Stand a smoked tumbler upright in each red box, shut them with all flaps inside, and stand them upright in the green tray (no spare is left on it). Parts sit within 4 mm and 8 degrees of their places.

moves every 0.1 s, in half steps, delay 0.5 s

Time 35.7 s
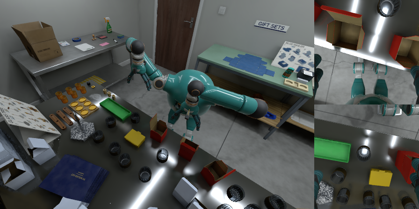C543 R477635434501600500592499462126t500425646i512574647m488574647e461602502 L547651375500600500407500538126t500575645i512426647m488426647e619610365

hold
R500496500 L500496500
R502484501e514478508 L500484500e494506491
R501470503e522456514 L501468503e490504486
R501458503e527444514 L502456501499500502500e488492488
R502448501e529440511 L500448500e489482495
R500448500497500501500e527442510 L500450500e489476498
R500452500e523446509 L500452500e490472501
R500456500e517448506 L500456500e493470503
R500458500e518448504 L499456502e493468503
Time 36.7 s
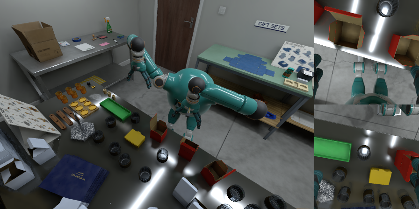C543 R477630434501600500592499462126t500425646i512574647m488574647e464597504 L547646375500600500407500538126t500575645i512426647m488426647e618611364

R500460500e517448506 L500458500e495468504
R502460501e516448505 L500460500498500499500e498468503
R502458501e514448504 L500458500e497466505
R500458500e510450504 L500458500e499466506
R500458500e508450503 L500460500e499468506
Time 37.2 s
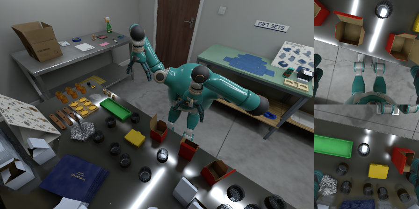C543 R477617434501600499592499462126t500425646i512574647m488574647e470582506 L547632375500600500408500538126t500575645i512426647m488426647e616604364

R499462497e506450501 L500464500e500470504
R499474497e504450500 L499474497502500501500e501476506
R498490496503500499500e501464498 L498490496e500490500
R498500496 L498502496e495506497
L499506497501500498500e495510497
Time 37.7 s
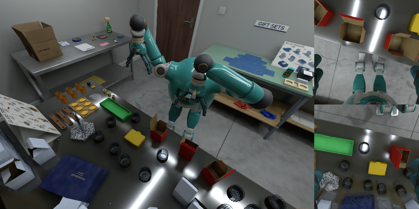C543 R478605434500600499592499462126t500425646i512574647m488574647e474569507 L547621375500600499408500538126t500575645i512426647m488426647e615595365

hold
R502496501 L501496503
hold
hold
L498500503502502501500
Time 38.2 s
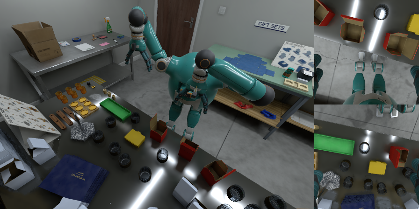C543 R477602434501600500592499462126t500425646i512574647m488574647e475558507 L547617374500600501408500538126t500575645i512426647m488426647e614591365

L495502509503504502500e506496501
L492506514507508504500e504498500
L487508518510512506500e507500500
L484512523514514508500e506502499
L480512528516516512500e504504498
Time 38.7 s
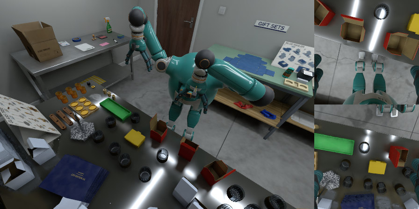C543 R477601433501600500592499462126t500425646i512574647m488574647e475558507 L547617375500600501408500538126t500575645i512426647m488426647e614591365

L479514534519520514500e508510495
L476514539523522516500e511506497
L473514544525522520500e511506497
L469510549529522522500e510510495
L467508553529522525500e510510495
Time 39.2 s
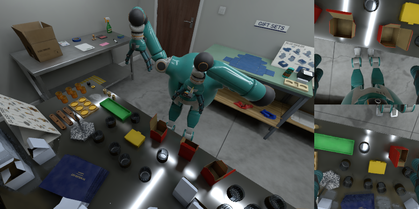C543 R477601434501600500592499462126t500425646i512574647m488574647e475559507 L543620380495599510412491547126t500575645i512426647m488426647e615591365

L466502554532520529500e512506496
L464498555534518533500e515508495
L461490551533514537500e515510495
L459484547534510540500e515510495
L457480539534504540500e515512495
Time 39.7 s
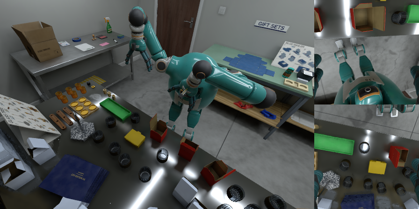C543 R477601434501600500592499462126t500425646i512574647m488574647e475558507 L536623392482592534427465558126t500575645i512426647m488426647e617593364

L453476527533498542500e512512496
L449474513532490543500e517510496
L447476498529482541500e519514495
L447480479525472539500e522516495
L447482460522464537500e521512497
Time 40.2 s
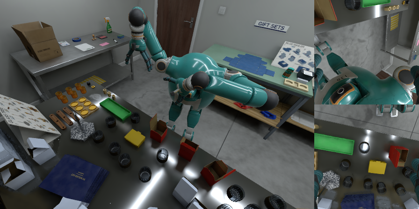C543 R477601434501600500592499462126t500425646i512574647m488574647e475559507 L525620406462568562452428550126t500575645i512426647m488426647e620595363

L450500441519458530500e521512497
L456510423511450523500e518514497
L464524407508444514500e523512498
L472520400512440507500e519504500
L480494399522436499500
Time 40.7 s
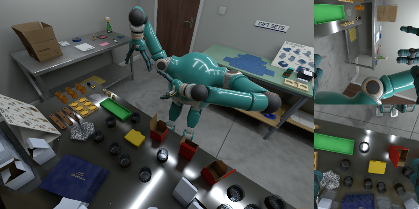C543 R477601434501600500592499462126t500425646i512574647m488574647e475558507 L510613406432531566479405523126t500575645i512426647m488426647e624598362

L489464408535436493500
L499452417545438492500e513468510
L512460420550440491500e514474508
Re499496502 L527478411557438488500e514478508
L541488396567434490500e519486507
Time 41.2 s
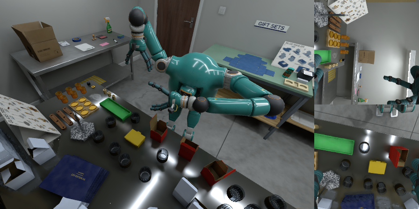C543 R477601433501600500592499462126t500425646i512574647m488574647e475558507 L499616382405513528487401503126t500575645i512426647m488426647e629601362

L556510387578432492500e522502502
L566518393580434496500e522504502
L574526411580436496500e522504502
L583536427581438494500e521508501
L603546418581432494500e523512500
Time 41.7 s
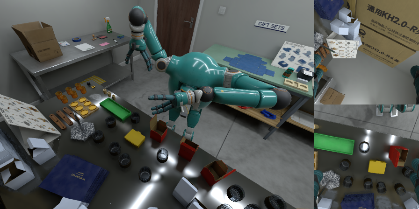C543 R477601434501600500592499462126t500425646i512574647m488574647e475558507 L502607357405521479491412452126t500575645i512426647m488426647e633594364

L636560387579420495500e537520502
L661568369571412495500e540520504
L672572381564414495500e541522502
L671566410557420495500e540522508
L664560437554426496500e536520506
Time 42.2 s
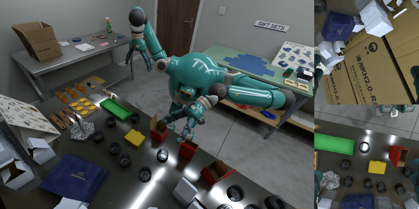C543 R477601434501600500592499462126t500425646i512574647m488574647e475558507 L526616329431556454538474411126t500575645i512426647m488426647e640596365

L653552458549432497500e531516507
L640548476544438497500e527518505
L625538488540444499500e525512506
L610534497536450499500
L594522504532456498500
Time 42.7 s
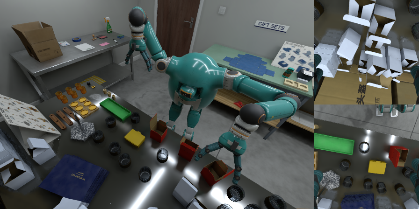C543 R477601434501600500592499462126t500425646i512574647m488574647e475559507 L567633303465584458588513454126t500575645i512426647m488426647e649601365

L582522508527462498500
L565516509522470499500
L551512508517478499500
L538506507514484500500
L523504505509488501500
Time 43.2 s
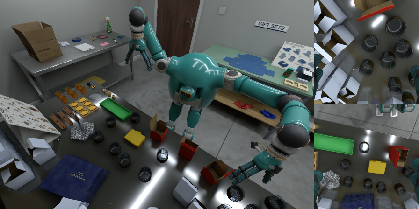C543 R477601434501600500592499462126t500425646i512574647m488574647e475558507 L601644299483596480597520511126t500575645i512426647m488426647e657604368

L510502504
L502500501501498498500
L500500500
hold
hold
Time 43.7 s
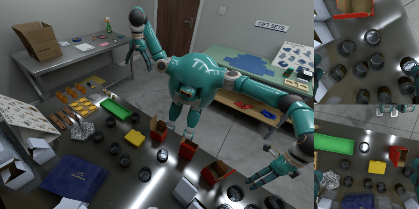C543 R477601434501600500592499462126t500425646i512574647m488574647e475559507 L616648302486599494592515536126t500575645i512426647m488426647e661606369

L500516500t500492500i500508500m500508500
L500534500t500488500i500512500m500512500
L500556500t500489500i500511500m500511500
L500570500t500492500i500511500m500511500
L500576500t500493500i500511500m500511500
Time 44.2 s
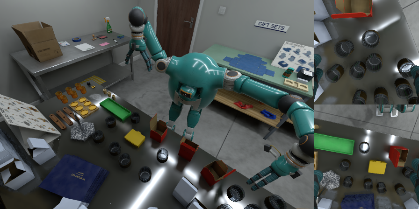C543 R477601434501600500592499462126t500425646i512574647m488574647e475559507 L617648302486599494591515538126t500575645i512426647m488426647e661606369

L500574500499502502500t500494500i500511500m500511500
L500572500t500494500i500511500m500511500
L500566500t500494500i500511500m500511500
L500564500t500493500i500511500m500511500
L500562500t500492500i500511500m500511500
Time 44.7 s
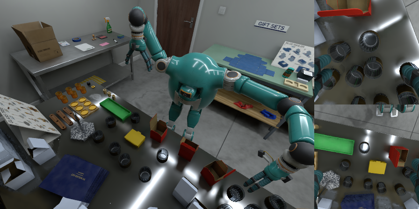C543 R477601434501600500592499462126t500425646i512574647m488574647e475559507 L617663302487599495591514538098t500560646i512444647m488444647e663611369

L500552500t500491500i500512500m500512500
L500536500t500491500i500512500m500512500
L500518500t500491500i500512500m500512500
Lt500490500i500511500m500511500
Lt500489499i500506499m500506499
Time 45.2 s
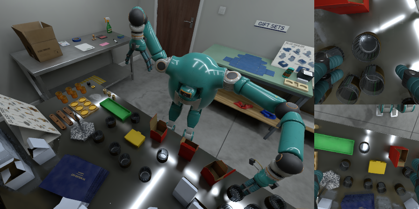C543 R477601434501600500592499462126t500425646i512574647m488574647e475559507 L617679302486599494592515537075t500551646i512459647m488459647e664617369

Lt500488499i500504499m500504499
Lt500487500i500502500m500502500
Lt500497499i500504499m500504499
Lt500491497i500510498m500510498
L502502504t500495500i500504500m500504500
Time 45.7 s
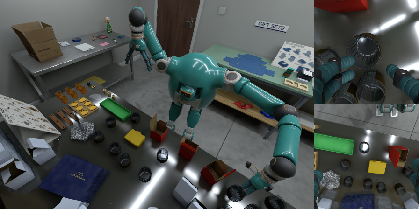C543 R477601434501600500592499462126t500425646i512574647m488574647e475559507 L617686302486599494592515537043t500537646i512476647m488476647e664621369

L506510509t500497501i500502501m500502501
L512518515t500498501e515494509
L514526518t500496501
L511528516t500494498i500505498m500505498
L508530510t500499500i500501500m500501500
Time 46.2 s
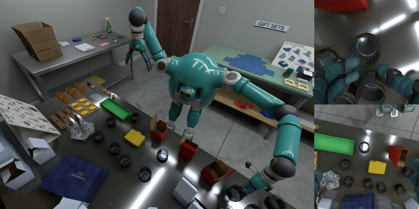C543 R477601434501600500592499462126t500425646i512574647m488574647e475559507 L617686302486599494592515537021t500522644i512484645m488484645e664621369

L502526504t500500501
L501524503t500501501i500498501m500498501
L500518500
L500510500
L500504500
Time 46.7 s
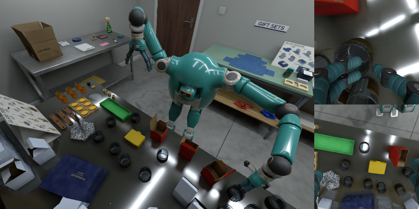C543 R477601434501600500592499462126t500425646i512574647m488574647e475558507 L620692306486599494592515537013t500516645i512486646m488486646e668621371

hold
hold
Lt500495500i500505500m500505500
hold
Lt500495500i500505500m500505500
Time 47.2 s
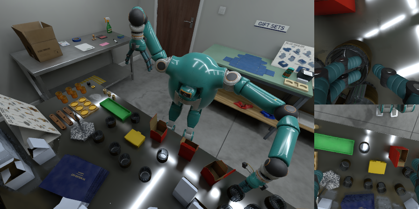C543 R477601434501600500592499462126t500425646i512574647m488574647e475558507 L620696306486599494592515537016t500517645i512484646m488484646e668623371

Lt500495500i500505500m500505500
Lt500495500i500505500m500505500
Lt500499500i500501500m500505500
Lt500493497i500506498m500505498
Lt500484492i500513494m500512494
Lt500476486i500519490m500518490
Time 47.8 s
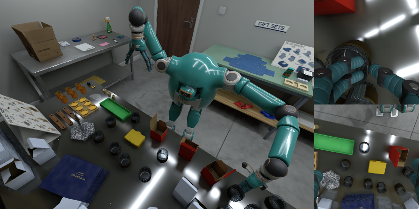C543 R477601434501600500592499462126t500425646i512574647m488574647e475558507 L620696306486599494592515537006t500512645i512489647m488489647e668623371

Lt500476486i500519490m500518490
L500494500t500476486m500519490
L500478500
L500456500
L498432499
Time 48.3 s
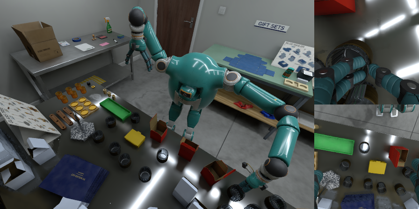C543 R477601434501600500592499462126t500425646i512574647m488574647e475558507 L620696306486599494592515537001t500510645i512491647m488492647e668623371

L499414497
L500404500
L501396498
L500394500e494458501
L496396502500496500500
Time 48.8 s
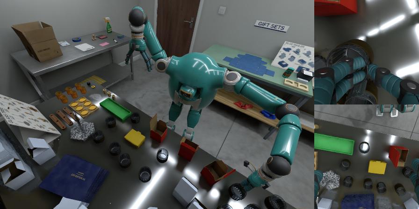C543 R477601433501600500592499462126t500425646i512574647m488574647e475558507 L620690306486599494592515537000t500509645i512492646m488492646e668621372

L491400511500490500500
L480412521500482500500
L467438531499472502500
L458468542498466503500
L452486548497460505500
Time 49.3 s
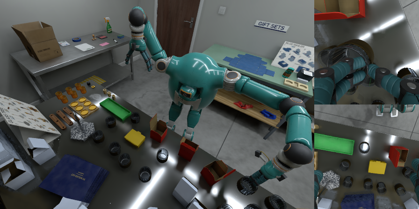C543 R477601434501600500592499462126t500425646i512574647m488574647e475558507 L620661306486599494591515538000t500509645i512492646m488492646e668610373

L446494553497456505500
L438498563497448505500e503486507
L432500568495442504500
L434498565495444504500
L443500554498454503500
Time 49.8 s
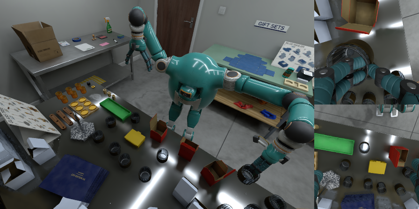C543 R477601434501600500592499462126t500425646i512574647m488574647e475558507 L612647314486599490581517557000t500509645i512492646m488492646e669605374

L460500539498466503500
L475500525499478502500
L488498512
L498498503
hold
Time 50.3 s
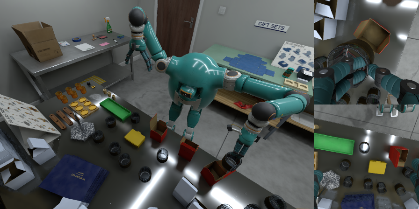C543 R477601434501600500592499462126t500425646i512574647m488574647e475559507 L595647330490598480545522586000t500509645i512492646m488492646e668603374

Lt500477487i500518491m500520489
L500502500499498502500
L499514502499494502500
L499528502500492500500
L498544503500488500500
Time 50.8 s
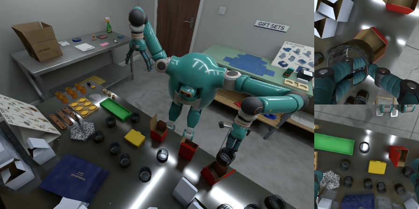C543 R477601434501600500592499462126t500425646i512574647m488574647e475559507 L591647335492597479533522592000t500509645i512492646m488492646e665602372

L498556503500488500500
L499562502500492500500
L502564501e504518498
L502564501e501514498
L500558500
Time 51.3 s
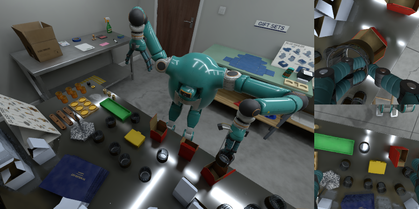C543 R477601434501600500592499462126t500425646i512574647m488574647e475559507 L591651335493597479529523593000t500509645i512492646m488492646e665603372

L499544502
L500530500
L500512500
hold
hold
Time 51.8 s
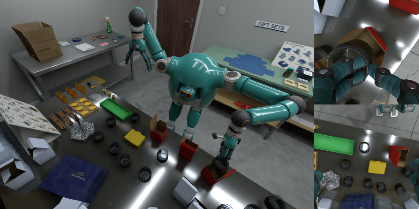C543 R477601434501600500592499462126t500425646i512574647m488574647e475558507 L591670335495597478524522594000t500509645i512492646m488492646e665609371

hold
L502512497
L505526496
L504540498
L501548498
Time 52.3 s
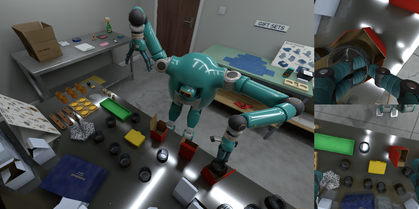C543 R477601434501600500592499462126t500425646i512574647m488574647e475558507 L591674335494597478524522594000t500509645i512492646m488492646e665611371

L499554497503498499500
L499552494506498499500
L500542493508500498500
L498532492511502497500
L499524494508500498500
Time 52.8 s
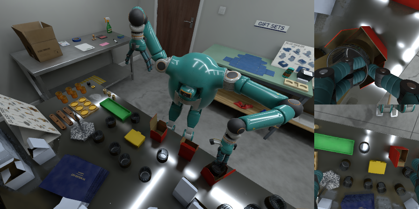C543 R477601434501600500592499462126t500425646i512574647m488574647e475558507 L591680334494597478524522594000t500509645i512492646m488492646e665613370

L499518497506500499500
L499512497506500499500
L499510497510500499500
L500506500517500496500
L502504501523500493500
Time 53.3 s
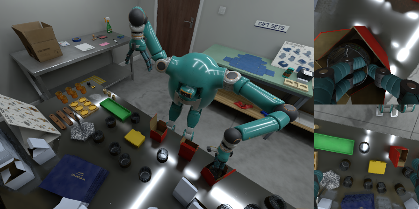C543 R477601434501600500592499462126t500425646i512574647m488574647e475558507 L591692333496599486524515596000t500509645i512492646m488492646e662619368

L500504500526500492500e465504485
L500504500525500494500
L498502499520500494500
L500504500517500496500
L500502500508500498500i500516493
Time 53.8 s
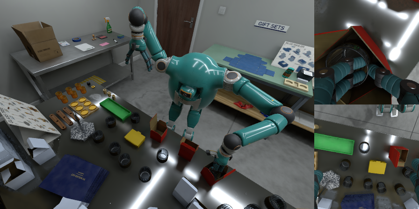C543 R477601434501600500592499462126t500425646i512574647m488574647e475558507 L591695333499600496524504597000t500509645i512492646m488492646e659621367

L502502501
hold
hold
L500502500508500498500t500481490i500512495m500515493
L500504500514500497500t500493497i500504498m500505498
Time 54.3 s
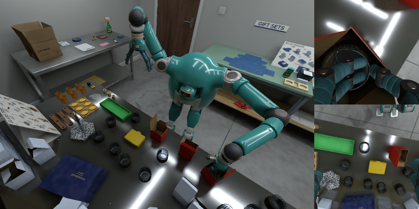C543 R477601434501600500592499462126t500425646i512574647m488574647e475558507 L591696333503599515524485596000t500510645i512493646m488493645e652623364

L500504500515500495500t500501500i500499500m500499500
L500502500515500495500t500501499i500498500m500498500
L501498498t500502499i500496500m500497500
L499488494t500502499i500496500m500496500
L498470492497500501500t500502500
L496456488493500503500m500499500
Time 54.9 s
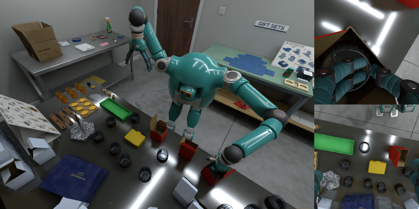C543 R477601434501600500592499462126t500425646i512574647m488574647e475558507 L591696333504598519524480595001t500511646i512493646m488493645e650624363

L495448485486504503500t500501500i500499500m500499500
L497448486481510505500i500498501m500499501
L496460491482520506500m500498501
L495474497485532505500
L493478500484542507500i500499500e517482506
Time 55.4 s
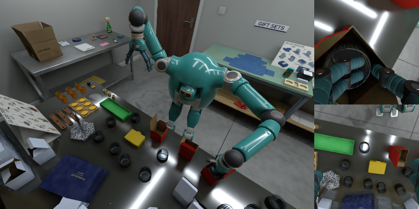C543 R477601434501600500592499462126t500425646i512574647m488574647e475558507 L591693332506597525524474594009t500515645i512488646m488488646e647624362

L493478500485548509500e519480507
L496482500489540507500
L497486498491528506500
hold
L500500500499504502500
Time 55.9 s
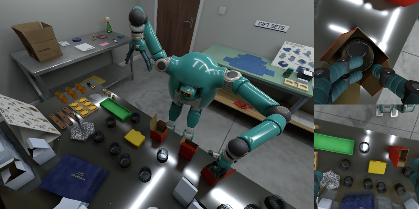C543 R477601434501600500592499462126t500425646i512574647m488574647e475558507 L590682330504599511538488592012t500516645i512487646m488486646e650618363

L500500500
hold
Lt500504500i500495500m500495500
L500500500500508500500t500513500i500487500m500487500
L500500500500520500500t500520500i500479500m500479500
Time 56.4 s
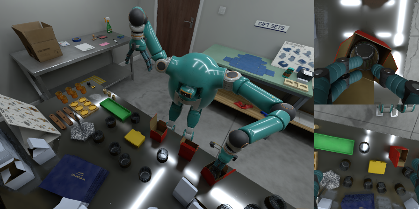C543 R477601434501600500592499462126t500425646i512574647m488574647e475559507 L588678329500600500564500577012t500516645i512486646m488486646e654615365

L501500498500524500500t500525500i500475500m500475500
L503500499501526498500t500526500i500473500m500473500
L503500499501526498500t500524500i500473500m500473500
L500500500500526500500t500521500i500475500m500477500
L500500500500526500500t500514500m500484500
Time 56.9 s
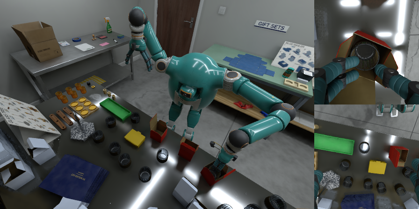C543 R477601434501600500592499462126t500425646i512574647m488574647e475559507 L588678329500600500568501574028t500524646i512478646m488478647e655615365

L503504499500524500500t500510499m500492499
L501518498500514500500t500507499
L500530500500506500500
L499534502t500501500m500499500
L499530502t500499500
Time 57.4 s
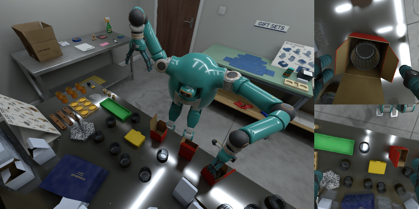C543 R477601434501600500592499462126t500425646i512574647m488574647e475559507 L589678329500600500583500555105t500561646i512438647m488439647e655616365

L500518500
hold
hold
L501502498t500496500i500503500m500504500
L499504497t500488500i500511500m500512500
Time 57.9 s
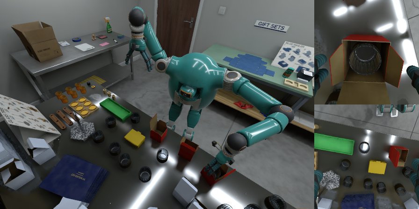C543 R477601434501600500592499462126t500425646i512574647m488574647e475559507 L589685329500600500588500547117t500568645i512434647m488433647e654619365

L498504499m500512500
Lt500492500i500510500m500511500
Lt500495500i500511500m500512500
Lt500495500i500511500m500512500
L500502500t500494500i500511500m500512500
L500504500t500492500i500511500m500512500
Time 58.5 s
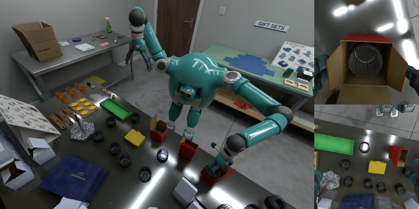C543 R477601434501600500592499462126t500425646i512574647m488574647e475559507 L589686329500600500588500547102t500560646i512440647m488441647e654619365

L500506500t500492500i500511500m500512500
L500508500t500491500i500512500m500512500
L500508500t500491500i500511500m500505500
L500508500t500490500i500506500m500505500
L500510500t500488500i500504500
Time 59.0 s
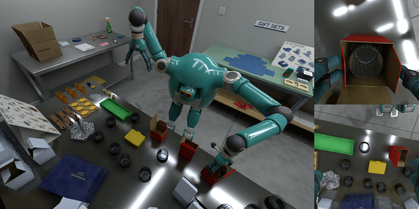C543 R477601434501600500592499462126t500425646i512574647m488574647e475559507 L589686329500600500588500547076t500551646i512456647m488458647e654619364

L500508500t500495499i500505499m500505499e502496501
L500504500t500486497i500513497m500512497
Lt500478493i500518494m500518494
Lt500499501i500496501m500497501
Lm500490503
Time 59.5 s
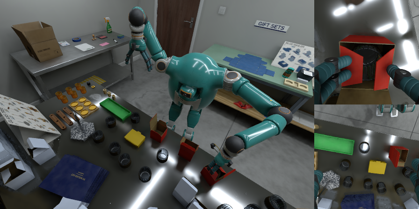C543 R477601434501600500592499462126t500425646i512574647m488574647e475559507 L589688329500600500588500547049t500537646i512470647m488470647e654620364

hold
hold
hold
hold
hold
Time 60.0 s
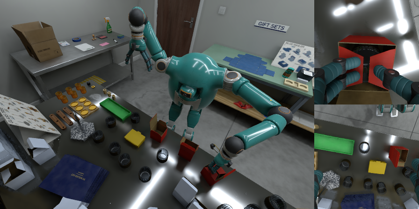C543 R477601434501600500592499462126t500425646i512574647m488574647e475559507 L589689329500600500588500547025t500522643i512480645m488480645e654620364

L499484502500492500500t500502500i500498500m500498500
L498468503500482500500
L498456503500462500500t500502500
L497452501500444500500
L500454500500432500500
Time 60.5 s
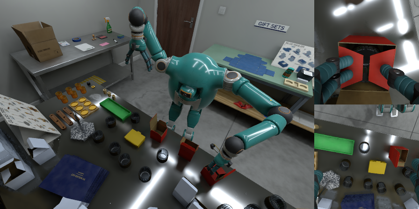C543 R477601434501600500592499462126t500425646i512574647m488574647e475559507 L589689329500600500588500547039t500529646i512472647m488472647e654620364

L500456500500428500500
L500458500498428499500e501476503
L500458500498428499500e501476503
L500460500500430500500e501482503
L501464498500434500500e501484503
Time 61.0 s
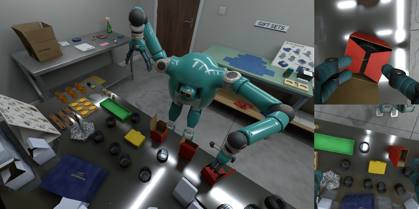C543 R477601434501600500592499462126t500425646i512574647m488574647e475559507 L588680329500600500569500573043t500531646i512471647m488470647e654617365

L500470496499444502500e501486503
L503480495500456500500e499490502
L506482487500462500500e497490501
L510488480500464500500
L518494467500464500500
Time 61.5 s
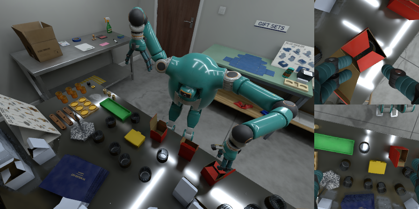C543 R477601434501600500592499462126t500425646i512574647m488574647e475559507 L588668329500600500510500600043t500531646i512470647m488470647e654612365

L524498458498464499500
L519522465498472499500
L511542479500482500500
L500548496500490500500
L493540512
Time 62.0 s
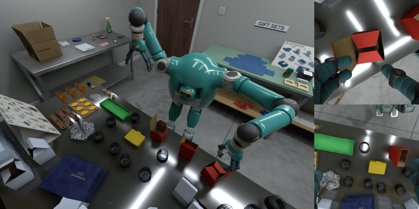C543 R477601434501600500592499462126t500425646i512574647m488574647e475559507 L590663326500600500470500595043t500531646i512470647m488470647e654609365

L484524530
L479506541
L476506546
L477512545
L481516535e502500501
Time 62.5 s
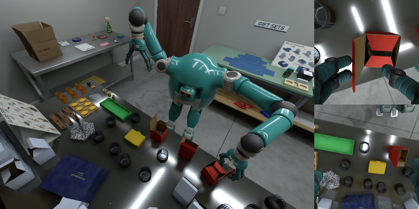C543 R477601433501600500592499462126t500425646i512574647m488574647e475559507 L593671320500600500452500588043t500531646i512470647m488470647e653612365

L487518525e502500501
L489520517e500502500
L491528518498500499500
L491534515492500497500
L492538514487502494500
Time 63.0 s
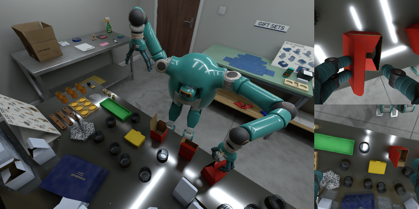C543 R477601434501600500592499462126t500425646i512574647m488574647e475559507 L588675331500600499453501588043t500531646i512470647m488470647e654613365

L494534510486502492500
L496526507484500492500
L499514502479498489500
L500502500475500487500
L500496500477500488500
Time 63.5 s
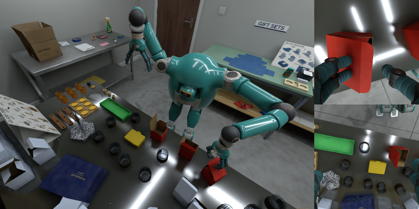C543 R477601434501600500592499462126t500425646i512574647m488574647e475559507 L585682335502600496453505588043t500531646i512470647m488470647e654614365

L501496498484500492500
L501498498491500495500
hold
hold
L502500497
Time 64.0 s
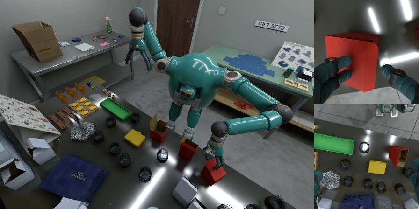C543 R477601434501600500592499462126t500425646i512574647m488574647e475559507 L585686336513596476455528585043t500531646i512470647m488470647e650616363

L504500493498500499500
L506502490
L506502490500500500500
L506502490505500503500
L506502490510500506500
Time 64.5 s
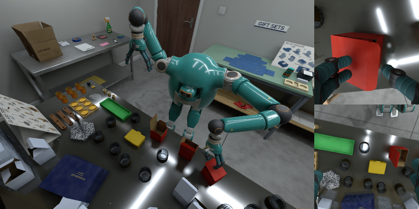C543 R477601434501600500592499462126t500425646i512574647m488574647e475559507 L585686336515595472455532584043t500531646i512470647m488470647e649616363

L506502490512500507500
L505504491513500506500
L503506492511500505500
L501504494509500505500
L501502498
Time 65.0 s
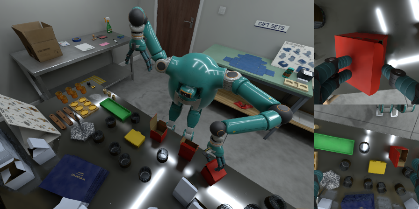C543 R477601434501600500592499462126t500425646i512574647m488574647e475559507 L587686333513596475455529584043t500531646i512470647m488470647e651616363

hold
hold
hold
hold
L501500498
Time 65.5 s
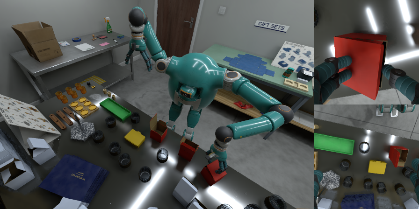C543 R477601434501600500592499462126t500425646i512574647m488574647e475559507 L587687331509598483454519586043t500531646i512470647m488470647e652617364

L501502498502500501500
L501502498506500501500
L501502498508500503500
L500502500509500505500
L499502502509500505500
L498502503511500505500
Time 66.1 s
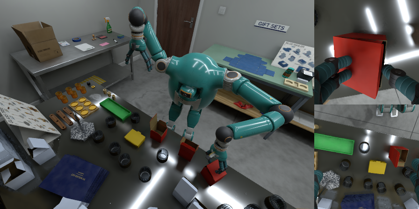C543 R477601434501600500592499462126t500425646i512574647m488574647e475559507 L587687331509598483454519586043t500531646i512470647m488470647e652617364

L497502505513500506500
L496504507512500507500
L497504505512500507500
L500506504510500506500
L499504502507500504500e500496500
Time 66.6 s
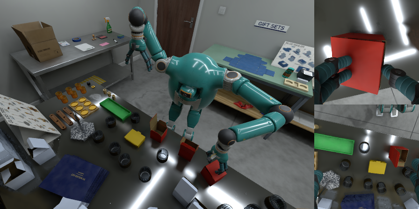C543 R477601434501600500592499462126t500425646i512574647m488574647e475559507 L587688332505599490453511588043t500531646i512470647m488470647e653618364

hold
hold
Li500502499
Lt500504500i500498499m500496500
L501496503t500513500i500488499m500486499
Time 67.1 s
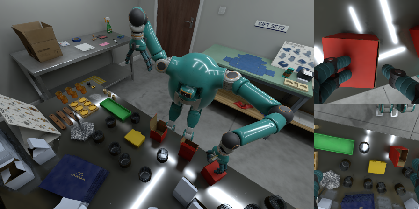C543 R477601434501600500592499462126t500425646i512574647m488574647e475559507 L586688333500600499453500588044t500531646i512469647m488470647e654619364

L502488501t500520500i500479500m500474499
L504484493501500498500t500524500i500475501m500470499
L506488487m500483500
L507496481498500499500m500494500
L511502479
L512510481498498499500
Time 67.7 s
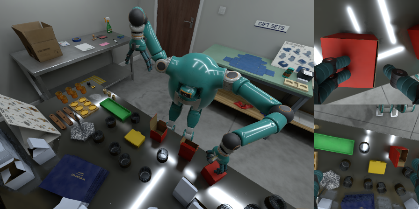C543 R477601434501600500592499462126t500425646i512574647m488574647e475559507 L586688333499600501453499588052t500536646i512466646m488466646e654618364

L509518485
L503528492
L499536497
L500536500
L502532501
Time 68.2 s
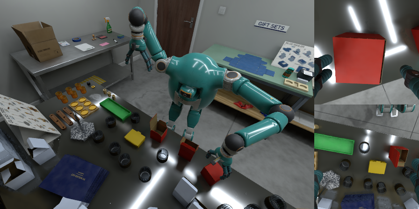C543 R477601434501600500592499462126t500425646i512574647m488574647e475559507 L588686329500600501453499588101t500559646i512442647m488440646e654617364

L500518500
hold
hold
hold
Lt500494499i500503499m500506500
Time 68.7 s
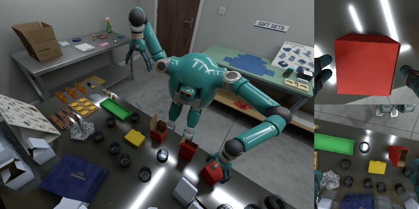C543 R477601434501600500592499462126t500425646i512574647m488574647e475559507 L589693327500600500452500588101t500559646i512441647m488440646e653620364

Lt500494499
Lt500496500i500504500m500506500
Li500505500m500506500
Lt500499500i500505500m500506500
Lt500498500i500505500m500506500
Lt500497500i500505500m500506500
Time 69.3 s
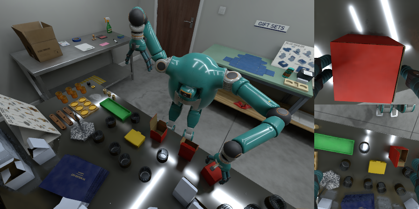C543 R477601434501600500592499462126t500425646i512574647m488574647e475559507 L589696327500600500452500588095t500556645i512443647m488443646e653622364

Lt500497500i500505500m500501500
Lt500496500i500505500m500499500
Lt500500501i500501500m500501500
Lt500497500i500503500m500505500
Lt500493500i500506500m500508500
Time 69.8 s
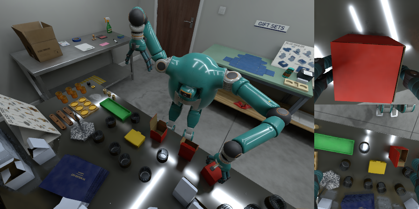C543 R477601434501600500592499462126t500425646i512574647m488574647e475559507 L589696327500600500452500588085t500553645i512450647m488451646e653622364

Lt500491500i500508500m500508500
hold
L500492500t500490500i500509500m500509500
L500476500
L500452500i500508500
L500428500
L500410500500502500500e504458505
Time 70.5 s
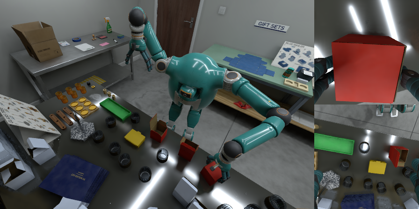C543 R477601434501600500592499462126t500425646i512574647m488574647e475559507 L589696327500600500452500588080t500551645i512453646m488453646e653622364

L500398500e501452506
L498394499500502500500e497452505
L501394498500502500500
L494394501500504500500
L485400509501508498500
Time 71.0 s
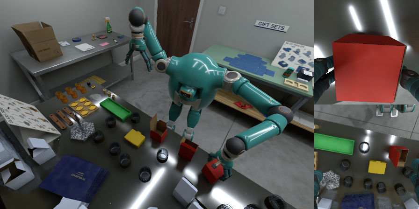C543 R477601434501600500592499462126t500425646i512574647m488574647e475559507 L589687327500600500452500588079t500551645i512454647m488454646e654618364

L462422523501516498500
L436456543500526500500
L417484554500534500500
L410496557500536500500e443496486
L410498557500536500500e439494488
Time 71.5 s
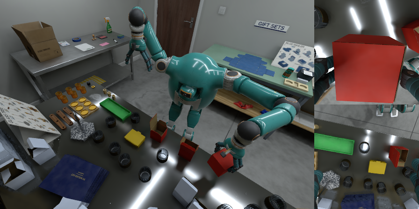C543 R477601434501600500592499462126t500425646i512574647m488574647e475559507 L589659328500600500454500589079t500551645i512454647m488454646e654606366

L412498558500536500500e435494491
L416498556500536500500
L421500552502532501500
L433500543502526501500
L453498530500518500500
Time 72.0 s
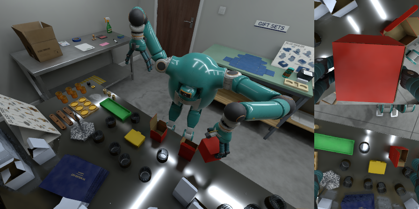C543 R477601433501600500592499462126t500425646i512574647m488574647e475559507 L572648339500600500477500597079t500551645i512454647m488454646e642602363

L473498516500512500500
L489500507
hold
hold
hold
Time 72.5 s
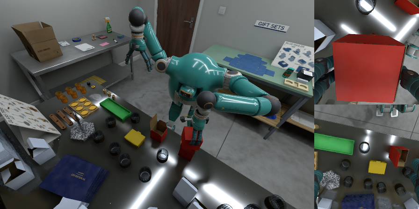C543 R477601434501600500592499462126t500425646i512574647m488574647e475559507 L551648353500600500507500600079t500551645i512454647m488454646e624602361

hold
B500497498
B499494496
L499498502 B499491494
B499488493
B498485491
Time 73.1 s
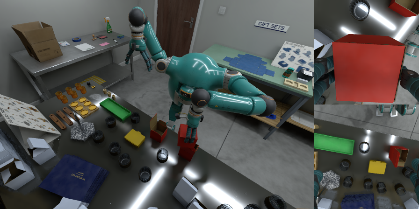C543 R477601434501600500592499462126t500425646i512574647m488574647e475559507 L547648355500600500512500599079t500551645i512454647m488454646e620602361

B498482489
B498480487
B497477485
B497475484
B497473482
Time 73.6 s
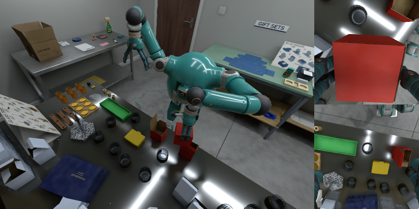C543 R473601437501600500592499460126t500425646i512574647m488574647e473559510 L541648358500600500514500599079t500551645i512454647m488454646e616602362

B496470481
B496468479
B496466479
B496465478
B495464477
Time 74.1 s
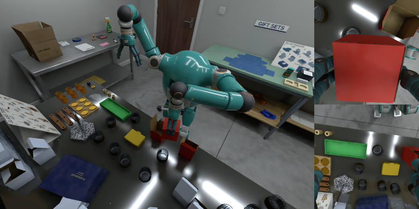C543 R460601449501600500589499455126t500425646i512574647m488574647e464559521 L524648366500600500520500598079t500551645i512454647m488454646e600602366

B495463475
B495461475
B495460475
B495460475
B495460474
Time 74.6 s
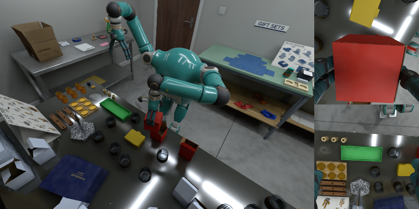C543 R443601468501600500586499448126t500425646i512574647m488574647e453559539 L500648380500600500527500596079t500551645i512454647m488454646e576602374

B495460474
B494460474
B494461475
B495461475
B496462476
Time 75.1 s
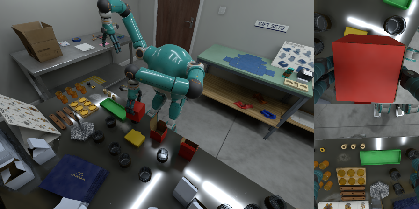C543 R424601492501600500580499440126t500425646i512574647m488574647e441559561 L472648399501600500536500593079t500551645i512454647m488454646e548602385

B496463476
B495465477
B495466478
B496468479
B496470481
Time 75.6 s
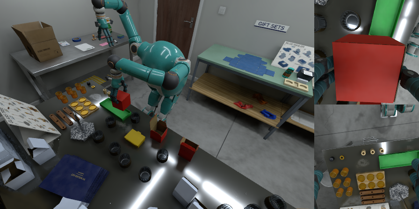C543 R406601520501600500574499432126t500425646i512574647m488574647e429559590 L445648423500600500546500589079t500551645i512454647m488454646e516602403

B497472482
B497474483
B497476485
B497479487
B498481488
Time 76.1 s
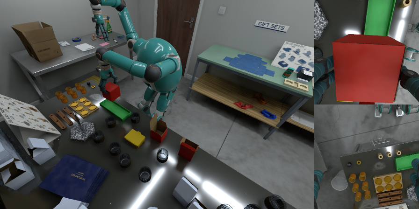C543 R395601541501600499568499427126t500425646i512574647m488574647e424559607 L427648441500600500552500585079t500551645i512454647m488454646e498602415

B499484490
B499487492
B499491494
B499494495
B499496497
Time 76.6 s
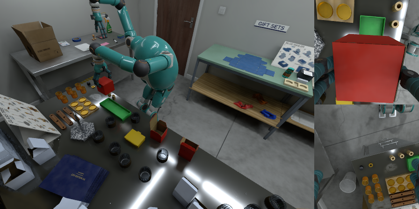C543 R388601558501600499564499423126t500425646i512574647m488574647e420559623 L414648457500600500557500582079t500551645i512454647m488454646e483602427

hold
hold
hold
L501518503
L500538504
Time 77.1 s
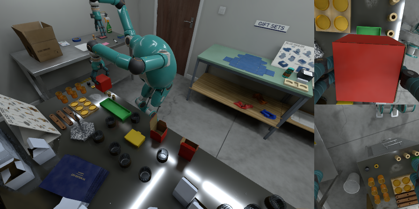C543 R385601566501600499562499422126t500425646i512574647m488574647e419559630 L408648463500600500559500581079t500551645i512454647m488454646e476602433

L499566509
L498584511500498500500
L500594512
L499590509
L501580506501500503500e500536496
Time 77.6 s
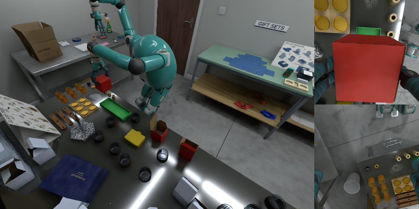C543 R385601566501600500562499422126t500425646i512574647m488574647e419559631 L408652464501600500559500581079t500551645i512454647m488454646e475604433

L501570503e502530497
L500556500e498526499
L500542500
L500522500
hold
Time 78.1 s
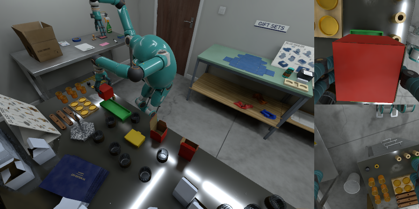C543 R385601566501600500562499422126t500425646i512574647m488574647e419559631 L408673466501600500558500581079t500551645i512454647m488454646e474614431

hold
hold
L499504497499500497500
L498508492500500496500
L500514493
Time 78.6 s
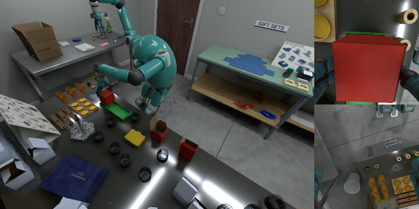C543 R385601566501600500562499422126t500425646i512574647m488574647e419559631 L408685466500600500558500581079t500551645i512454647m488454646e474620431

L500518496
L500524500498500499500
L500526500
L499524502
L500520500
L500516500
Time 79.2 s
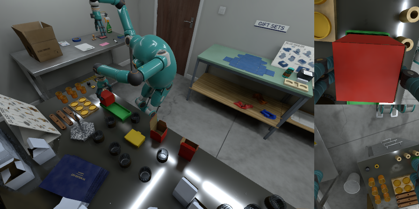C543 R385601566501600500562499422126t500425646i512574647m488574647e419559631 L408687465502600500558499581079t500551645i512454647m488454646e473622431

L500514500
L500508500
hold
hold
Lt500492500i500505500m500505500
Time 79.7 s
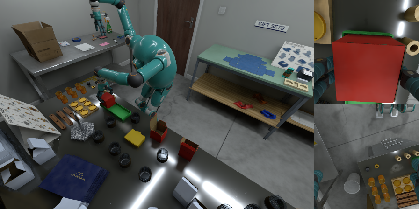C543 R385601566501600500562499422126t500425646i512574647m488574647e419559631 L407693465502600499558499581079t500551645i512454647m488454646e473625432

L500500500t500497500i500502500m500502500
Lt500501500i500499500m500499500
Lt500502500i500498500m500498500
Lt500503500i500497500m500497500
L500498500t500504500i500496500m500496500
L500486500t500508500i500490500m500490500
L500470500t500505500
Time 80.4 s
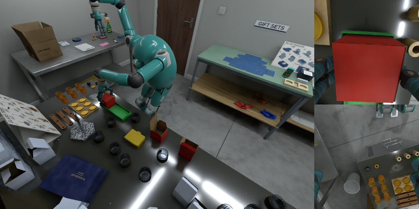C543 R385601566501600500562499422126t500425646i512574647m488574647e419559631 L408695465502600499558500581080t500551645i512454647m488454646e473626432

L500452500
L498440499e503464499
L498424499e503454499
L500412500e502452501
L501412498e503456502
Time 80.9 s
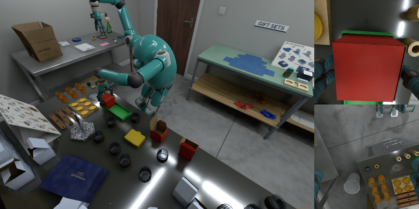C543 R385601566501600500562499422126t500425646i512574647m488574647e419559631 L407694465502600499558499581092t500557645i512448647m488448647e473625432

L500416500
L500440500
L500462500
L498480499
hold
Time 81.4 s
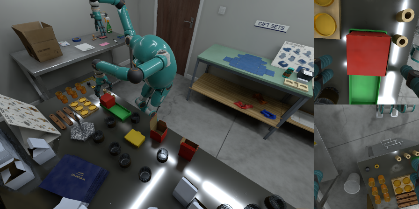C543 R385601566501600500562499422126t500425646i512574647m488574647e419559631 L407676465502600499558499581100t500559645i512442647m488442646e473616431

L500500500
hold
B500500501
B499503511
B497509528
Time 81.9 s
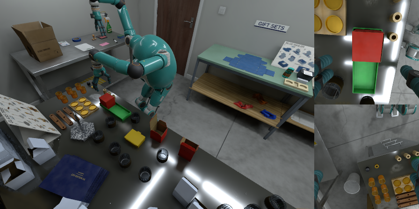C543 R385601566501600500562499422126t500425646i512574647m488574647e419559631 L407662465502600500558499581100t500559645i512442647m488442646e474609432

B495514545
B494518556
B494519559
B495517555
B496513542
B498507522
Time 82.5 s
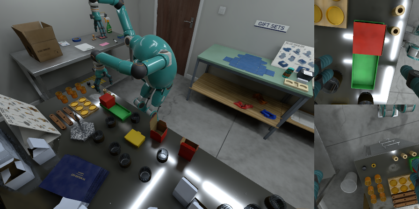C543 R386601559501600499566499425126t500425646i512574647m488574647e418559627 L414662459502600499554499584100t500559645i512442647m488442646e479609431

hold
hold
hold
hold
hold
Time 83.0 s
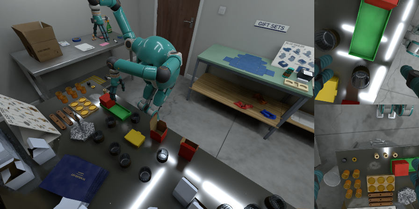C543 R397601533500600500579500439126t500425646i512574647m488574647e414559606 L442662441502600500537499593100t500559645i512442647m488442646e513609425

hold
hold
L500500500500502500500t500498500i500501500m500501500
L506502494500516500500t500489500i500509500m500510500
L514506490499534502500t500487500i500512500m500512500
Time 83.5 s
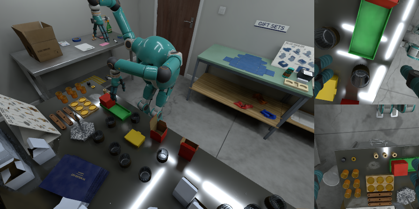C543 R396601534501600500579499439126t500425646i512574647m488574647e413559605 L442662441502600500537499593100t500559645i512442647m488442646e514609425

L520510487496552502500i500512500m500512500
L525510483496566502500t500495500i500512500m500512500
L527510479498572503500t500497500i500512500m500512500
L527512479498574503500t500495500i500512500m500512500
L527512479498574503500t500493500i500512500m500512500e543502491
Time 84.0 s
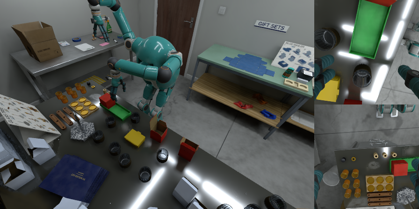C543 R396601534501600500579499439126t500425646i512574647m488574647e414559605 L443662440502600500544499590088t500553646i512447647m488448646e514609425

L529512480500574504500t500491500i500512500m500512500e545502492
L529510480500574504500t500488500i500512500m500512500
L529512480500576504500t500488500i500505500m500505500
L527512479501576503500t500488500i500505500m500504500
L527512479501574503500t500498499i500503499
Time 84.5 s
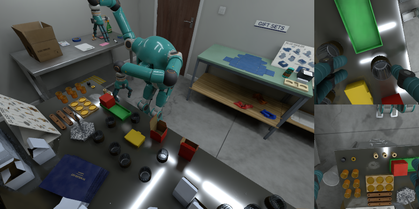C543 R396601534501600500579499439126t500425646i512574647m488574647e414559605 L449665435497600497588504547061t500544646i512465647m488466647e523612422

L527512479502574504500t500491497i500510497m500510497
L527510479502576504500t500498500i500501500m500501500
L527512479503576502500t500489497i500506498m500506498
L525512478503574502500t500500501i500496501m500497501
L524512480503570502500t500497500i500501500m500502500e519504500
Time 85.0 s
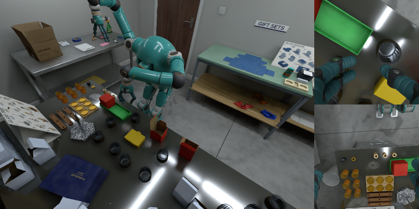C543 R396601534501600500579499439126t500425646i512574647m488574647e414558605 L457668430492600501598508480032t500527646i512478647m488477647e535614420

L524510480504566500500t500503502i500496502m500496502
L519512484504556500500m500497501
L515518488503544502500
L511540493502530501500
L508556495500520500500
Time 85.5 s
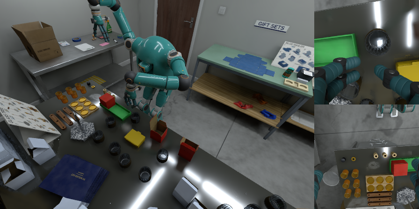C543 R396601534501600500579499439126t500425646i512574647m488574647e414559605 L465671424492599510558512419022t500521644i512482645m488482646e544618420

L504556498
L500544500500504500500
L500524500
L500508500
hold
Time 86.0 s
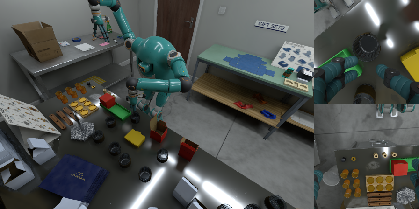C543 R396601534501600500579499439126t500425646i512574647m488574647e414559605 L468678421496599514527515405026t500522645i512479647m488479647e546620420

L500500500
L501502498t500496500i500505500m500504500
L507512493t500495500m500505500
L512524484t500499500i500501500m500501500
L512532484500498500500t500494498i500505498m500505498
L509536489t500499500i500501500m500501500e504508500
L505534496t500494499i500505499m500505499
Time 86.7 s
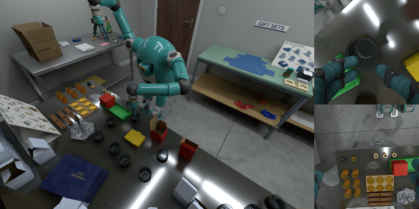C543 R396601534501600500579499439126t500425646i512574647m488574647e414559605 L469686421496599515524515404026t500522645i512479647m488479647e546625420

L501526498t500491497i500508498m500508498
L500516500t500501501i500499501m500499501
Li500496501
Lt500506502i500494501
Li500497500
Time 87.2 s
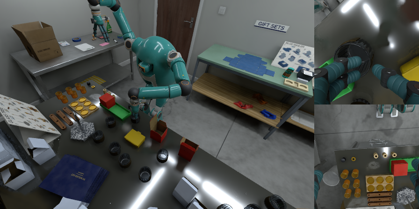C543 R396601534501600500579499439126t500425646i512574647m488574647e414559605 L471692418496599515524515404014t500516644i512485646m488484646e547627420

Lt500496500i500504500m500505500
hold
Lt500495500i500505500m500506500
Lt500495500i500505500m500506500
Lt500495500i500505500m500506500
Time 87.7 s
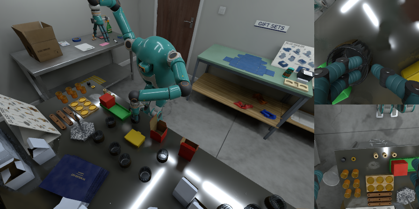C543 R396601534501600500579499439126t500425646i512574647m488574647e414559605 L471696417496599514524515404014t500516645i512485647m488485647e547629420

Lt500500499i500505500m500501499
Lt500495497i500504498m500505497
Lt500485493i500510495m500512494
Lt500476487i500516491m500518491
Lt500476486i500517491m500519491
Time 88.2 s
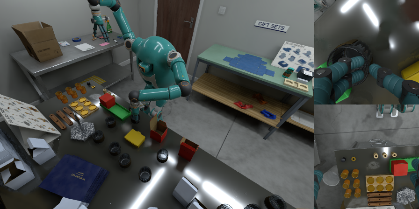C543 R396601534501600500579499439126t500425646i512574647m488574647e414559605 L471696417496599514524515404005t500511646i512489647m488490647e547629420

L499496502t500477487i500518491
L500482500
L500462500
L500436500
L499414502
L500400500
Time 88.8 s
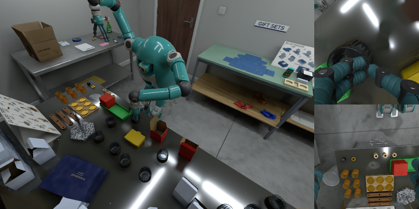C543 R396601534501600500579499439126t500425646i512574647m488574647e414559605 L471696417496599514524515404000t500509644i512492646m488492646e547629420

L499392497e494450501
L499390497e493448503
L504392498
L518400490
L536412475503498499500
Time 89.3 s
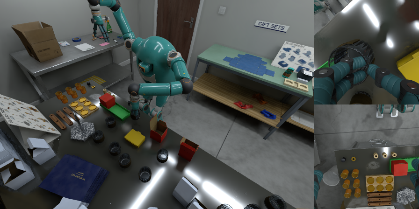C543 R396601534501600500579499439126t500425646i512574647m488574647e414559605 L471681418496599514524515404000t500509644i512492646m488492646e548623420

L559438459
L579468445504498500500
L586490440504498500500
L589498440504496500500e557492514
L590500438504496500500e552490515
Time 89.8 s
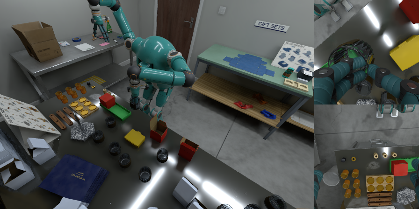C543 R396601534501600500579499439126t500425646i512574647m488574647e414558605 L474653416496599514524515404000t500509644i512491646m488492646e548611421

L587498439504498500500
L582498443504498500500
L578500447504498500500
L560500460503498499500
L540500473
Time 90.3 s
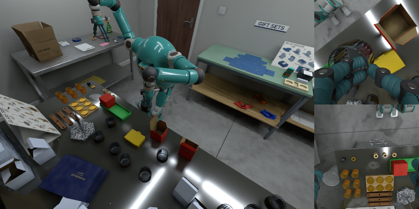C543 R396601534501600500579499439126t500425646i512574647m488574647e414559605 L495647401494598518527519406000t500509644i512491646m488492647e561608424

L517498487
L505500496
hold
L500500500
L500500500
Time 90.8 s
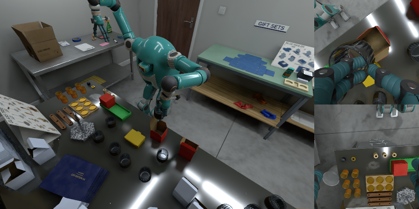C543 R396601534501600500579499439126t500425646i512574647m488574647e414559605 L515646388493597521528522407000t500509644i512491646m488492647e570607427

L500512500502498501500
L499526497
L499542494500496500500
L498552496
L498560499
L498564499e504512498
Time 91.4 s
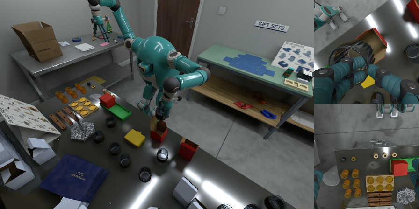C543 R396601534501600500579499439126t500425646i512574647m488574647e414559605 L516647387494598521528522407000t500509644i512491646m488492647e570607427

L500564500
L499558502502500501500
L499546502
L500534500
L500516500
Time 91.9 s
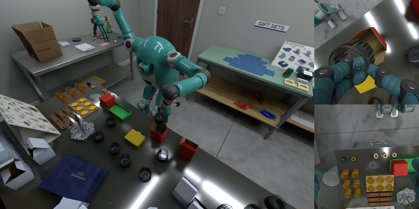C543 R396601534501600500579499439126t500425646i512574647m488574647e414559605 L516658386493597521530522407000t500509644i512491646m488492647e571611427

Lt500478488i500519490m500519490
hold
hold
hold
L501512498502502501500
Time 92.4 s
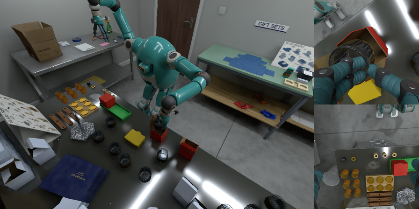C543 R396601534501600500579499439126t500425646i512574647m488574647e414559605 L515673386493597522531523408000t500509644i512491646m488492647e572615427

L500526496
L499542497502502501500
L499550502500502500500
L500554504497500498500
L496552507494500499500
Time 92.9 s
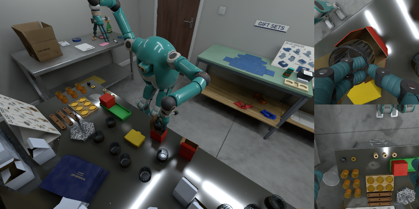C543 R396601534501600500579499439126t500425646i512574647m488574647e414559605 L515673386493597522530523408000t500509644i512492646m488492646e572615427

L495542509491500499500
L497532508489500498500
L499524506490500496500
L500518504494500499500
L501512503494500499500
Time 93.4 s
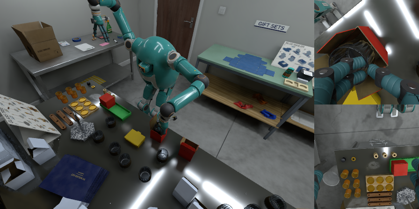C543 R396601534501600500579499439126t500425646i512574647m488574647e414559605 L515686386494598521530522407000t500509644i512492646m488492646e571619426

L499508502490500496500
L499504502483500494500
L500504500476500492500e510482506
L500504500474500493500
L500504500474500493500
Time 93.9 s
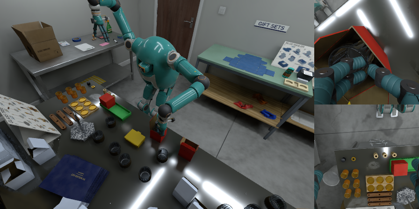C543 R396601534501600500579499439126t500425646i512574647m488574647e414559605 L515694387495599513530514406000t500509644i512492646m488492646e573621427

L500504500478500494500
L499502502484500495500
hold
Li500517491m500517492
hold
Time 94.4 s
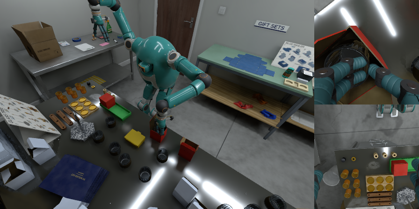C543 R396601534501600500579499439126t500425646i512574647m488574647e414559605 L515695387501600495530494405000t500509645i512492645m488493646e575618428

L498502499498500499500
hold
L500500500
L500502500t500481490i500512494m500513494
L501504498494500499500t500493497i500504498m500504498
L501504498488500497500t500501500i500499500m500499500
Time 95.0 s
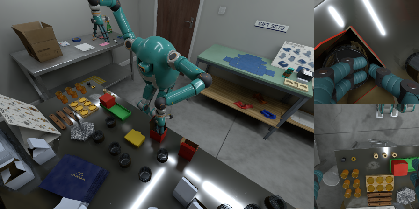C543 R396601534501600500579499439126t500425646i512574647m488574647e414559605 L515695387504599486530485406000t500510645i512493645m488493646e576617428

L500504500484500495500t500502500i500498500m500498500
L500502500486500496500t500503499i500497500m500497500
L499496502492500497500i500497500m500497500
L498486503t500502500m500497500
L497470508502500501500i500499500
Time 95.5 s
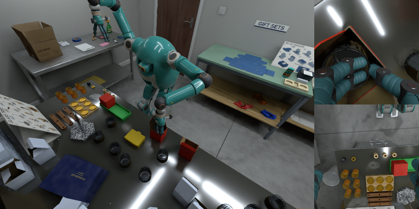C543 R396601534501600500579499439126t500425646i512574647m488574647e414559605 L515695387505599484529483406001t500511646i512493645m488493646e576617429

L497456512506500501500m500498500
L497448512512504503500i500498501m500498501
L497450512518510504500
L500462507518520504500i500498501
L503476507518532502500i500498501m500499500
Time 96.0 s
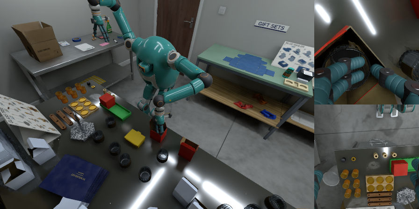C543 R396601534501600500579499439126t500425646i512574647m488574647e414559605 L515695387508596475529474408008t500515645i512489645m488489646e577617429

L504480505518542502500
L505478503519548500500
L506482501516540501500
L503488502512528500500
L502494501506514499500
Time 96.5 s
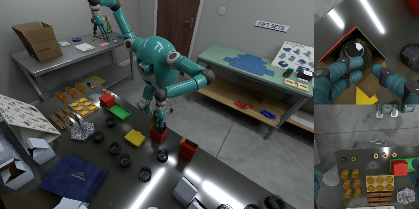C543 R396601534501600500579499439126t500425646i512574647m488574647e414559605 L514683390503599486522485404011t500515646i512487646m488486646e579612430

hold
hold
L498502499500510500500t500504500i500496500m500496500
L497502498500520500500t500512500i500487500m500488500
L497502498500524500500t500520500i500480500m500480500
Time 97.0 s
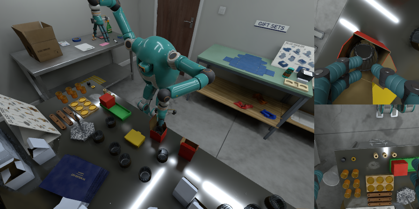C543 R396601534501600500579499439126t500425646i512574647m488574647e414559605 L515678391500600500487500401012t500515646i512486647m488486646e579612431

L496502500500524500500t500525500i500475500m500475500
L496502500500526500500t500526500i500473500m500473500
L495502497500526500500t500527500i500473500m500472500
L495502497500526500500t500524500i500475500m500477500
L496504500500524500500t500516499i500483499m500483499e497496498
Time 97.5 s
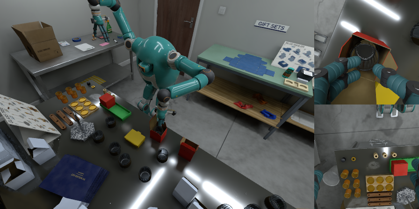C543 R396601534501600500579499439126t500425646i512574647m488574647e414559605 L514678391500600500476500403027t500523646i512478647m488479646e578612430

L497516501500516500500t500509499
L500530500
L500538500
L500530500
L500518500
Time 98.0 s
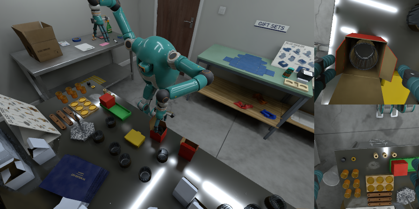C543 R396601534501600500579499439126t500425646i512574647m488574647e414559605 L513678391500600500456500410100t500560647i512442648m488442647e577613429

Lt500499500
hold
hold
L501500503t500491500i500508500m500509500
L504500505t500488500i500512500m500513500
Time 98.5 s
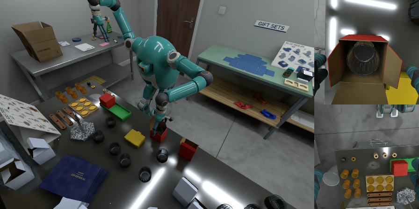C543 R396601534501600500579499439126t500425646i512574647m488574647e414558605 L513685391500600500449500414118t500568646i512433647m488433646e576615429

L504502505t500490500i500512500m500513500
L504502505t500494500i500512500m500513500
Lt500496500i500512500m500513500
Lt500495500i500512500m500513500
Lt500493500i500512500m500512500
Lt500491500i500512500m500512500
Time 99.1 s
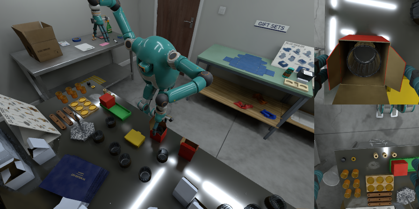C543 R396601534501600500579499439126t500425646i512574647m488574647e414558605 L513686391500600500450500414102t500560646i512440647m488441646e577615429

L499502502t500491500i500512500m500512500
L500504500t500491500i500506500m500505500
L500506500t500491500i500505500m500505500
L500508500t500489500i500504500
L500508500t500496500i500501500m500501500
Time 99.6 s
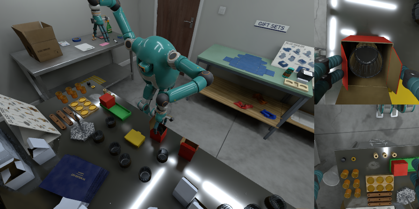C543 R396601534501600500579499439126t500425646i512574647m488574647e414558605 L514686392500600500450500414075t500551646i512458647m488460646e577615429

L500508500t500490498i500509498m500509498
L500508500t500496500i500502500m500501500
L500508500t500495499i500504500m500503500
Lt500487497i500508498m500507498
L500502500t500483495i500512497m500511497
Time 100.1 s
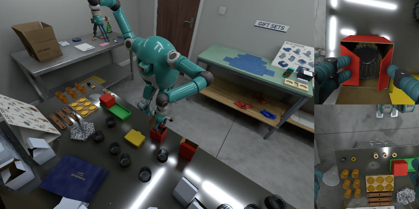C543 R396601534501600500579499439126t500425646i512574647m488574647e414558605 L514687392500600500450500414049t500537646i512470647m488471646e577615429

Lt500490498i500506499m500506499
Lt500500501i500498501m500499501
Lt500506503i500494502m500494502
Lt500507502i500494501m500494501
Lt500506502i500495501m500495501
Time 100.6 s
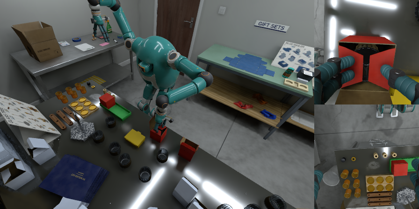C543 R396601534501600500579499439126t500425646i512574647m488574647e414558605 L514689392500600500450500414033t500527644i512476646m488476646e577616429

Lt500505501m500496501
Li500497501
L503490499500496500500t500503500m500498500
L504474498500488500500t500503500i500497500m500497500
L504458498500470500500t500504500i500496500m500496500
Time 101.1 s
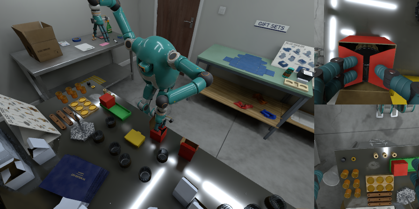C543 R396601534501600500579499439126t500425646i512574647m488574647e414558605 L514689392500600500450500414028t500522644i512477646m488477646e577616429

L503452499500450500500t500504501i500496500
L503454499500434500500
L500456500498428499500
L500458500500428500500m500499500
L500458500500426500500
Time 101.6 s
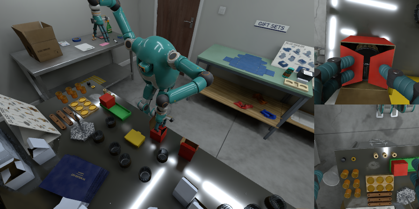C543 R396601534501600500579499439126t500425646i512574647m488574647e414558605 L514687392500600500453500412036t500527645i512474647m488474646e578615429

L500458500500428500500e500482504
L500462500500432500500
L500466500500440500500
L497474501498452499500
L490482505500460500500
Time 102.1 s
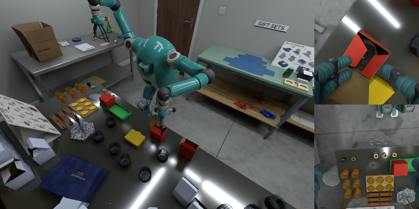C543 R396601534501600500579499439126t500425646i512574647m488574647e414558605 L515675392500600500508500400043t500531646i512470647m488471646e579611431

L482488510500462500500
L473492516500462500500
L463496522499462502500
L465514518499470502500
L478540512500480500500
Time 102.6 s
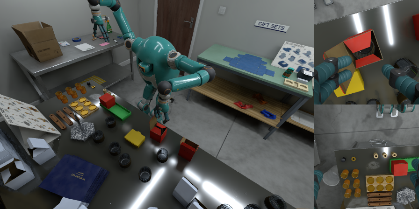C543 R396601534501600500579499439126t500425646i512574647m488574647e414559605 L514665392500600500564500423044t500531646i512470647m488470646e578608431

L499550502
L517540492502496501500
L532524482
L540514478500500500500
L544514475
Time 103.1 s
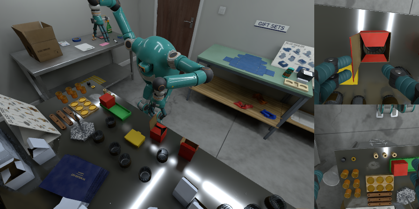C543 R396601534501600500579499439126t500425646i512574647m488574647e414559605 L507664396499600500584500446044t500531646i512470647m488470646e575609429

L541518476
L530520481
L519516488
L514522492501500503500
L514534492503500507500
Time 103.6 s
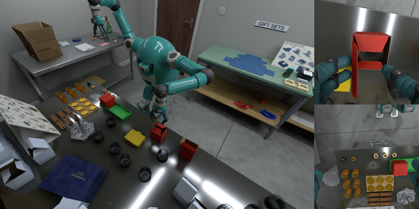C543 R396601534501600500579499439126t500425646i512574647m488574647e414559605 L512673394500600501586501450044t500531646i512470647m488470646e577611430

L514540492505500510500
L511540493509500512500e506498506
L507528497511500516500e507498504
L503510499511500521500
L502502501511500521500
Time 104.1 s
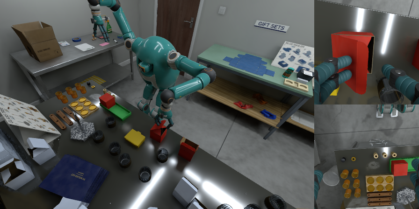C543 R396601534501600500579499439126t500425646i512574647m488574647e414559605 L519678389499600501586501450044t500531646i512470647m488470646e581611432

L499498502511500516500
L497498501507500511500
hold
hold
L500498500
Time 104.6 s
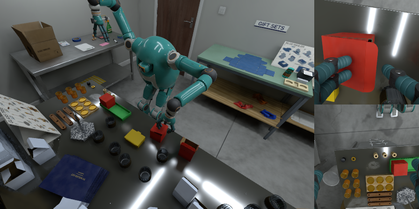C543 R396601534501600500579499439126t500425646i512574647m488574647e414559605 L521686388486599508585517450044t500531646i512470647m488470646e583612433

L500496500498500496500
L501492498497500493500
L498492499495500492500
L497492501495500492500
L493496503497500493500
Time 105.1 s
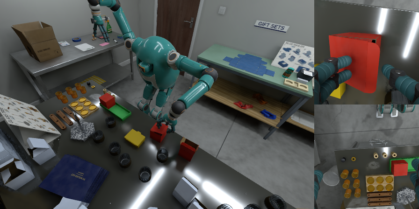C543 R396601534501600500579499439126t500425646i512574647m488574647e414559605 L521686388477596513583527451044t500531646i512470647m488470646e584612434

L492500505499500494500
L490502505498500496500
L489502507496500495500
L487502506495500492500
L487504506495500490500
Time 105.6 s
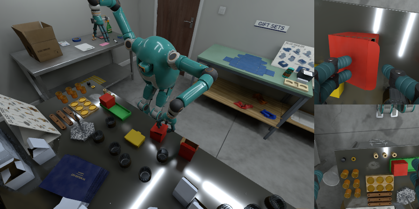C543 R396601534501600500579499439126t500425646i512574647m488574647e414559605 L521684388482598510584521451044t500531646i512470647m488470646e584611433

L489506507495500490500
L491508506495500492500
L496510502498500499500
L501512498503500507500
L504510498505500510500
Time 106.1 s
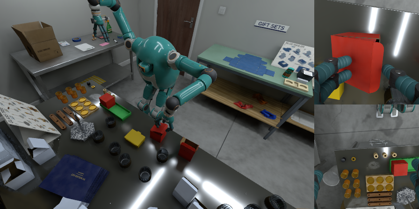C543 R396601534501600500579499439126t500425646i512574647m488574647e414559605 L518684389487599508586515450044t500531646i512470647m488470646e582612432

L503506499506500509500
L503502499504500505500
hold
hold
hold
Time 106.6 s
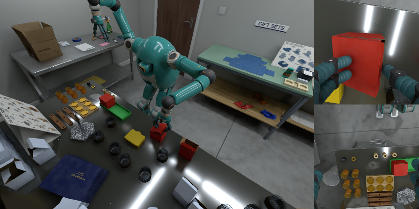C543 R396601534501600500579499439126t500425646i512574647m488574647e414559605 L517687390490599505586511450044t500531646i512470647m488470646e581613431

hold
L499500502
L495500504
L496500502498500499500
L497502501496500495500
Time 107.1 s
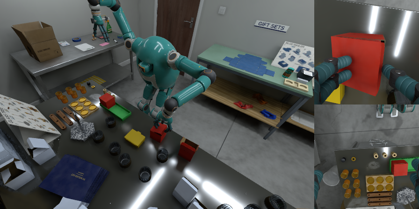C543 R396601534501600500579499439126t500425646i512574647m488574647e414559605 L517687390486599508585516450044t500531646i512470647m488470646e581613432

L497502501495500492500
L499502502495500492500
L503502499495500492500
L505502496494500491500
L506502494493500489500
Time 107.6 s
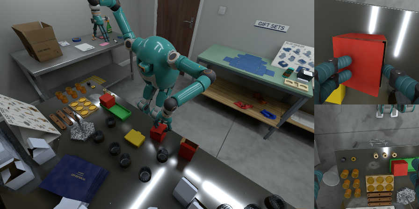C543 R396601534501600500579499439126t500425646i512574647m488574647e414559605 L517688391487599508585515450044t500531646i512470647m488470646e581613432

L507502497494500487500
L504504498493500489500
L504506498493500489500i500501500
hold
Li500502500
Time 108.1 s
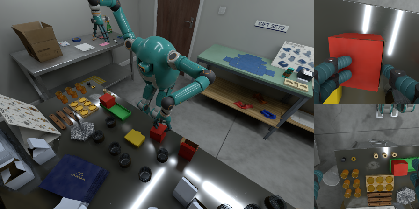C543 R396601534501600500579499439126t500425646i512574647m488574647e414559605 L517688390494600503586507450044t500531646i512470647m488470646e580613431

hold
hold
L504496498t500508499i500493500m500490500
L503488499t500517499i500482500m500479500
L493484503500500500500t500523500i500474500m500474500
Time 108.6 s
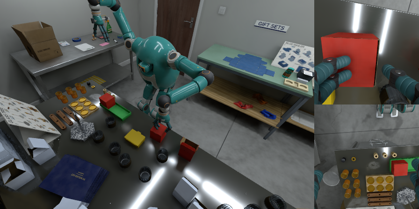C543 R396601534501600500579499439126t500425646i512574647m488574647e414559605 L518688390503600498586496450045t500531646i512469646m488470646e578614430

L486488508501500503500t500521500i500478500m500479500
L482496510502500504500i500488500m500489500
L481502512502500504500
L482510510502500504500
L488518509
L492530505
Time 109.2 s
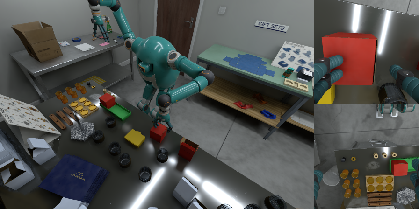C543 R396601533501600500579499439126t500425646i512574647m488574647e414559605 L518686390503600498586496450077t500547646i512453647m488452647e578613430

L496536502
L500536500
L500530500
L500518500
L500506500
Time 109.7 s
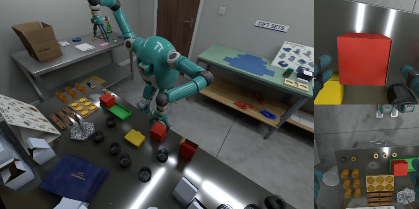C543 R396601534501600500579499439126t500425646i512574647m488574647e414559605 L513688392500600500586500450101t500559646i512441647m488441647e577615429

hold
hold
Lt500494500i500504500m500504500
hold
Li500504500m500504500
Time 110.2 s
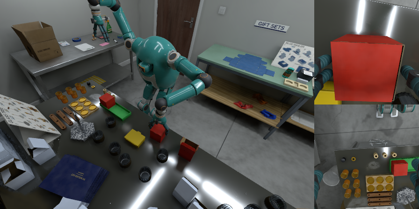C543 R396601534501600500579499439126t500425646i512574647m488574647e414559605 L513696393500600500587500450101t500560646i512441647m488441647e576618428

Li500504500m500504500
Li500504500m500504500
Lt500499500i500504500m500504500
Lt500497500i500504500m500504500
Lt500497500i500504500m500504500
Lt500497500i500504500m500505500
Lt500497500i500504500m500499500
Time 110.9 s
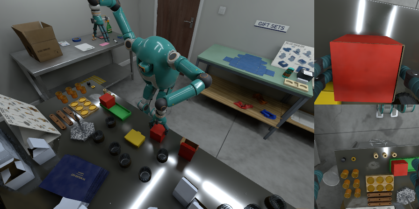C543 R396601534501600500579499439126t500425646i512574647m488574647e414559605 L513696393500600500586500450089t500554646i512447647m488447647e576618428

Lt500501500i500500499m500500499
Lt500497500i500502500m500503500
Lt500493500i500505500m500506500
Lt500491500i500507500m500507500
L500490500m500507500
L500474500t500491500i500509500m500509500
L500448500e504472505
L500422500t500490500
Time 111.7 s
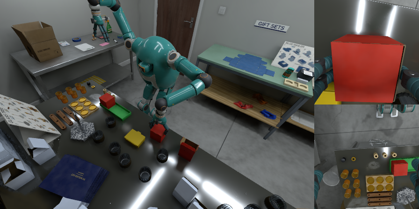C543 R396601534501600500579499439126t500425646i512574647m488574647e414559605 L513696393500600500586499450082t500550645i512451647m488451646e576618428

L498402499500498500500
L495396504
L476408516500488500500
L446438537500474500500
L421468552500462500500
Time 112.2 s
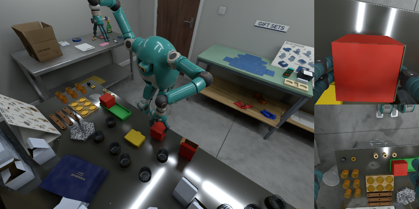C543 R396601534501600500579499439126t500425646i512574647m488574647e414559605 L513688393500600500586500450080t500550645i512453647m488453647e577615429

L412486558500456500500
L408496561500456500500e434508473
L407500563499456502500e432504477
L407500563499454502500
L407498563501454503500
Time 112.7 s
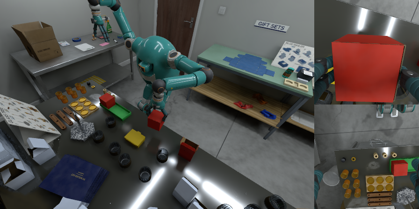C543 R396601534501600500579499439126t500425646i512574647m488574647e414558605 L505666398500600500592500462079t500550646i512453647m488453647e575609429

L409500564502454501500
L410498562500454500500
L408500561499454502500
L407500563501456503500e406500503
L408498561501456503500e405498509
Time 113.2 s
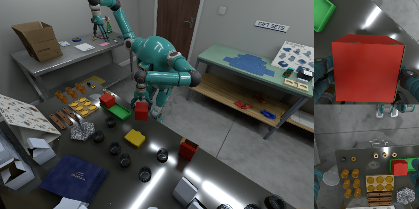C543 R396601534500600500579499439126t500425646i512574647m488574647e414559605 L481665415500600499600500502079t500550646i512453647m488453647e557611423

L410498562502454501500e401500516
L409500564500454500500e401500523
L407498563499456502500e403494532
L411500560499458502500
L419508555502460501500
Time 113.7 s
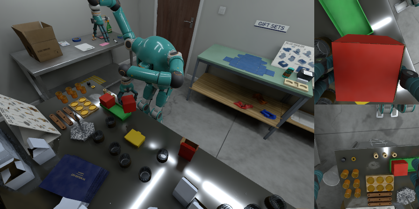C543 R396601534501600500579499439126t500425646i512574647m488574647e414559605 L456666432500600500591500542079t500550646i512453647m488453647e533614421

L441518541502470501500
L471528520499486502500
L492528505499496502500
hold
hold
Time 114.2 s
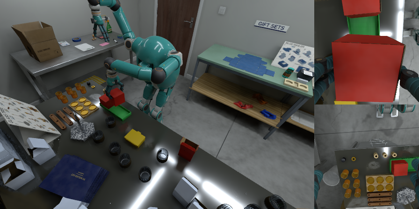C543 R396601534501600500579499439126t500425646i512574647m488574647e414558605 L430666449501600500564499577079t500550646i512453647m488453647e502613430

L500498500
hold
L499504497
L498512496499500497500
L497520498500500496500
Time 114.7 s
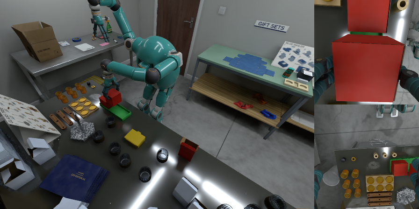C543 R396601534501600500579499439126t500425646i512574647m488574647e414558605 L426671452500600500559500581079t500550646i512453647m488453647e498616432

L496526500
L498532499
L500538500
L499538502
L498536503
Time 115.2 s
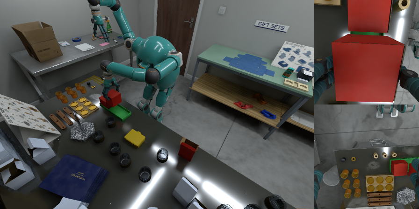C543 R396601534501600500579499439126t500425646i512574647m488574647e414558605 L426673452501600500559499581079t500550646i512453647m488453647e498617432

L498534503
L499528502e500510500
L500524500e500506500
L500526500
L500524500
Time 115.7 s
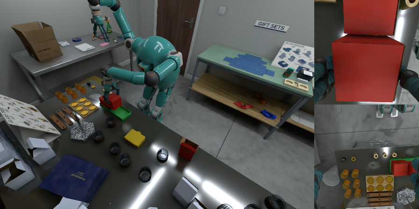C543 R396601534501600500579499439126t500425646i512574647m488574647e414558605 L425682451502600500559499581079t500550646i512453647m488453647e497622432

L500524500
L500520500
L500516500
L500510500
hold
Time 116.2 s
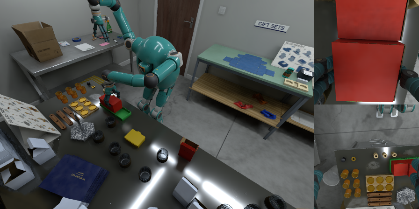C543 R396601534501600500579499439126t500425646i512574647m488574647e414559605 L425691452502600500559499581079t500550646i512453647m488453647e496626433

hold
Lt500495500i500504500m500504500
Lt500501500i500501500m500501500
Lt500502500i500498500m500498500
Lt500502500i500497500m500497500
Lt500503500i500496500m500496500
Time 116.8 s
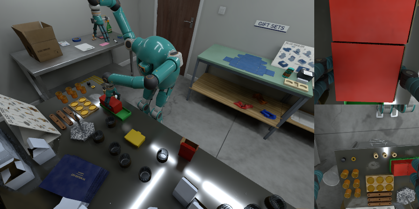C543 R396601534501600500579499439126t500425646i512574647m488574647e414559605 L425695452502600500559499581079t500550646i512453647m488453647e496629433

L500496500t500507500i500492500m500492500
L500484500i500492500m500492500
L500470500
L500454500
L500440500
L501422498
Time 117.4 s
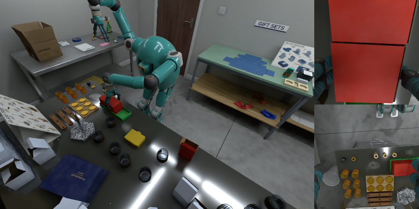C543 R396601534501600500579499439126t500425646i512574647m488574647e414559605 L425695452502600500559499581086t500553645i512450647m488450647e496629433

L499412497e500448500
L498412499e498446503
L500420500
L500438500
L500460500
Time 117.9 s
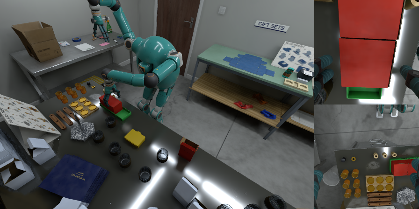C543 R396601534501600500579499439126t500425646i512574647m488574647e414559605 L425684452502600500559499581099t500559645i512443647m488442647e497622432

L500482500
hold
hold
L500500500 B501500500
B509500500
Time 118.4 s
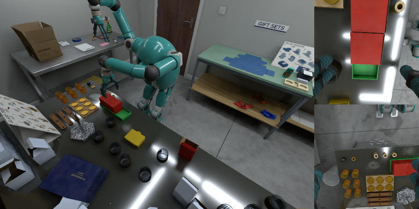C543 R396601534501600500579499439126t500425646i512574647m488574647e414559605 L425664452502600500559499581099t500559645i512442647m488442647e496612433

B522501499
B530501499
B527501499
B515501499
hold
hold
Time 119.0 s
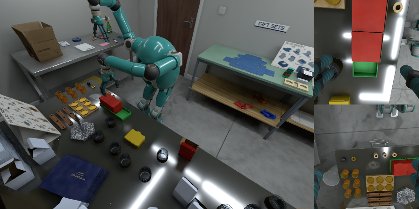C543 R396601533500600499579499439126t500425646i512574647m488574647e413559604 L425661451502600500559499581099t500559645i512442647m488442647e496611432

hold
hold
hold
hold
hold
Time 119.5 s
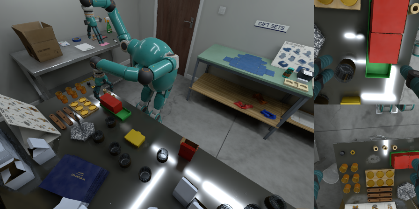C543 R389601524501600500579499438126t500425646i512574647m488574647e407559596 L417662442502600501559498581099t500559645i512442647m488442647e489611424

hold
hold
L515500488t500494500i500504500m500504500
L532500475499502502500t500486500i500512500m500512500
L553500455t500488500i500512500m500512500
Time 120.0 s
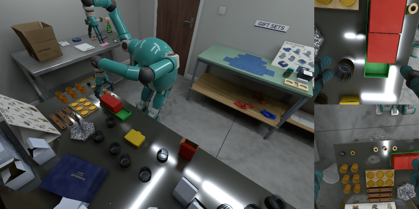C543 R390601525501600500579499438126t500425646i512574647m488574647e407559596 L418662443502600500559499581099t500559645i512442647m488442647e489611424

L571500443497504501500i500512500m500512500
L582502433496504502500t500497500i500512500m500512500
L584502432496504502500t500497500i500512500m500512500e595496467
L584500432t500494500i500512500m500512500e596494475
L585500431499504502500t500492500i500512500m500512500e594498481
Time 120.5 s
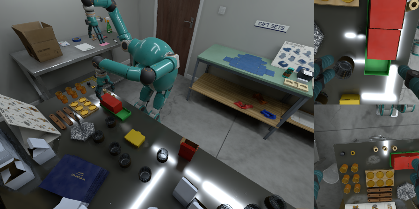C543 R390601525501600500579499438126t500425646i512574647m488574647e407559596 L422662439501600500560499580083t500550646i512450647m488450647e496612420

L585502431497504501500t500489500i500512500m500512500e597498487
L585498431496504502500t500488500i500506500m500506500
L585500431496504502500t500488500i500505500m500505500
L585504431t500491500i500501500m500501500
L583500431497504501500t500495499i500507499m500507499
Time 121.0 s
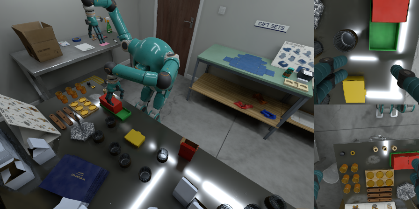C543 R390601525501600500579499438126t500425646i512574647m488574647e407559596 L442662423499600497562503578061t500544646i512466647m488465647e516611413

L584500432496504502500t500497500i500503500m500503500
L585500431498504503500t500493498i500505499m500505499
L585500431499504502500t500484495i500510497m500510497e567486520
L583502431497504501500t500498500i500501500m500501500
L584500429496504502500t500504502i500496501m500496501
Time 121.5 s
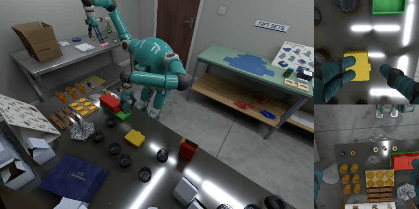C543 R390601525501600500579499438126t500425646i512574647m488574647e407558596 L465662404497600495565506576033t500527646i512476647m488476647e541611412

L585502431
L585500431496504502500
L584500432496504502500
L584502432498504503500
L579512434
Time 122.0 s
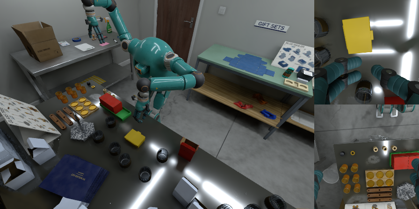C543 R390601525501600500579499438126t500425646i512574647m488574647e407558596 L487662386494600493567509573013t500515643i512485645m488485645e561608417

L572526441497502501500
L551546459497502501500
L531564477
L511574490500502500500
Re500502500 L502572497e496512495
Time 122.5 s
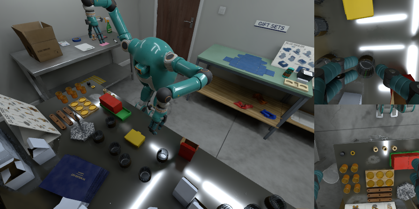C543 R390601525501600500579499438126t500425646i512574647m488574647e407558596 L510663367490599491569513571025t500522645i512479646m488479646e572607422

L499560502
L499544502
L500524500
hold
L500500500
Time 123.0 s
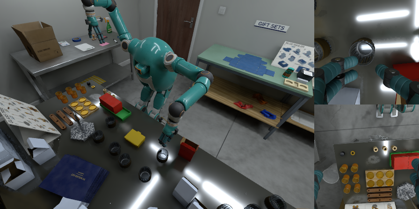C543 R390601525501600500579499438126t500425646i512574647m488574647e407558596 L522676357489599490570515570025t500522645i512479646m488479646e574611422

hold
L502502501t500496500i500504500m500504500
L507514500t500495500
L513528498t500499500i500501500m500501500
L511536497t500493498i500505499m500505499
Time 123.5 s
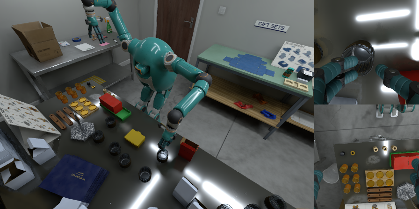C543 R390601525501600500579499438126t500425646i512574647m488574647e407559596 L522686357489599490571515569025t500522645i512479646m488479646e573613421

L508538498t500499500i500502500m500502500
L503534499t500494498i500504499m500504499
L502528501t500502501i500500501m500500501
L500514500
hold
L500500500
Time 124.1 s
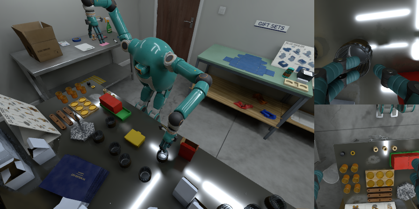C543 R390601525501600500579499438126t500425646i512574647m488574647e407559596 L524691357490599490571515569017t500517645i512483646m488483646e573615421

hold
Lt500496500i500505500m500505500
Lt500495500i500506500m500506500
Lt500495500i500506500m500506500
Lt500495500i500506499m500506499
Lt500495500i500506499m500506499
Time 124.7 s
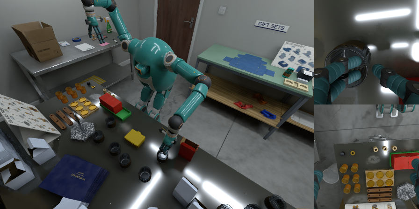C543 R390601525501600500579499438126t500425646i512574647m488574647e407559596 L525696357490599490571515569015t500517645i512484647m488484647e573617421

Lt500496498i500504498m500504498
Lt500487493i500511495m500510495
Lt500479487i500517491m500517491
L500498500t500477486i500519490m500518491
L500482500
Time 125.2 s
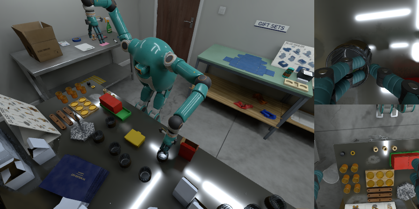C543 R390601525501600500579499438126t500425646i512574647m488574647e407559596 L525696357490599490571515569003t500511646i512491647m488491647e573617421

L500462500t500478488
L500436500m500518491
L498414499
L498400499
L500396500
L501394498
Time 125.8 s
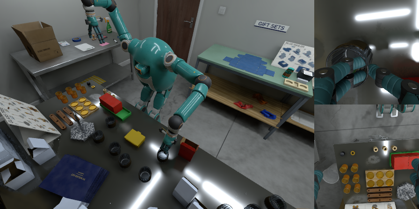C543 R390601525501600500579499438126t500425646i512574647m488574647e407559596 L525695357490599490571514569000t500509644i512492646m488492646e573616421

L503394499
L517398503497504501500
L538408507497512501500
L567436513498522503500
L589466520498530503500
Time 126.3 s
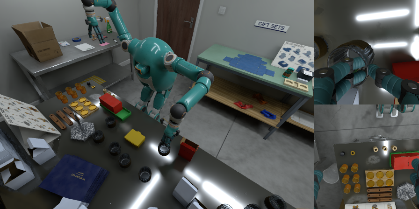C543 R390601525501600500579499438126t500425646i512574647m488574647e407559596 L525673357489599490571515569000t500509644i512492646m488492646e575610423

L603486524498534503500
L603496524499536506500
L598500521499534506500
L587500519500530504500
L566498515499524502500
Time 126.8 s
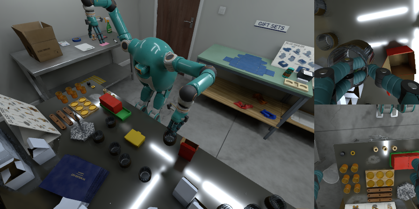C543 R389601525501600500579499438126t500425646i512574647m488574647e407559596 L532649358487599489576517562000t500509644i512492646m488492646e579603427

L543498510499516502500e514500516
L521500504499508502500
hold
L502500501
hold
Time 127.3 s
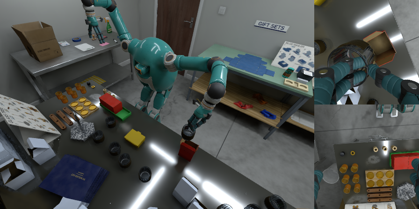C543 R390601525501600500579499438126t500425646i512574647m488574647e407559596 L558647364480598492590522537000t500509644i512492646m488492646e590596440

L500500500
L504512498500502500500
L505526496
L509540494500504500500
L509550494502504501500
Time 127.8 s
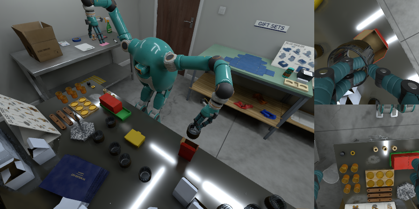C543 R390601525501600500579499438126t500425646i512574647m488574647e407559596 L564647365478597493593523530000t500509644i512492646m488492646e592596443

L508560495
L501564498499502502500
L500566500
L500560500
L500548500
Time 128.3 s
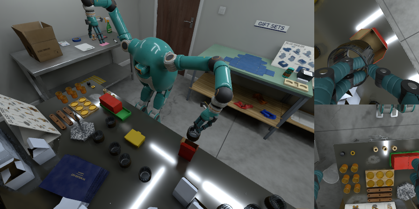C543 R390601525501600500579499438126t500425646i512574647m488574647e407559596 L566655364479597494594522527000t500509644i512492646m488492646e592597441

L499532502
L499516502
hold
hold
Lt500479489i500520490
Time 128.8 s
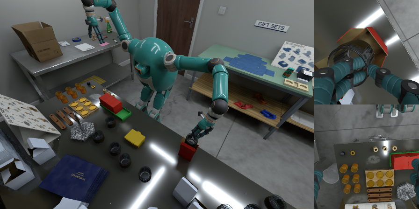C543 R390601525501600500579499438126t500425646i512574647m488574647e407559596 L566671364478597494594523527000t500509644i512492646m488492646e591599440

L500500500
L503508499500500504500
L504518498499498509500
L504532498
L503544499
L498550499
L497550498499500497500
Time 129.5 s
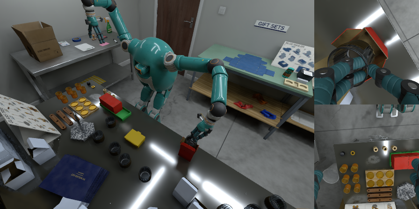C543 R390601525501600500579499438126t500425646i512574647m488574647e407559596 L566674364478597493594523527000t500509644i512492646m488492646e591599439

L495546497501500494500
L494538499504500490500
L494530499502500489500
L494522499501500491500
L496516500501500494500
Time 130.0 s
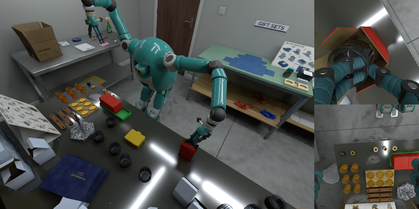C543 R390601525501600500579499438126t500425646i512574647m488574647e407559596 L567683363475596493593526527000t500509644i512492646m488492646e590601437

L498514499501500494500
L498514499504500490500
L498510499505500484500
L498508499506500478500
L499508502508500476500
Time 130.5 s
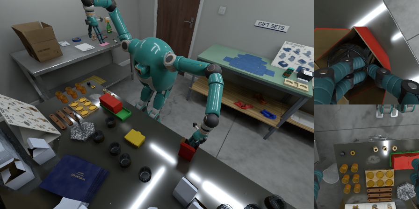C543 R390601525501600500579499438126t500425646i512574647m488574647e407558596 L565694362483598495594518528000t500509644i512492646m488492646e587606433

L499506502509500475500
L500506500507500474500
L500504500505500480500
L500502500504500486500
L500502500503500492500
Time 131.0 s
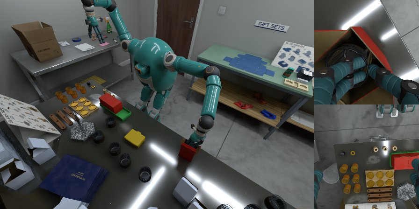C543 R390601525501600500579499438126t500425646i512574647m488574647e407559596 L565695362495600498596506528000t500509644i512492646m488493646e584607430

L500502500500500496500t500477486i500517491m500516492
hold
hold
L503504499503500492500t500482490i500513494m500512494
L503504499506498487500t500493497i500504498m500504498
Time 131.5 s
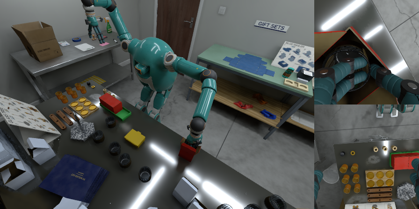C543 R390601525501600500579499438126t500425646i512574647m488574647e407559596 L565696363513599504595486528000t500510645i512493646m488494645e580610426

L500504500505498484500t500501500i500499500m500499500
L500504500504500486500t500502500i500498500m500498500
L498498499t500502499i500497500m500496500
L497488498502500497500t500502499i500497500
L492470497499500502500t500502500i500497500m500497500
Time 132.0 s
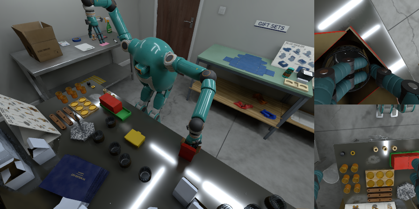C543 R390601525501600500579499438126t500425646i512574647m488574647e407559596 L566696363517599504595483528000t500511645i512493645m488494645e579611426

L488456497497500505500
L486448496495504511500t500500501
L488450497496510518500i500498501m500498501
L490460501497520520500i500498501m500498501
L493472503498532518500t500500499i500498501m500498501
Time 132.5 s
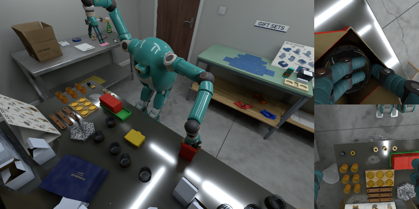C543 R390601525501600500579499438126t500425646i512574647m488574647e407559596 L566695362525596508593474527007t500515645i512490645m488490645e576613423

L495478504498544518500m500498501
L497478505500548519500
L497482505500540514500i500499500
L498488503501526510500
L500494500501514506500
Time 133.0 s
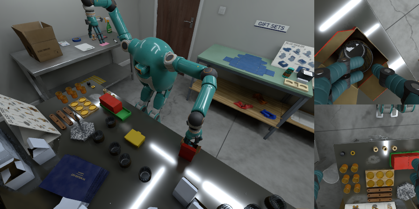C543 R390601525501600500579499438126t500425646i512574647m488574647e407559596 L562683362513599502598487518011t500516646i512487646m488487646e582606429

hold
hold
hold
L500500500500508500500t500509500i500491500m500491500
L500502500500518500500t500517500i500483500m500482500
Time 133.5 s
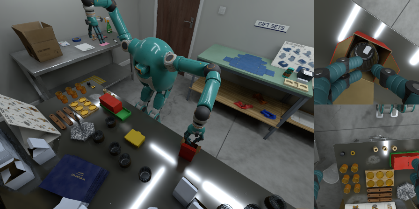C543 R390601525501600500579499438126t500425646i512574647m488574647e407559596 L561679363501600500599499485012t500516645i512486646m488486647e585604432

L499502497500522500500t500524500i500476500m500476500
L499502497500524500500t500526500i500473500m500473500
L499500497500524500500t500527500i500472500m500473500
L499500497500524500500t500524500i500475499m500472499
L499502497500522500500t500524500i500475499m500475499
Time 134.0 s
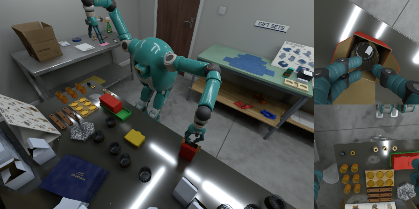C543 R390601525501600500579499438126t500425646i512574647m488574647e407559596 L561678363500600500598500481016t500518645i512484646m488484647e585604432

L501506498500522500500
L501518498500514500500t500509500i500490500m500492500
L501532498m500497500
L500536500
L500530500500500500500
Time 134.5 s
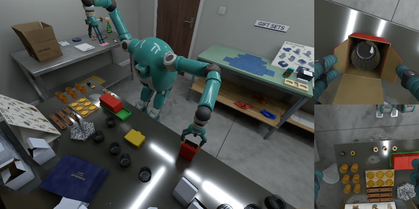C543 R390601525501600500579499438126t500425646i512574647m488574647e407559596 L561679362500600500591500458102t500560646i512442647m488440647e584604431

L499518502
L500506500
hold
hold
Lt500497500i500504500m500504500
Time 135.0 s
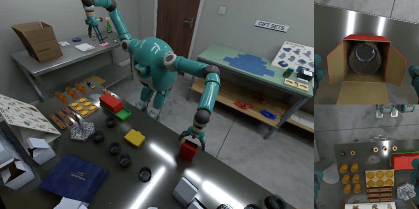C543 R390601525501600500579499438126t500425646i512574647m488574647e407559596 L561685362500600500587500451126t500573646i512427647m488428647e584606430

L499500502t500489500i500512500m500512500
L499500502500502500500m500512500
Lt500491499i500510499m500511499
Lt500493499i500511499m500511499
Lt500494500i500511500m500512500
L500502500t500494500i500512500m500513500
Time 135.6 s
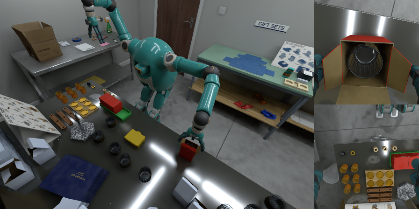C543 R390601525501600500579499438126t500425646i512574647m488574647e407559596 L561687362500600500587500451123t500571646i512431647m488431647e583606430

L500504500t500493500i500513500m500513500
L500506500t500492500i500512500m500512500
L500506500t500491500i500512500m500512500
L500508500t500491500i500512500m500512500
L500510500t500491500i500510500m500505500
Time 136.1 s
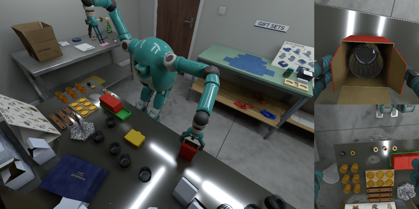C543 R390601525501600500579499438126t500425646i512574647m488574647e407559596 L561687362500600500587500450090t500557646i512449646m488450646e584606430

L500510500t500491500i500505500m500505500
L500508500t500489500i500503500
Lt500489500m500503500
Lt500491498i500508498m500507498
Lt500483495i500515496m500514496
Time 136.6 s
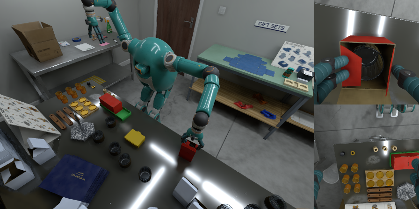C543 R390601525501600500579499438126t500425646i512574647m488574647e407559596 L561688362500600500587500450059t500544646i512467647m488468646e583607430

Lt500479493i500519495m500517495
Lt500488497i500510498m500509498
Lt500495499i500503500m500504500
Lt500513505i500482504m500486504
Li500483504
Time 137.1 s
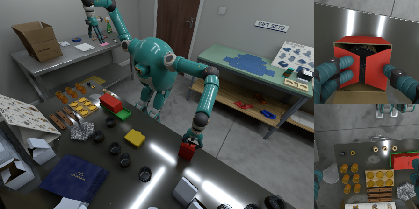C543 R390601525501600500579499438126t500425646i512574647m488574647e407559596 L561689362500600500587500450039t500531645i512475646m488474645e583607430

Li500488503
Lt500507502m500495501
Lt500506502
L498494503500496500500t500508501i500498499m500497500
L489482510500490500500t500508501
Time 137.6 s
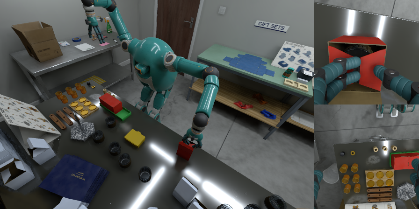C543 R390601525501600500579499438126t500425646i512574647m488574647e407559596 L561689362500600500587500450025t500522643i512479645m488480645e583607429

L485466512500474500500t500504500i500498500m500498500
L485454512500454500500t500499499
L490450508500438500500t500497499
L496454502500430500500
L500458500500428500500
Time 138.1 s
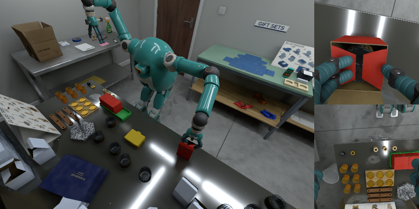C543 R390601525501600500579499438126t500425646i512574647m488574647e407559596 L560688363500600500588500452043t500532646i512471647m488471646e583607430

L500460500500428500500
L500460500500428500500
L501460498498430499500
L499464497498438499500
L499472497500450500500
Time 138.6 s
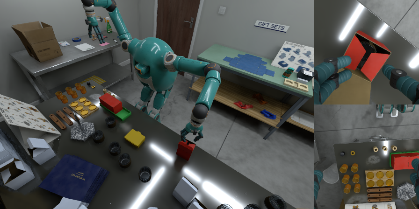C543 R390601525501600500579499438126t500425646i512574647m488574647e407559596 L557677365500600500600500500045t500532645i512469647m488470646e585603432

L495480492500458500500
L489486484500462500500
L481490470500464500500
L475494454500464500500
L475510454500468500500
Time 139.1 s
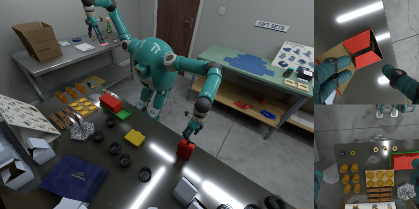C543 R390601525501600500579499438126t500425646i512574647m488574647e407559596 L557666365500600500582500557045t500532645i512469647m488470646e586602434

L478530463498474499500
L489546479498484499500e479510485
L499554497e498508496
L508538517e517498511
L519514533
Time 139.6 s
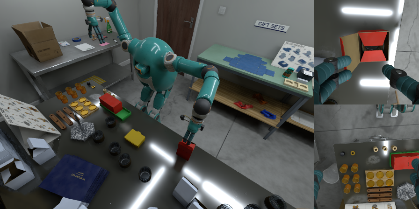C543 R390601525501600500579499438126t500425646i512574647m488574647e407559596 L553663357499600500557500582045t500532645i512470647m488470646e581605428

L523498543
L525498546
L525506544
L523516543
L519518533
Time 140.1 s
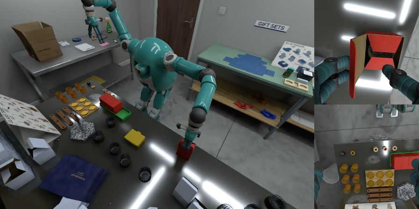C543 R390601525501600500579499438126t500425646i512574647m488574647e407559596 L552674355500600500549500587045t500532645i512470647m488470646e577608425

L512514519
L508520514499500502500
L508532517496500502500
L510538518492500505500
L508538514489500507500
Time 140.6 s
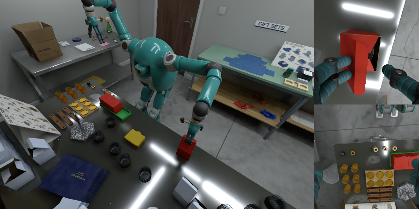C543 R390601525501600500579499438126t500425646i512574647m488574647e407558596 L559676367500600499549500587045t500532645i512470647m488470646e587602434

L504532509485500509500
L501520506481500512500
L499510502477500514500
L500504500473500516500
L500500500474502515500
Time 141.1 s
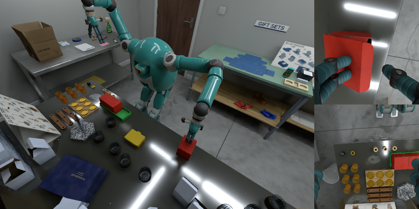C543 R390601525501600500579499438126t500425646i512574647m488574647e407558596 L561683371498600495549505587045t500532645i512470647m488470646e590600438

L500498500481502512500
L498498499489500507500
hold
hold
hold
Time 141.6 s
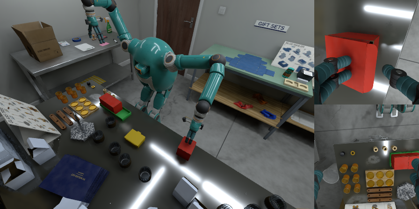C543 R390601525501600500579499438126t500425646i512574647m488574647e407558596 L561687371486596475547529584045t500532645i512470647m488470646e594595445

L500500496503502499500
L499500490507504497500
L497500486
L496500488504502498500
L495500490504502498500
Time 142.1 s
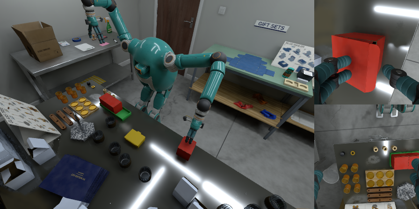C543 R390601525501600500579499438126t500425646i512574647m488574647e407558596 L561687371482593468546536581045t500532645i512470647m488470646e595593449

L494500491505500496500
L495502490509500494500
L496504491511500493500
L496502491512500491500
L495502492512500491500
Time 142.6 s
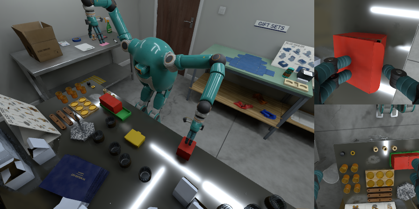C543 R390601525501600500579499438126t500425646i512574647m488574647e407558596 L560687369483595472548532581045t500532645i512470647m488470646e594595446

L496504495510500495500
L498506496508500495500
hold
hold
hold
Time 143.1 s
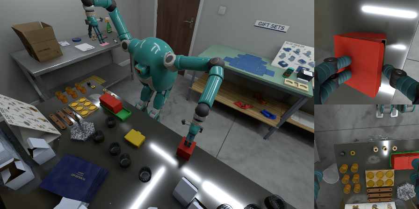C543 R390601525501600500579499438126t500425646i512574647m488574647e407558596 L559687367489598481550522584045t500532645i512470647m488470646e592598441

hold
hold
hold
L500500500503500499500
L500502500504500498500
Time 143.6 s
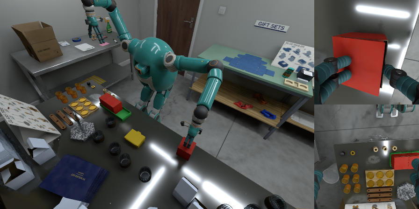C543 R390601525501600500579499438126t500425646i512574647m488574647e407558596 L559688366492599486551516585045t500532645i512470647m488470646e590600438

L498502499507500497500
L498502499508500495500
L499500502508500495500
L501502506509500494500
L503502507511500493500
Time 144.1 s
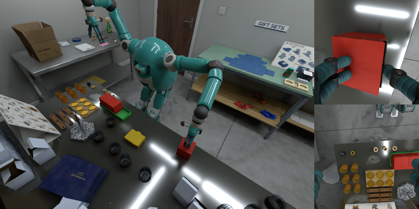C543 R390601525501600500579499438126t500425646i512574647m488574647e407558596 L559688366492599487551515585045t500532645i512470647m488470646e589601437

L504502505511500493500
L504504505511500493500
L504506505510500495500
L502508504508500495500i500503499
hold
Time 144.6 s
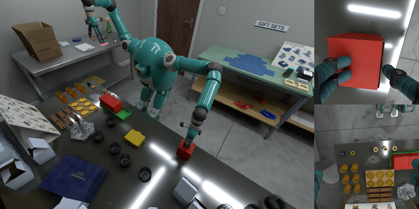C543 R390601525501600500579499438126t500425646i512574647m488574647e407558596 L559689367497600494551507586045t500532645i512469647m488470646e588603435

Li500505500
hold
L503506502t500505501i500499501m500494501
L503498502t500514501i500488501m500483501
L502490501t500521500i500477500m500471499
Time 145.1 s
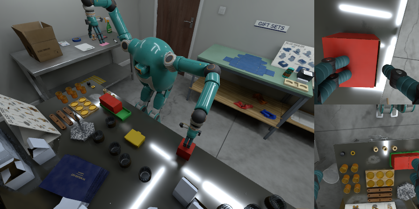C543 R389601525501600500579499438126t500425646i512574647m488574647e407558596 L559688368500600502551498586046t500532645i512467646m488470646e586605432

L497488493500500500500t500523500i500469499m500465497
L493488489t500516499i500482499m500482498
L489494484497500501500i500493499m500496500
L488500481i500501500m500504501
L490510482497498501500t500501500m500504501
L491520488
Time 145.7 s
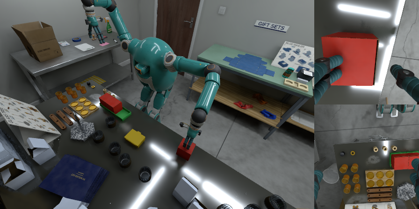C543 R390601525501600500579499438126t500425646i512574647m488574647e407559596 L559687368501600502551498586080t500548646i512452647m488449647e586605432

L495530492
L498536499
L500536500
L500530500
L500518500
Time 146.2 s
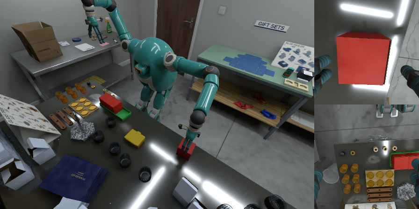C543 R390601525501600500579499438126t500425646i512574647m488574647e407558596 L557687363500600500551499586103t500560645i512441647m488440646e584606430

hold
hold
L500500500
Lt500497500i500504500m500505500
Lt500496500i500505500m500506500
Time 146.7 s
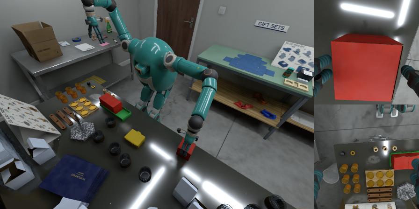C543 R390601525501600500579499438126t500425646i512574647m488574647e407558596 L556696363500600500550499586102t500560645i512441647m488441646e582610428

Li500505500m500506500
Lt500497500i500505500m500506500
Li500505500m500506500
Lt500497500i500505500m500506500
Lt500497500i500505500m500501500
Lt500496500i500505500
Lt500496500i500505500
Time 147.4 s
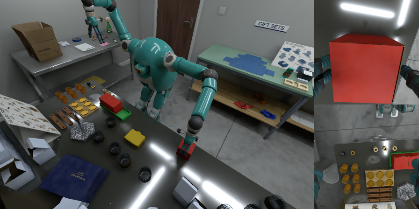C543 R390601525501600500579499438126t500425646i512574647m488574647e407558596 L556696363500600500551500586094t500557645i512445647m488446646e582610428

Lt500496500i500500501
Lt500499500i500501500m500502500
Lt500497500i500505500m500504500
Lt500493501i500508500m500507501
Lt500491500i500509500m500508500
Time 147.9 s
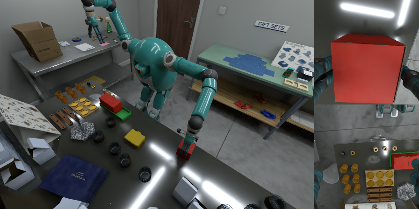C543 R390601525501600500579499438126t500425646i512574647m488574647e407558596 L556696363500600500551500586085t500553645i512451646m488450646e582610428

L502498501i500508500
L502484501t500490500i500509500m500508500
L500464500
L498436499m500507500
L500414500
L498398499
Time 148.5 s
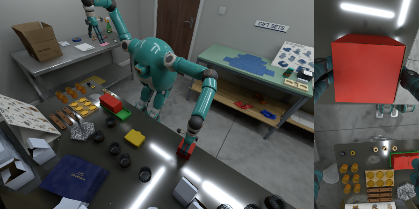C543 R390601525501600500579499438126t500425646i512574647m488574647e407558596 L556696363500600500551499586080t500550646i512453647m488453647e582610428

L492398505
L467418522
L440444540500502500500
L420472554
L414490560500502500500
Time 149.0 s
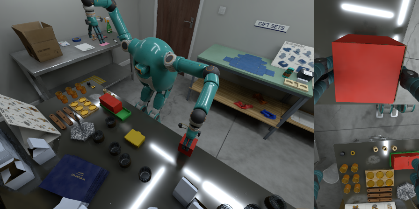C543 R390601525501600500579499438126t500425646i512574647m488574647e407558596 L556681363500600500551500586080t500550646i512454647m488453647e583606430

L411498560
L409498559499502502500
L410500562
L410500562502502501500e477502481
L411500560502504501500e469506474
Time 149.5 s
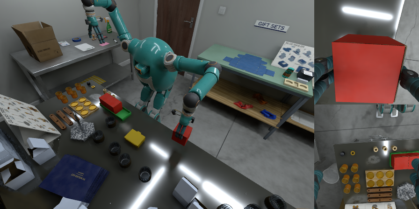C543 R390601525501600500579499438126t500425646i512574647m488574647e407558596 L541665374500600500552500586079t500550646i512454647m488453647e585601433

L409498559e464508471
L410502562
L409498559500502500500
L411498560
L411498560501502503500
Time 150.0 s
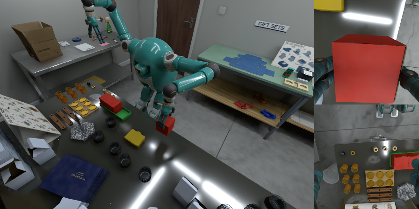C543 R390601525501600500579499438126t500425646i512574647m488574647e407558596 L519665389500600500553500585079t500550646i512454647m488453647e582602430

L411498560501502503500
L410498562
L409498559500502500500
L409500559e409506476
L411500560502502501500
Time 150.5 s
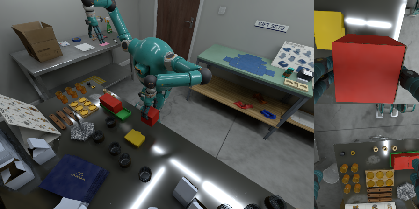C543 R390601525501600500579499438126t500425646i512574647m488574647e407558596 L495665405501600500555500584079t500550646i512454647m488453647e569605421

L410498562501504503500
L410498562
L412500558
L419508555502502501500
L428516547e417506512
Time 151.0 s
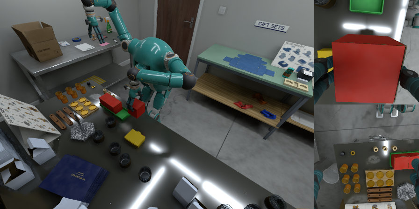C543 R390601525501600500579499438126t500425646i512574647m488574647e407558596 L470665421500600500556500583079t500550646i512454647m488453647e547609413

L456526529
L486530510
L502520501
L503508499
L500500500
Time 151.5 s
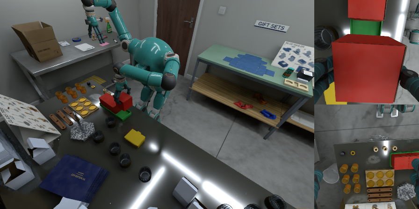C543 R390601525501600500579499438126t500425646i512574647m488574647e407558596 L447666437500600501558499581079t500550646i512454647m488453647e521612412

hold
hold
L495504497499500497500
L491512495499500494500
L492522497
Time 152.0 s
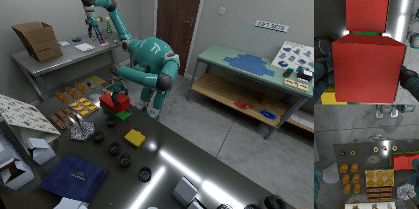C543 R390601525501600500579499438126t500425646i512574647m488574647e407559596 L444671439500600501558500581079t500550646i512454647m488453647e515614413

L498530499
L500536500
L499538502
L498538503
L499536502
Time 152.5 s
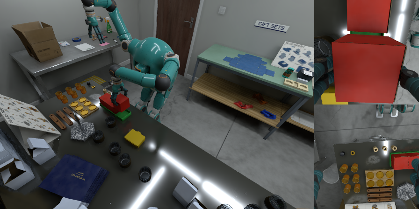C543 R390601525501600500579499438126t500425646i512574647m488574647e407559596 L443674439502600500558499581079t500550646i512454647m488453647e512615414

L499530502
L500526500
L500524500
L500526500
L500524500
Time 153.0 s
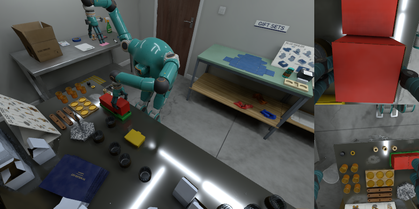C543 R390601525501600500579499438126t500425646i512574647m488574647e407559596 L442683439502600500558499581079t500550646i512454647m488453647e512620413

L500520500
L500518500
L500514500
L500508500
hold
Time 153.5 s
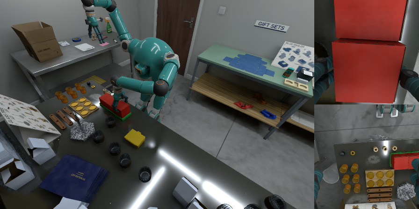C543 R390601525501600500579499438126t500425646i512574647m488574647e407559596 L442691439502600500558499581079t500550646i512454647m488453647e511624414

hold
Lt500493500i500506500m500505500
L499498502t500498500i500502500m500502500
Lt500501500i500499500m500499500
Lt500502500i500498500m500498500
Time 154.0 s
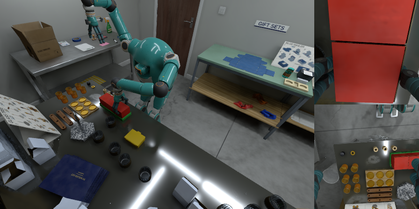C543 R390601525501600500579499438126t500425646i512574647m488574647e407559596 L442695439502600500558499581079t500550646i512454647m488453647e511627414

L500498500t500503500i500497500m500497500
L500496500t500504500i500496500m500496500
L500486500t500508500i500491500m500491500e500484500
L500472500t500505500
L501456498
L501444498
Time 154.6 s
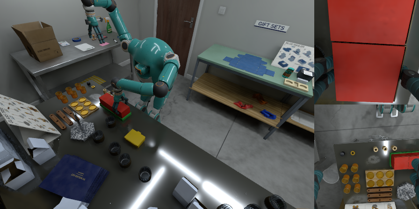C543 R390601525501600500579499438126t500425646i512574647m488574647e407559596 L442695439502600500558499581084t500553646i512452647m488452647e511627414

L500426500
L500414500
L501414498
L501424498
L500442500
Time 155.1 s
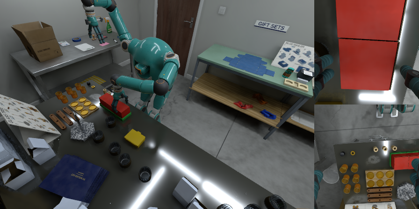C543 R390601525501600500579499438126t500425646i512574647m488574647e407559596 L442687439502600500558499581099t500559646i512443647m488443647e511623414

L498462499
L500482500
L500494500
hold
hold
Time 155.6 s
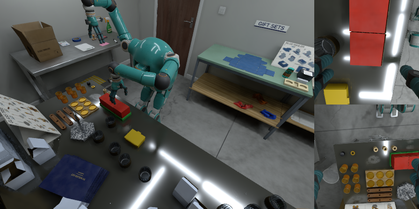C543 R390601525501600500579499438126t500425646i512574647m488574647e407559596 L442666439502600500558499581099t500559646i512443647m488443647e512613414

hold
hold
hold
hold
hold
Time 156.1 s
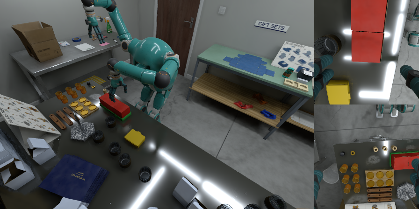C543 R390601525501600500579499438126t500425646i512574647m488574647e407559596 L442663439502600500558499581099t500559646i512443647m488443647e512610414

hold
hold
hold
hold
hold
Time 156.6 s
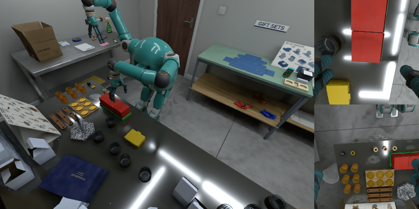C543 R390601525501600500579499438126t500425646i512574647m488574647e407559596 L442663439502600500558499581099t500559646i512443647m488443647e512611414

done
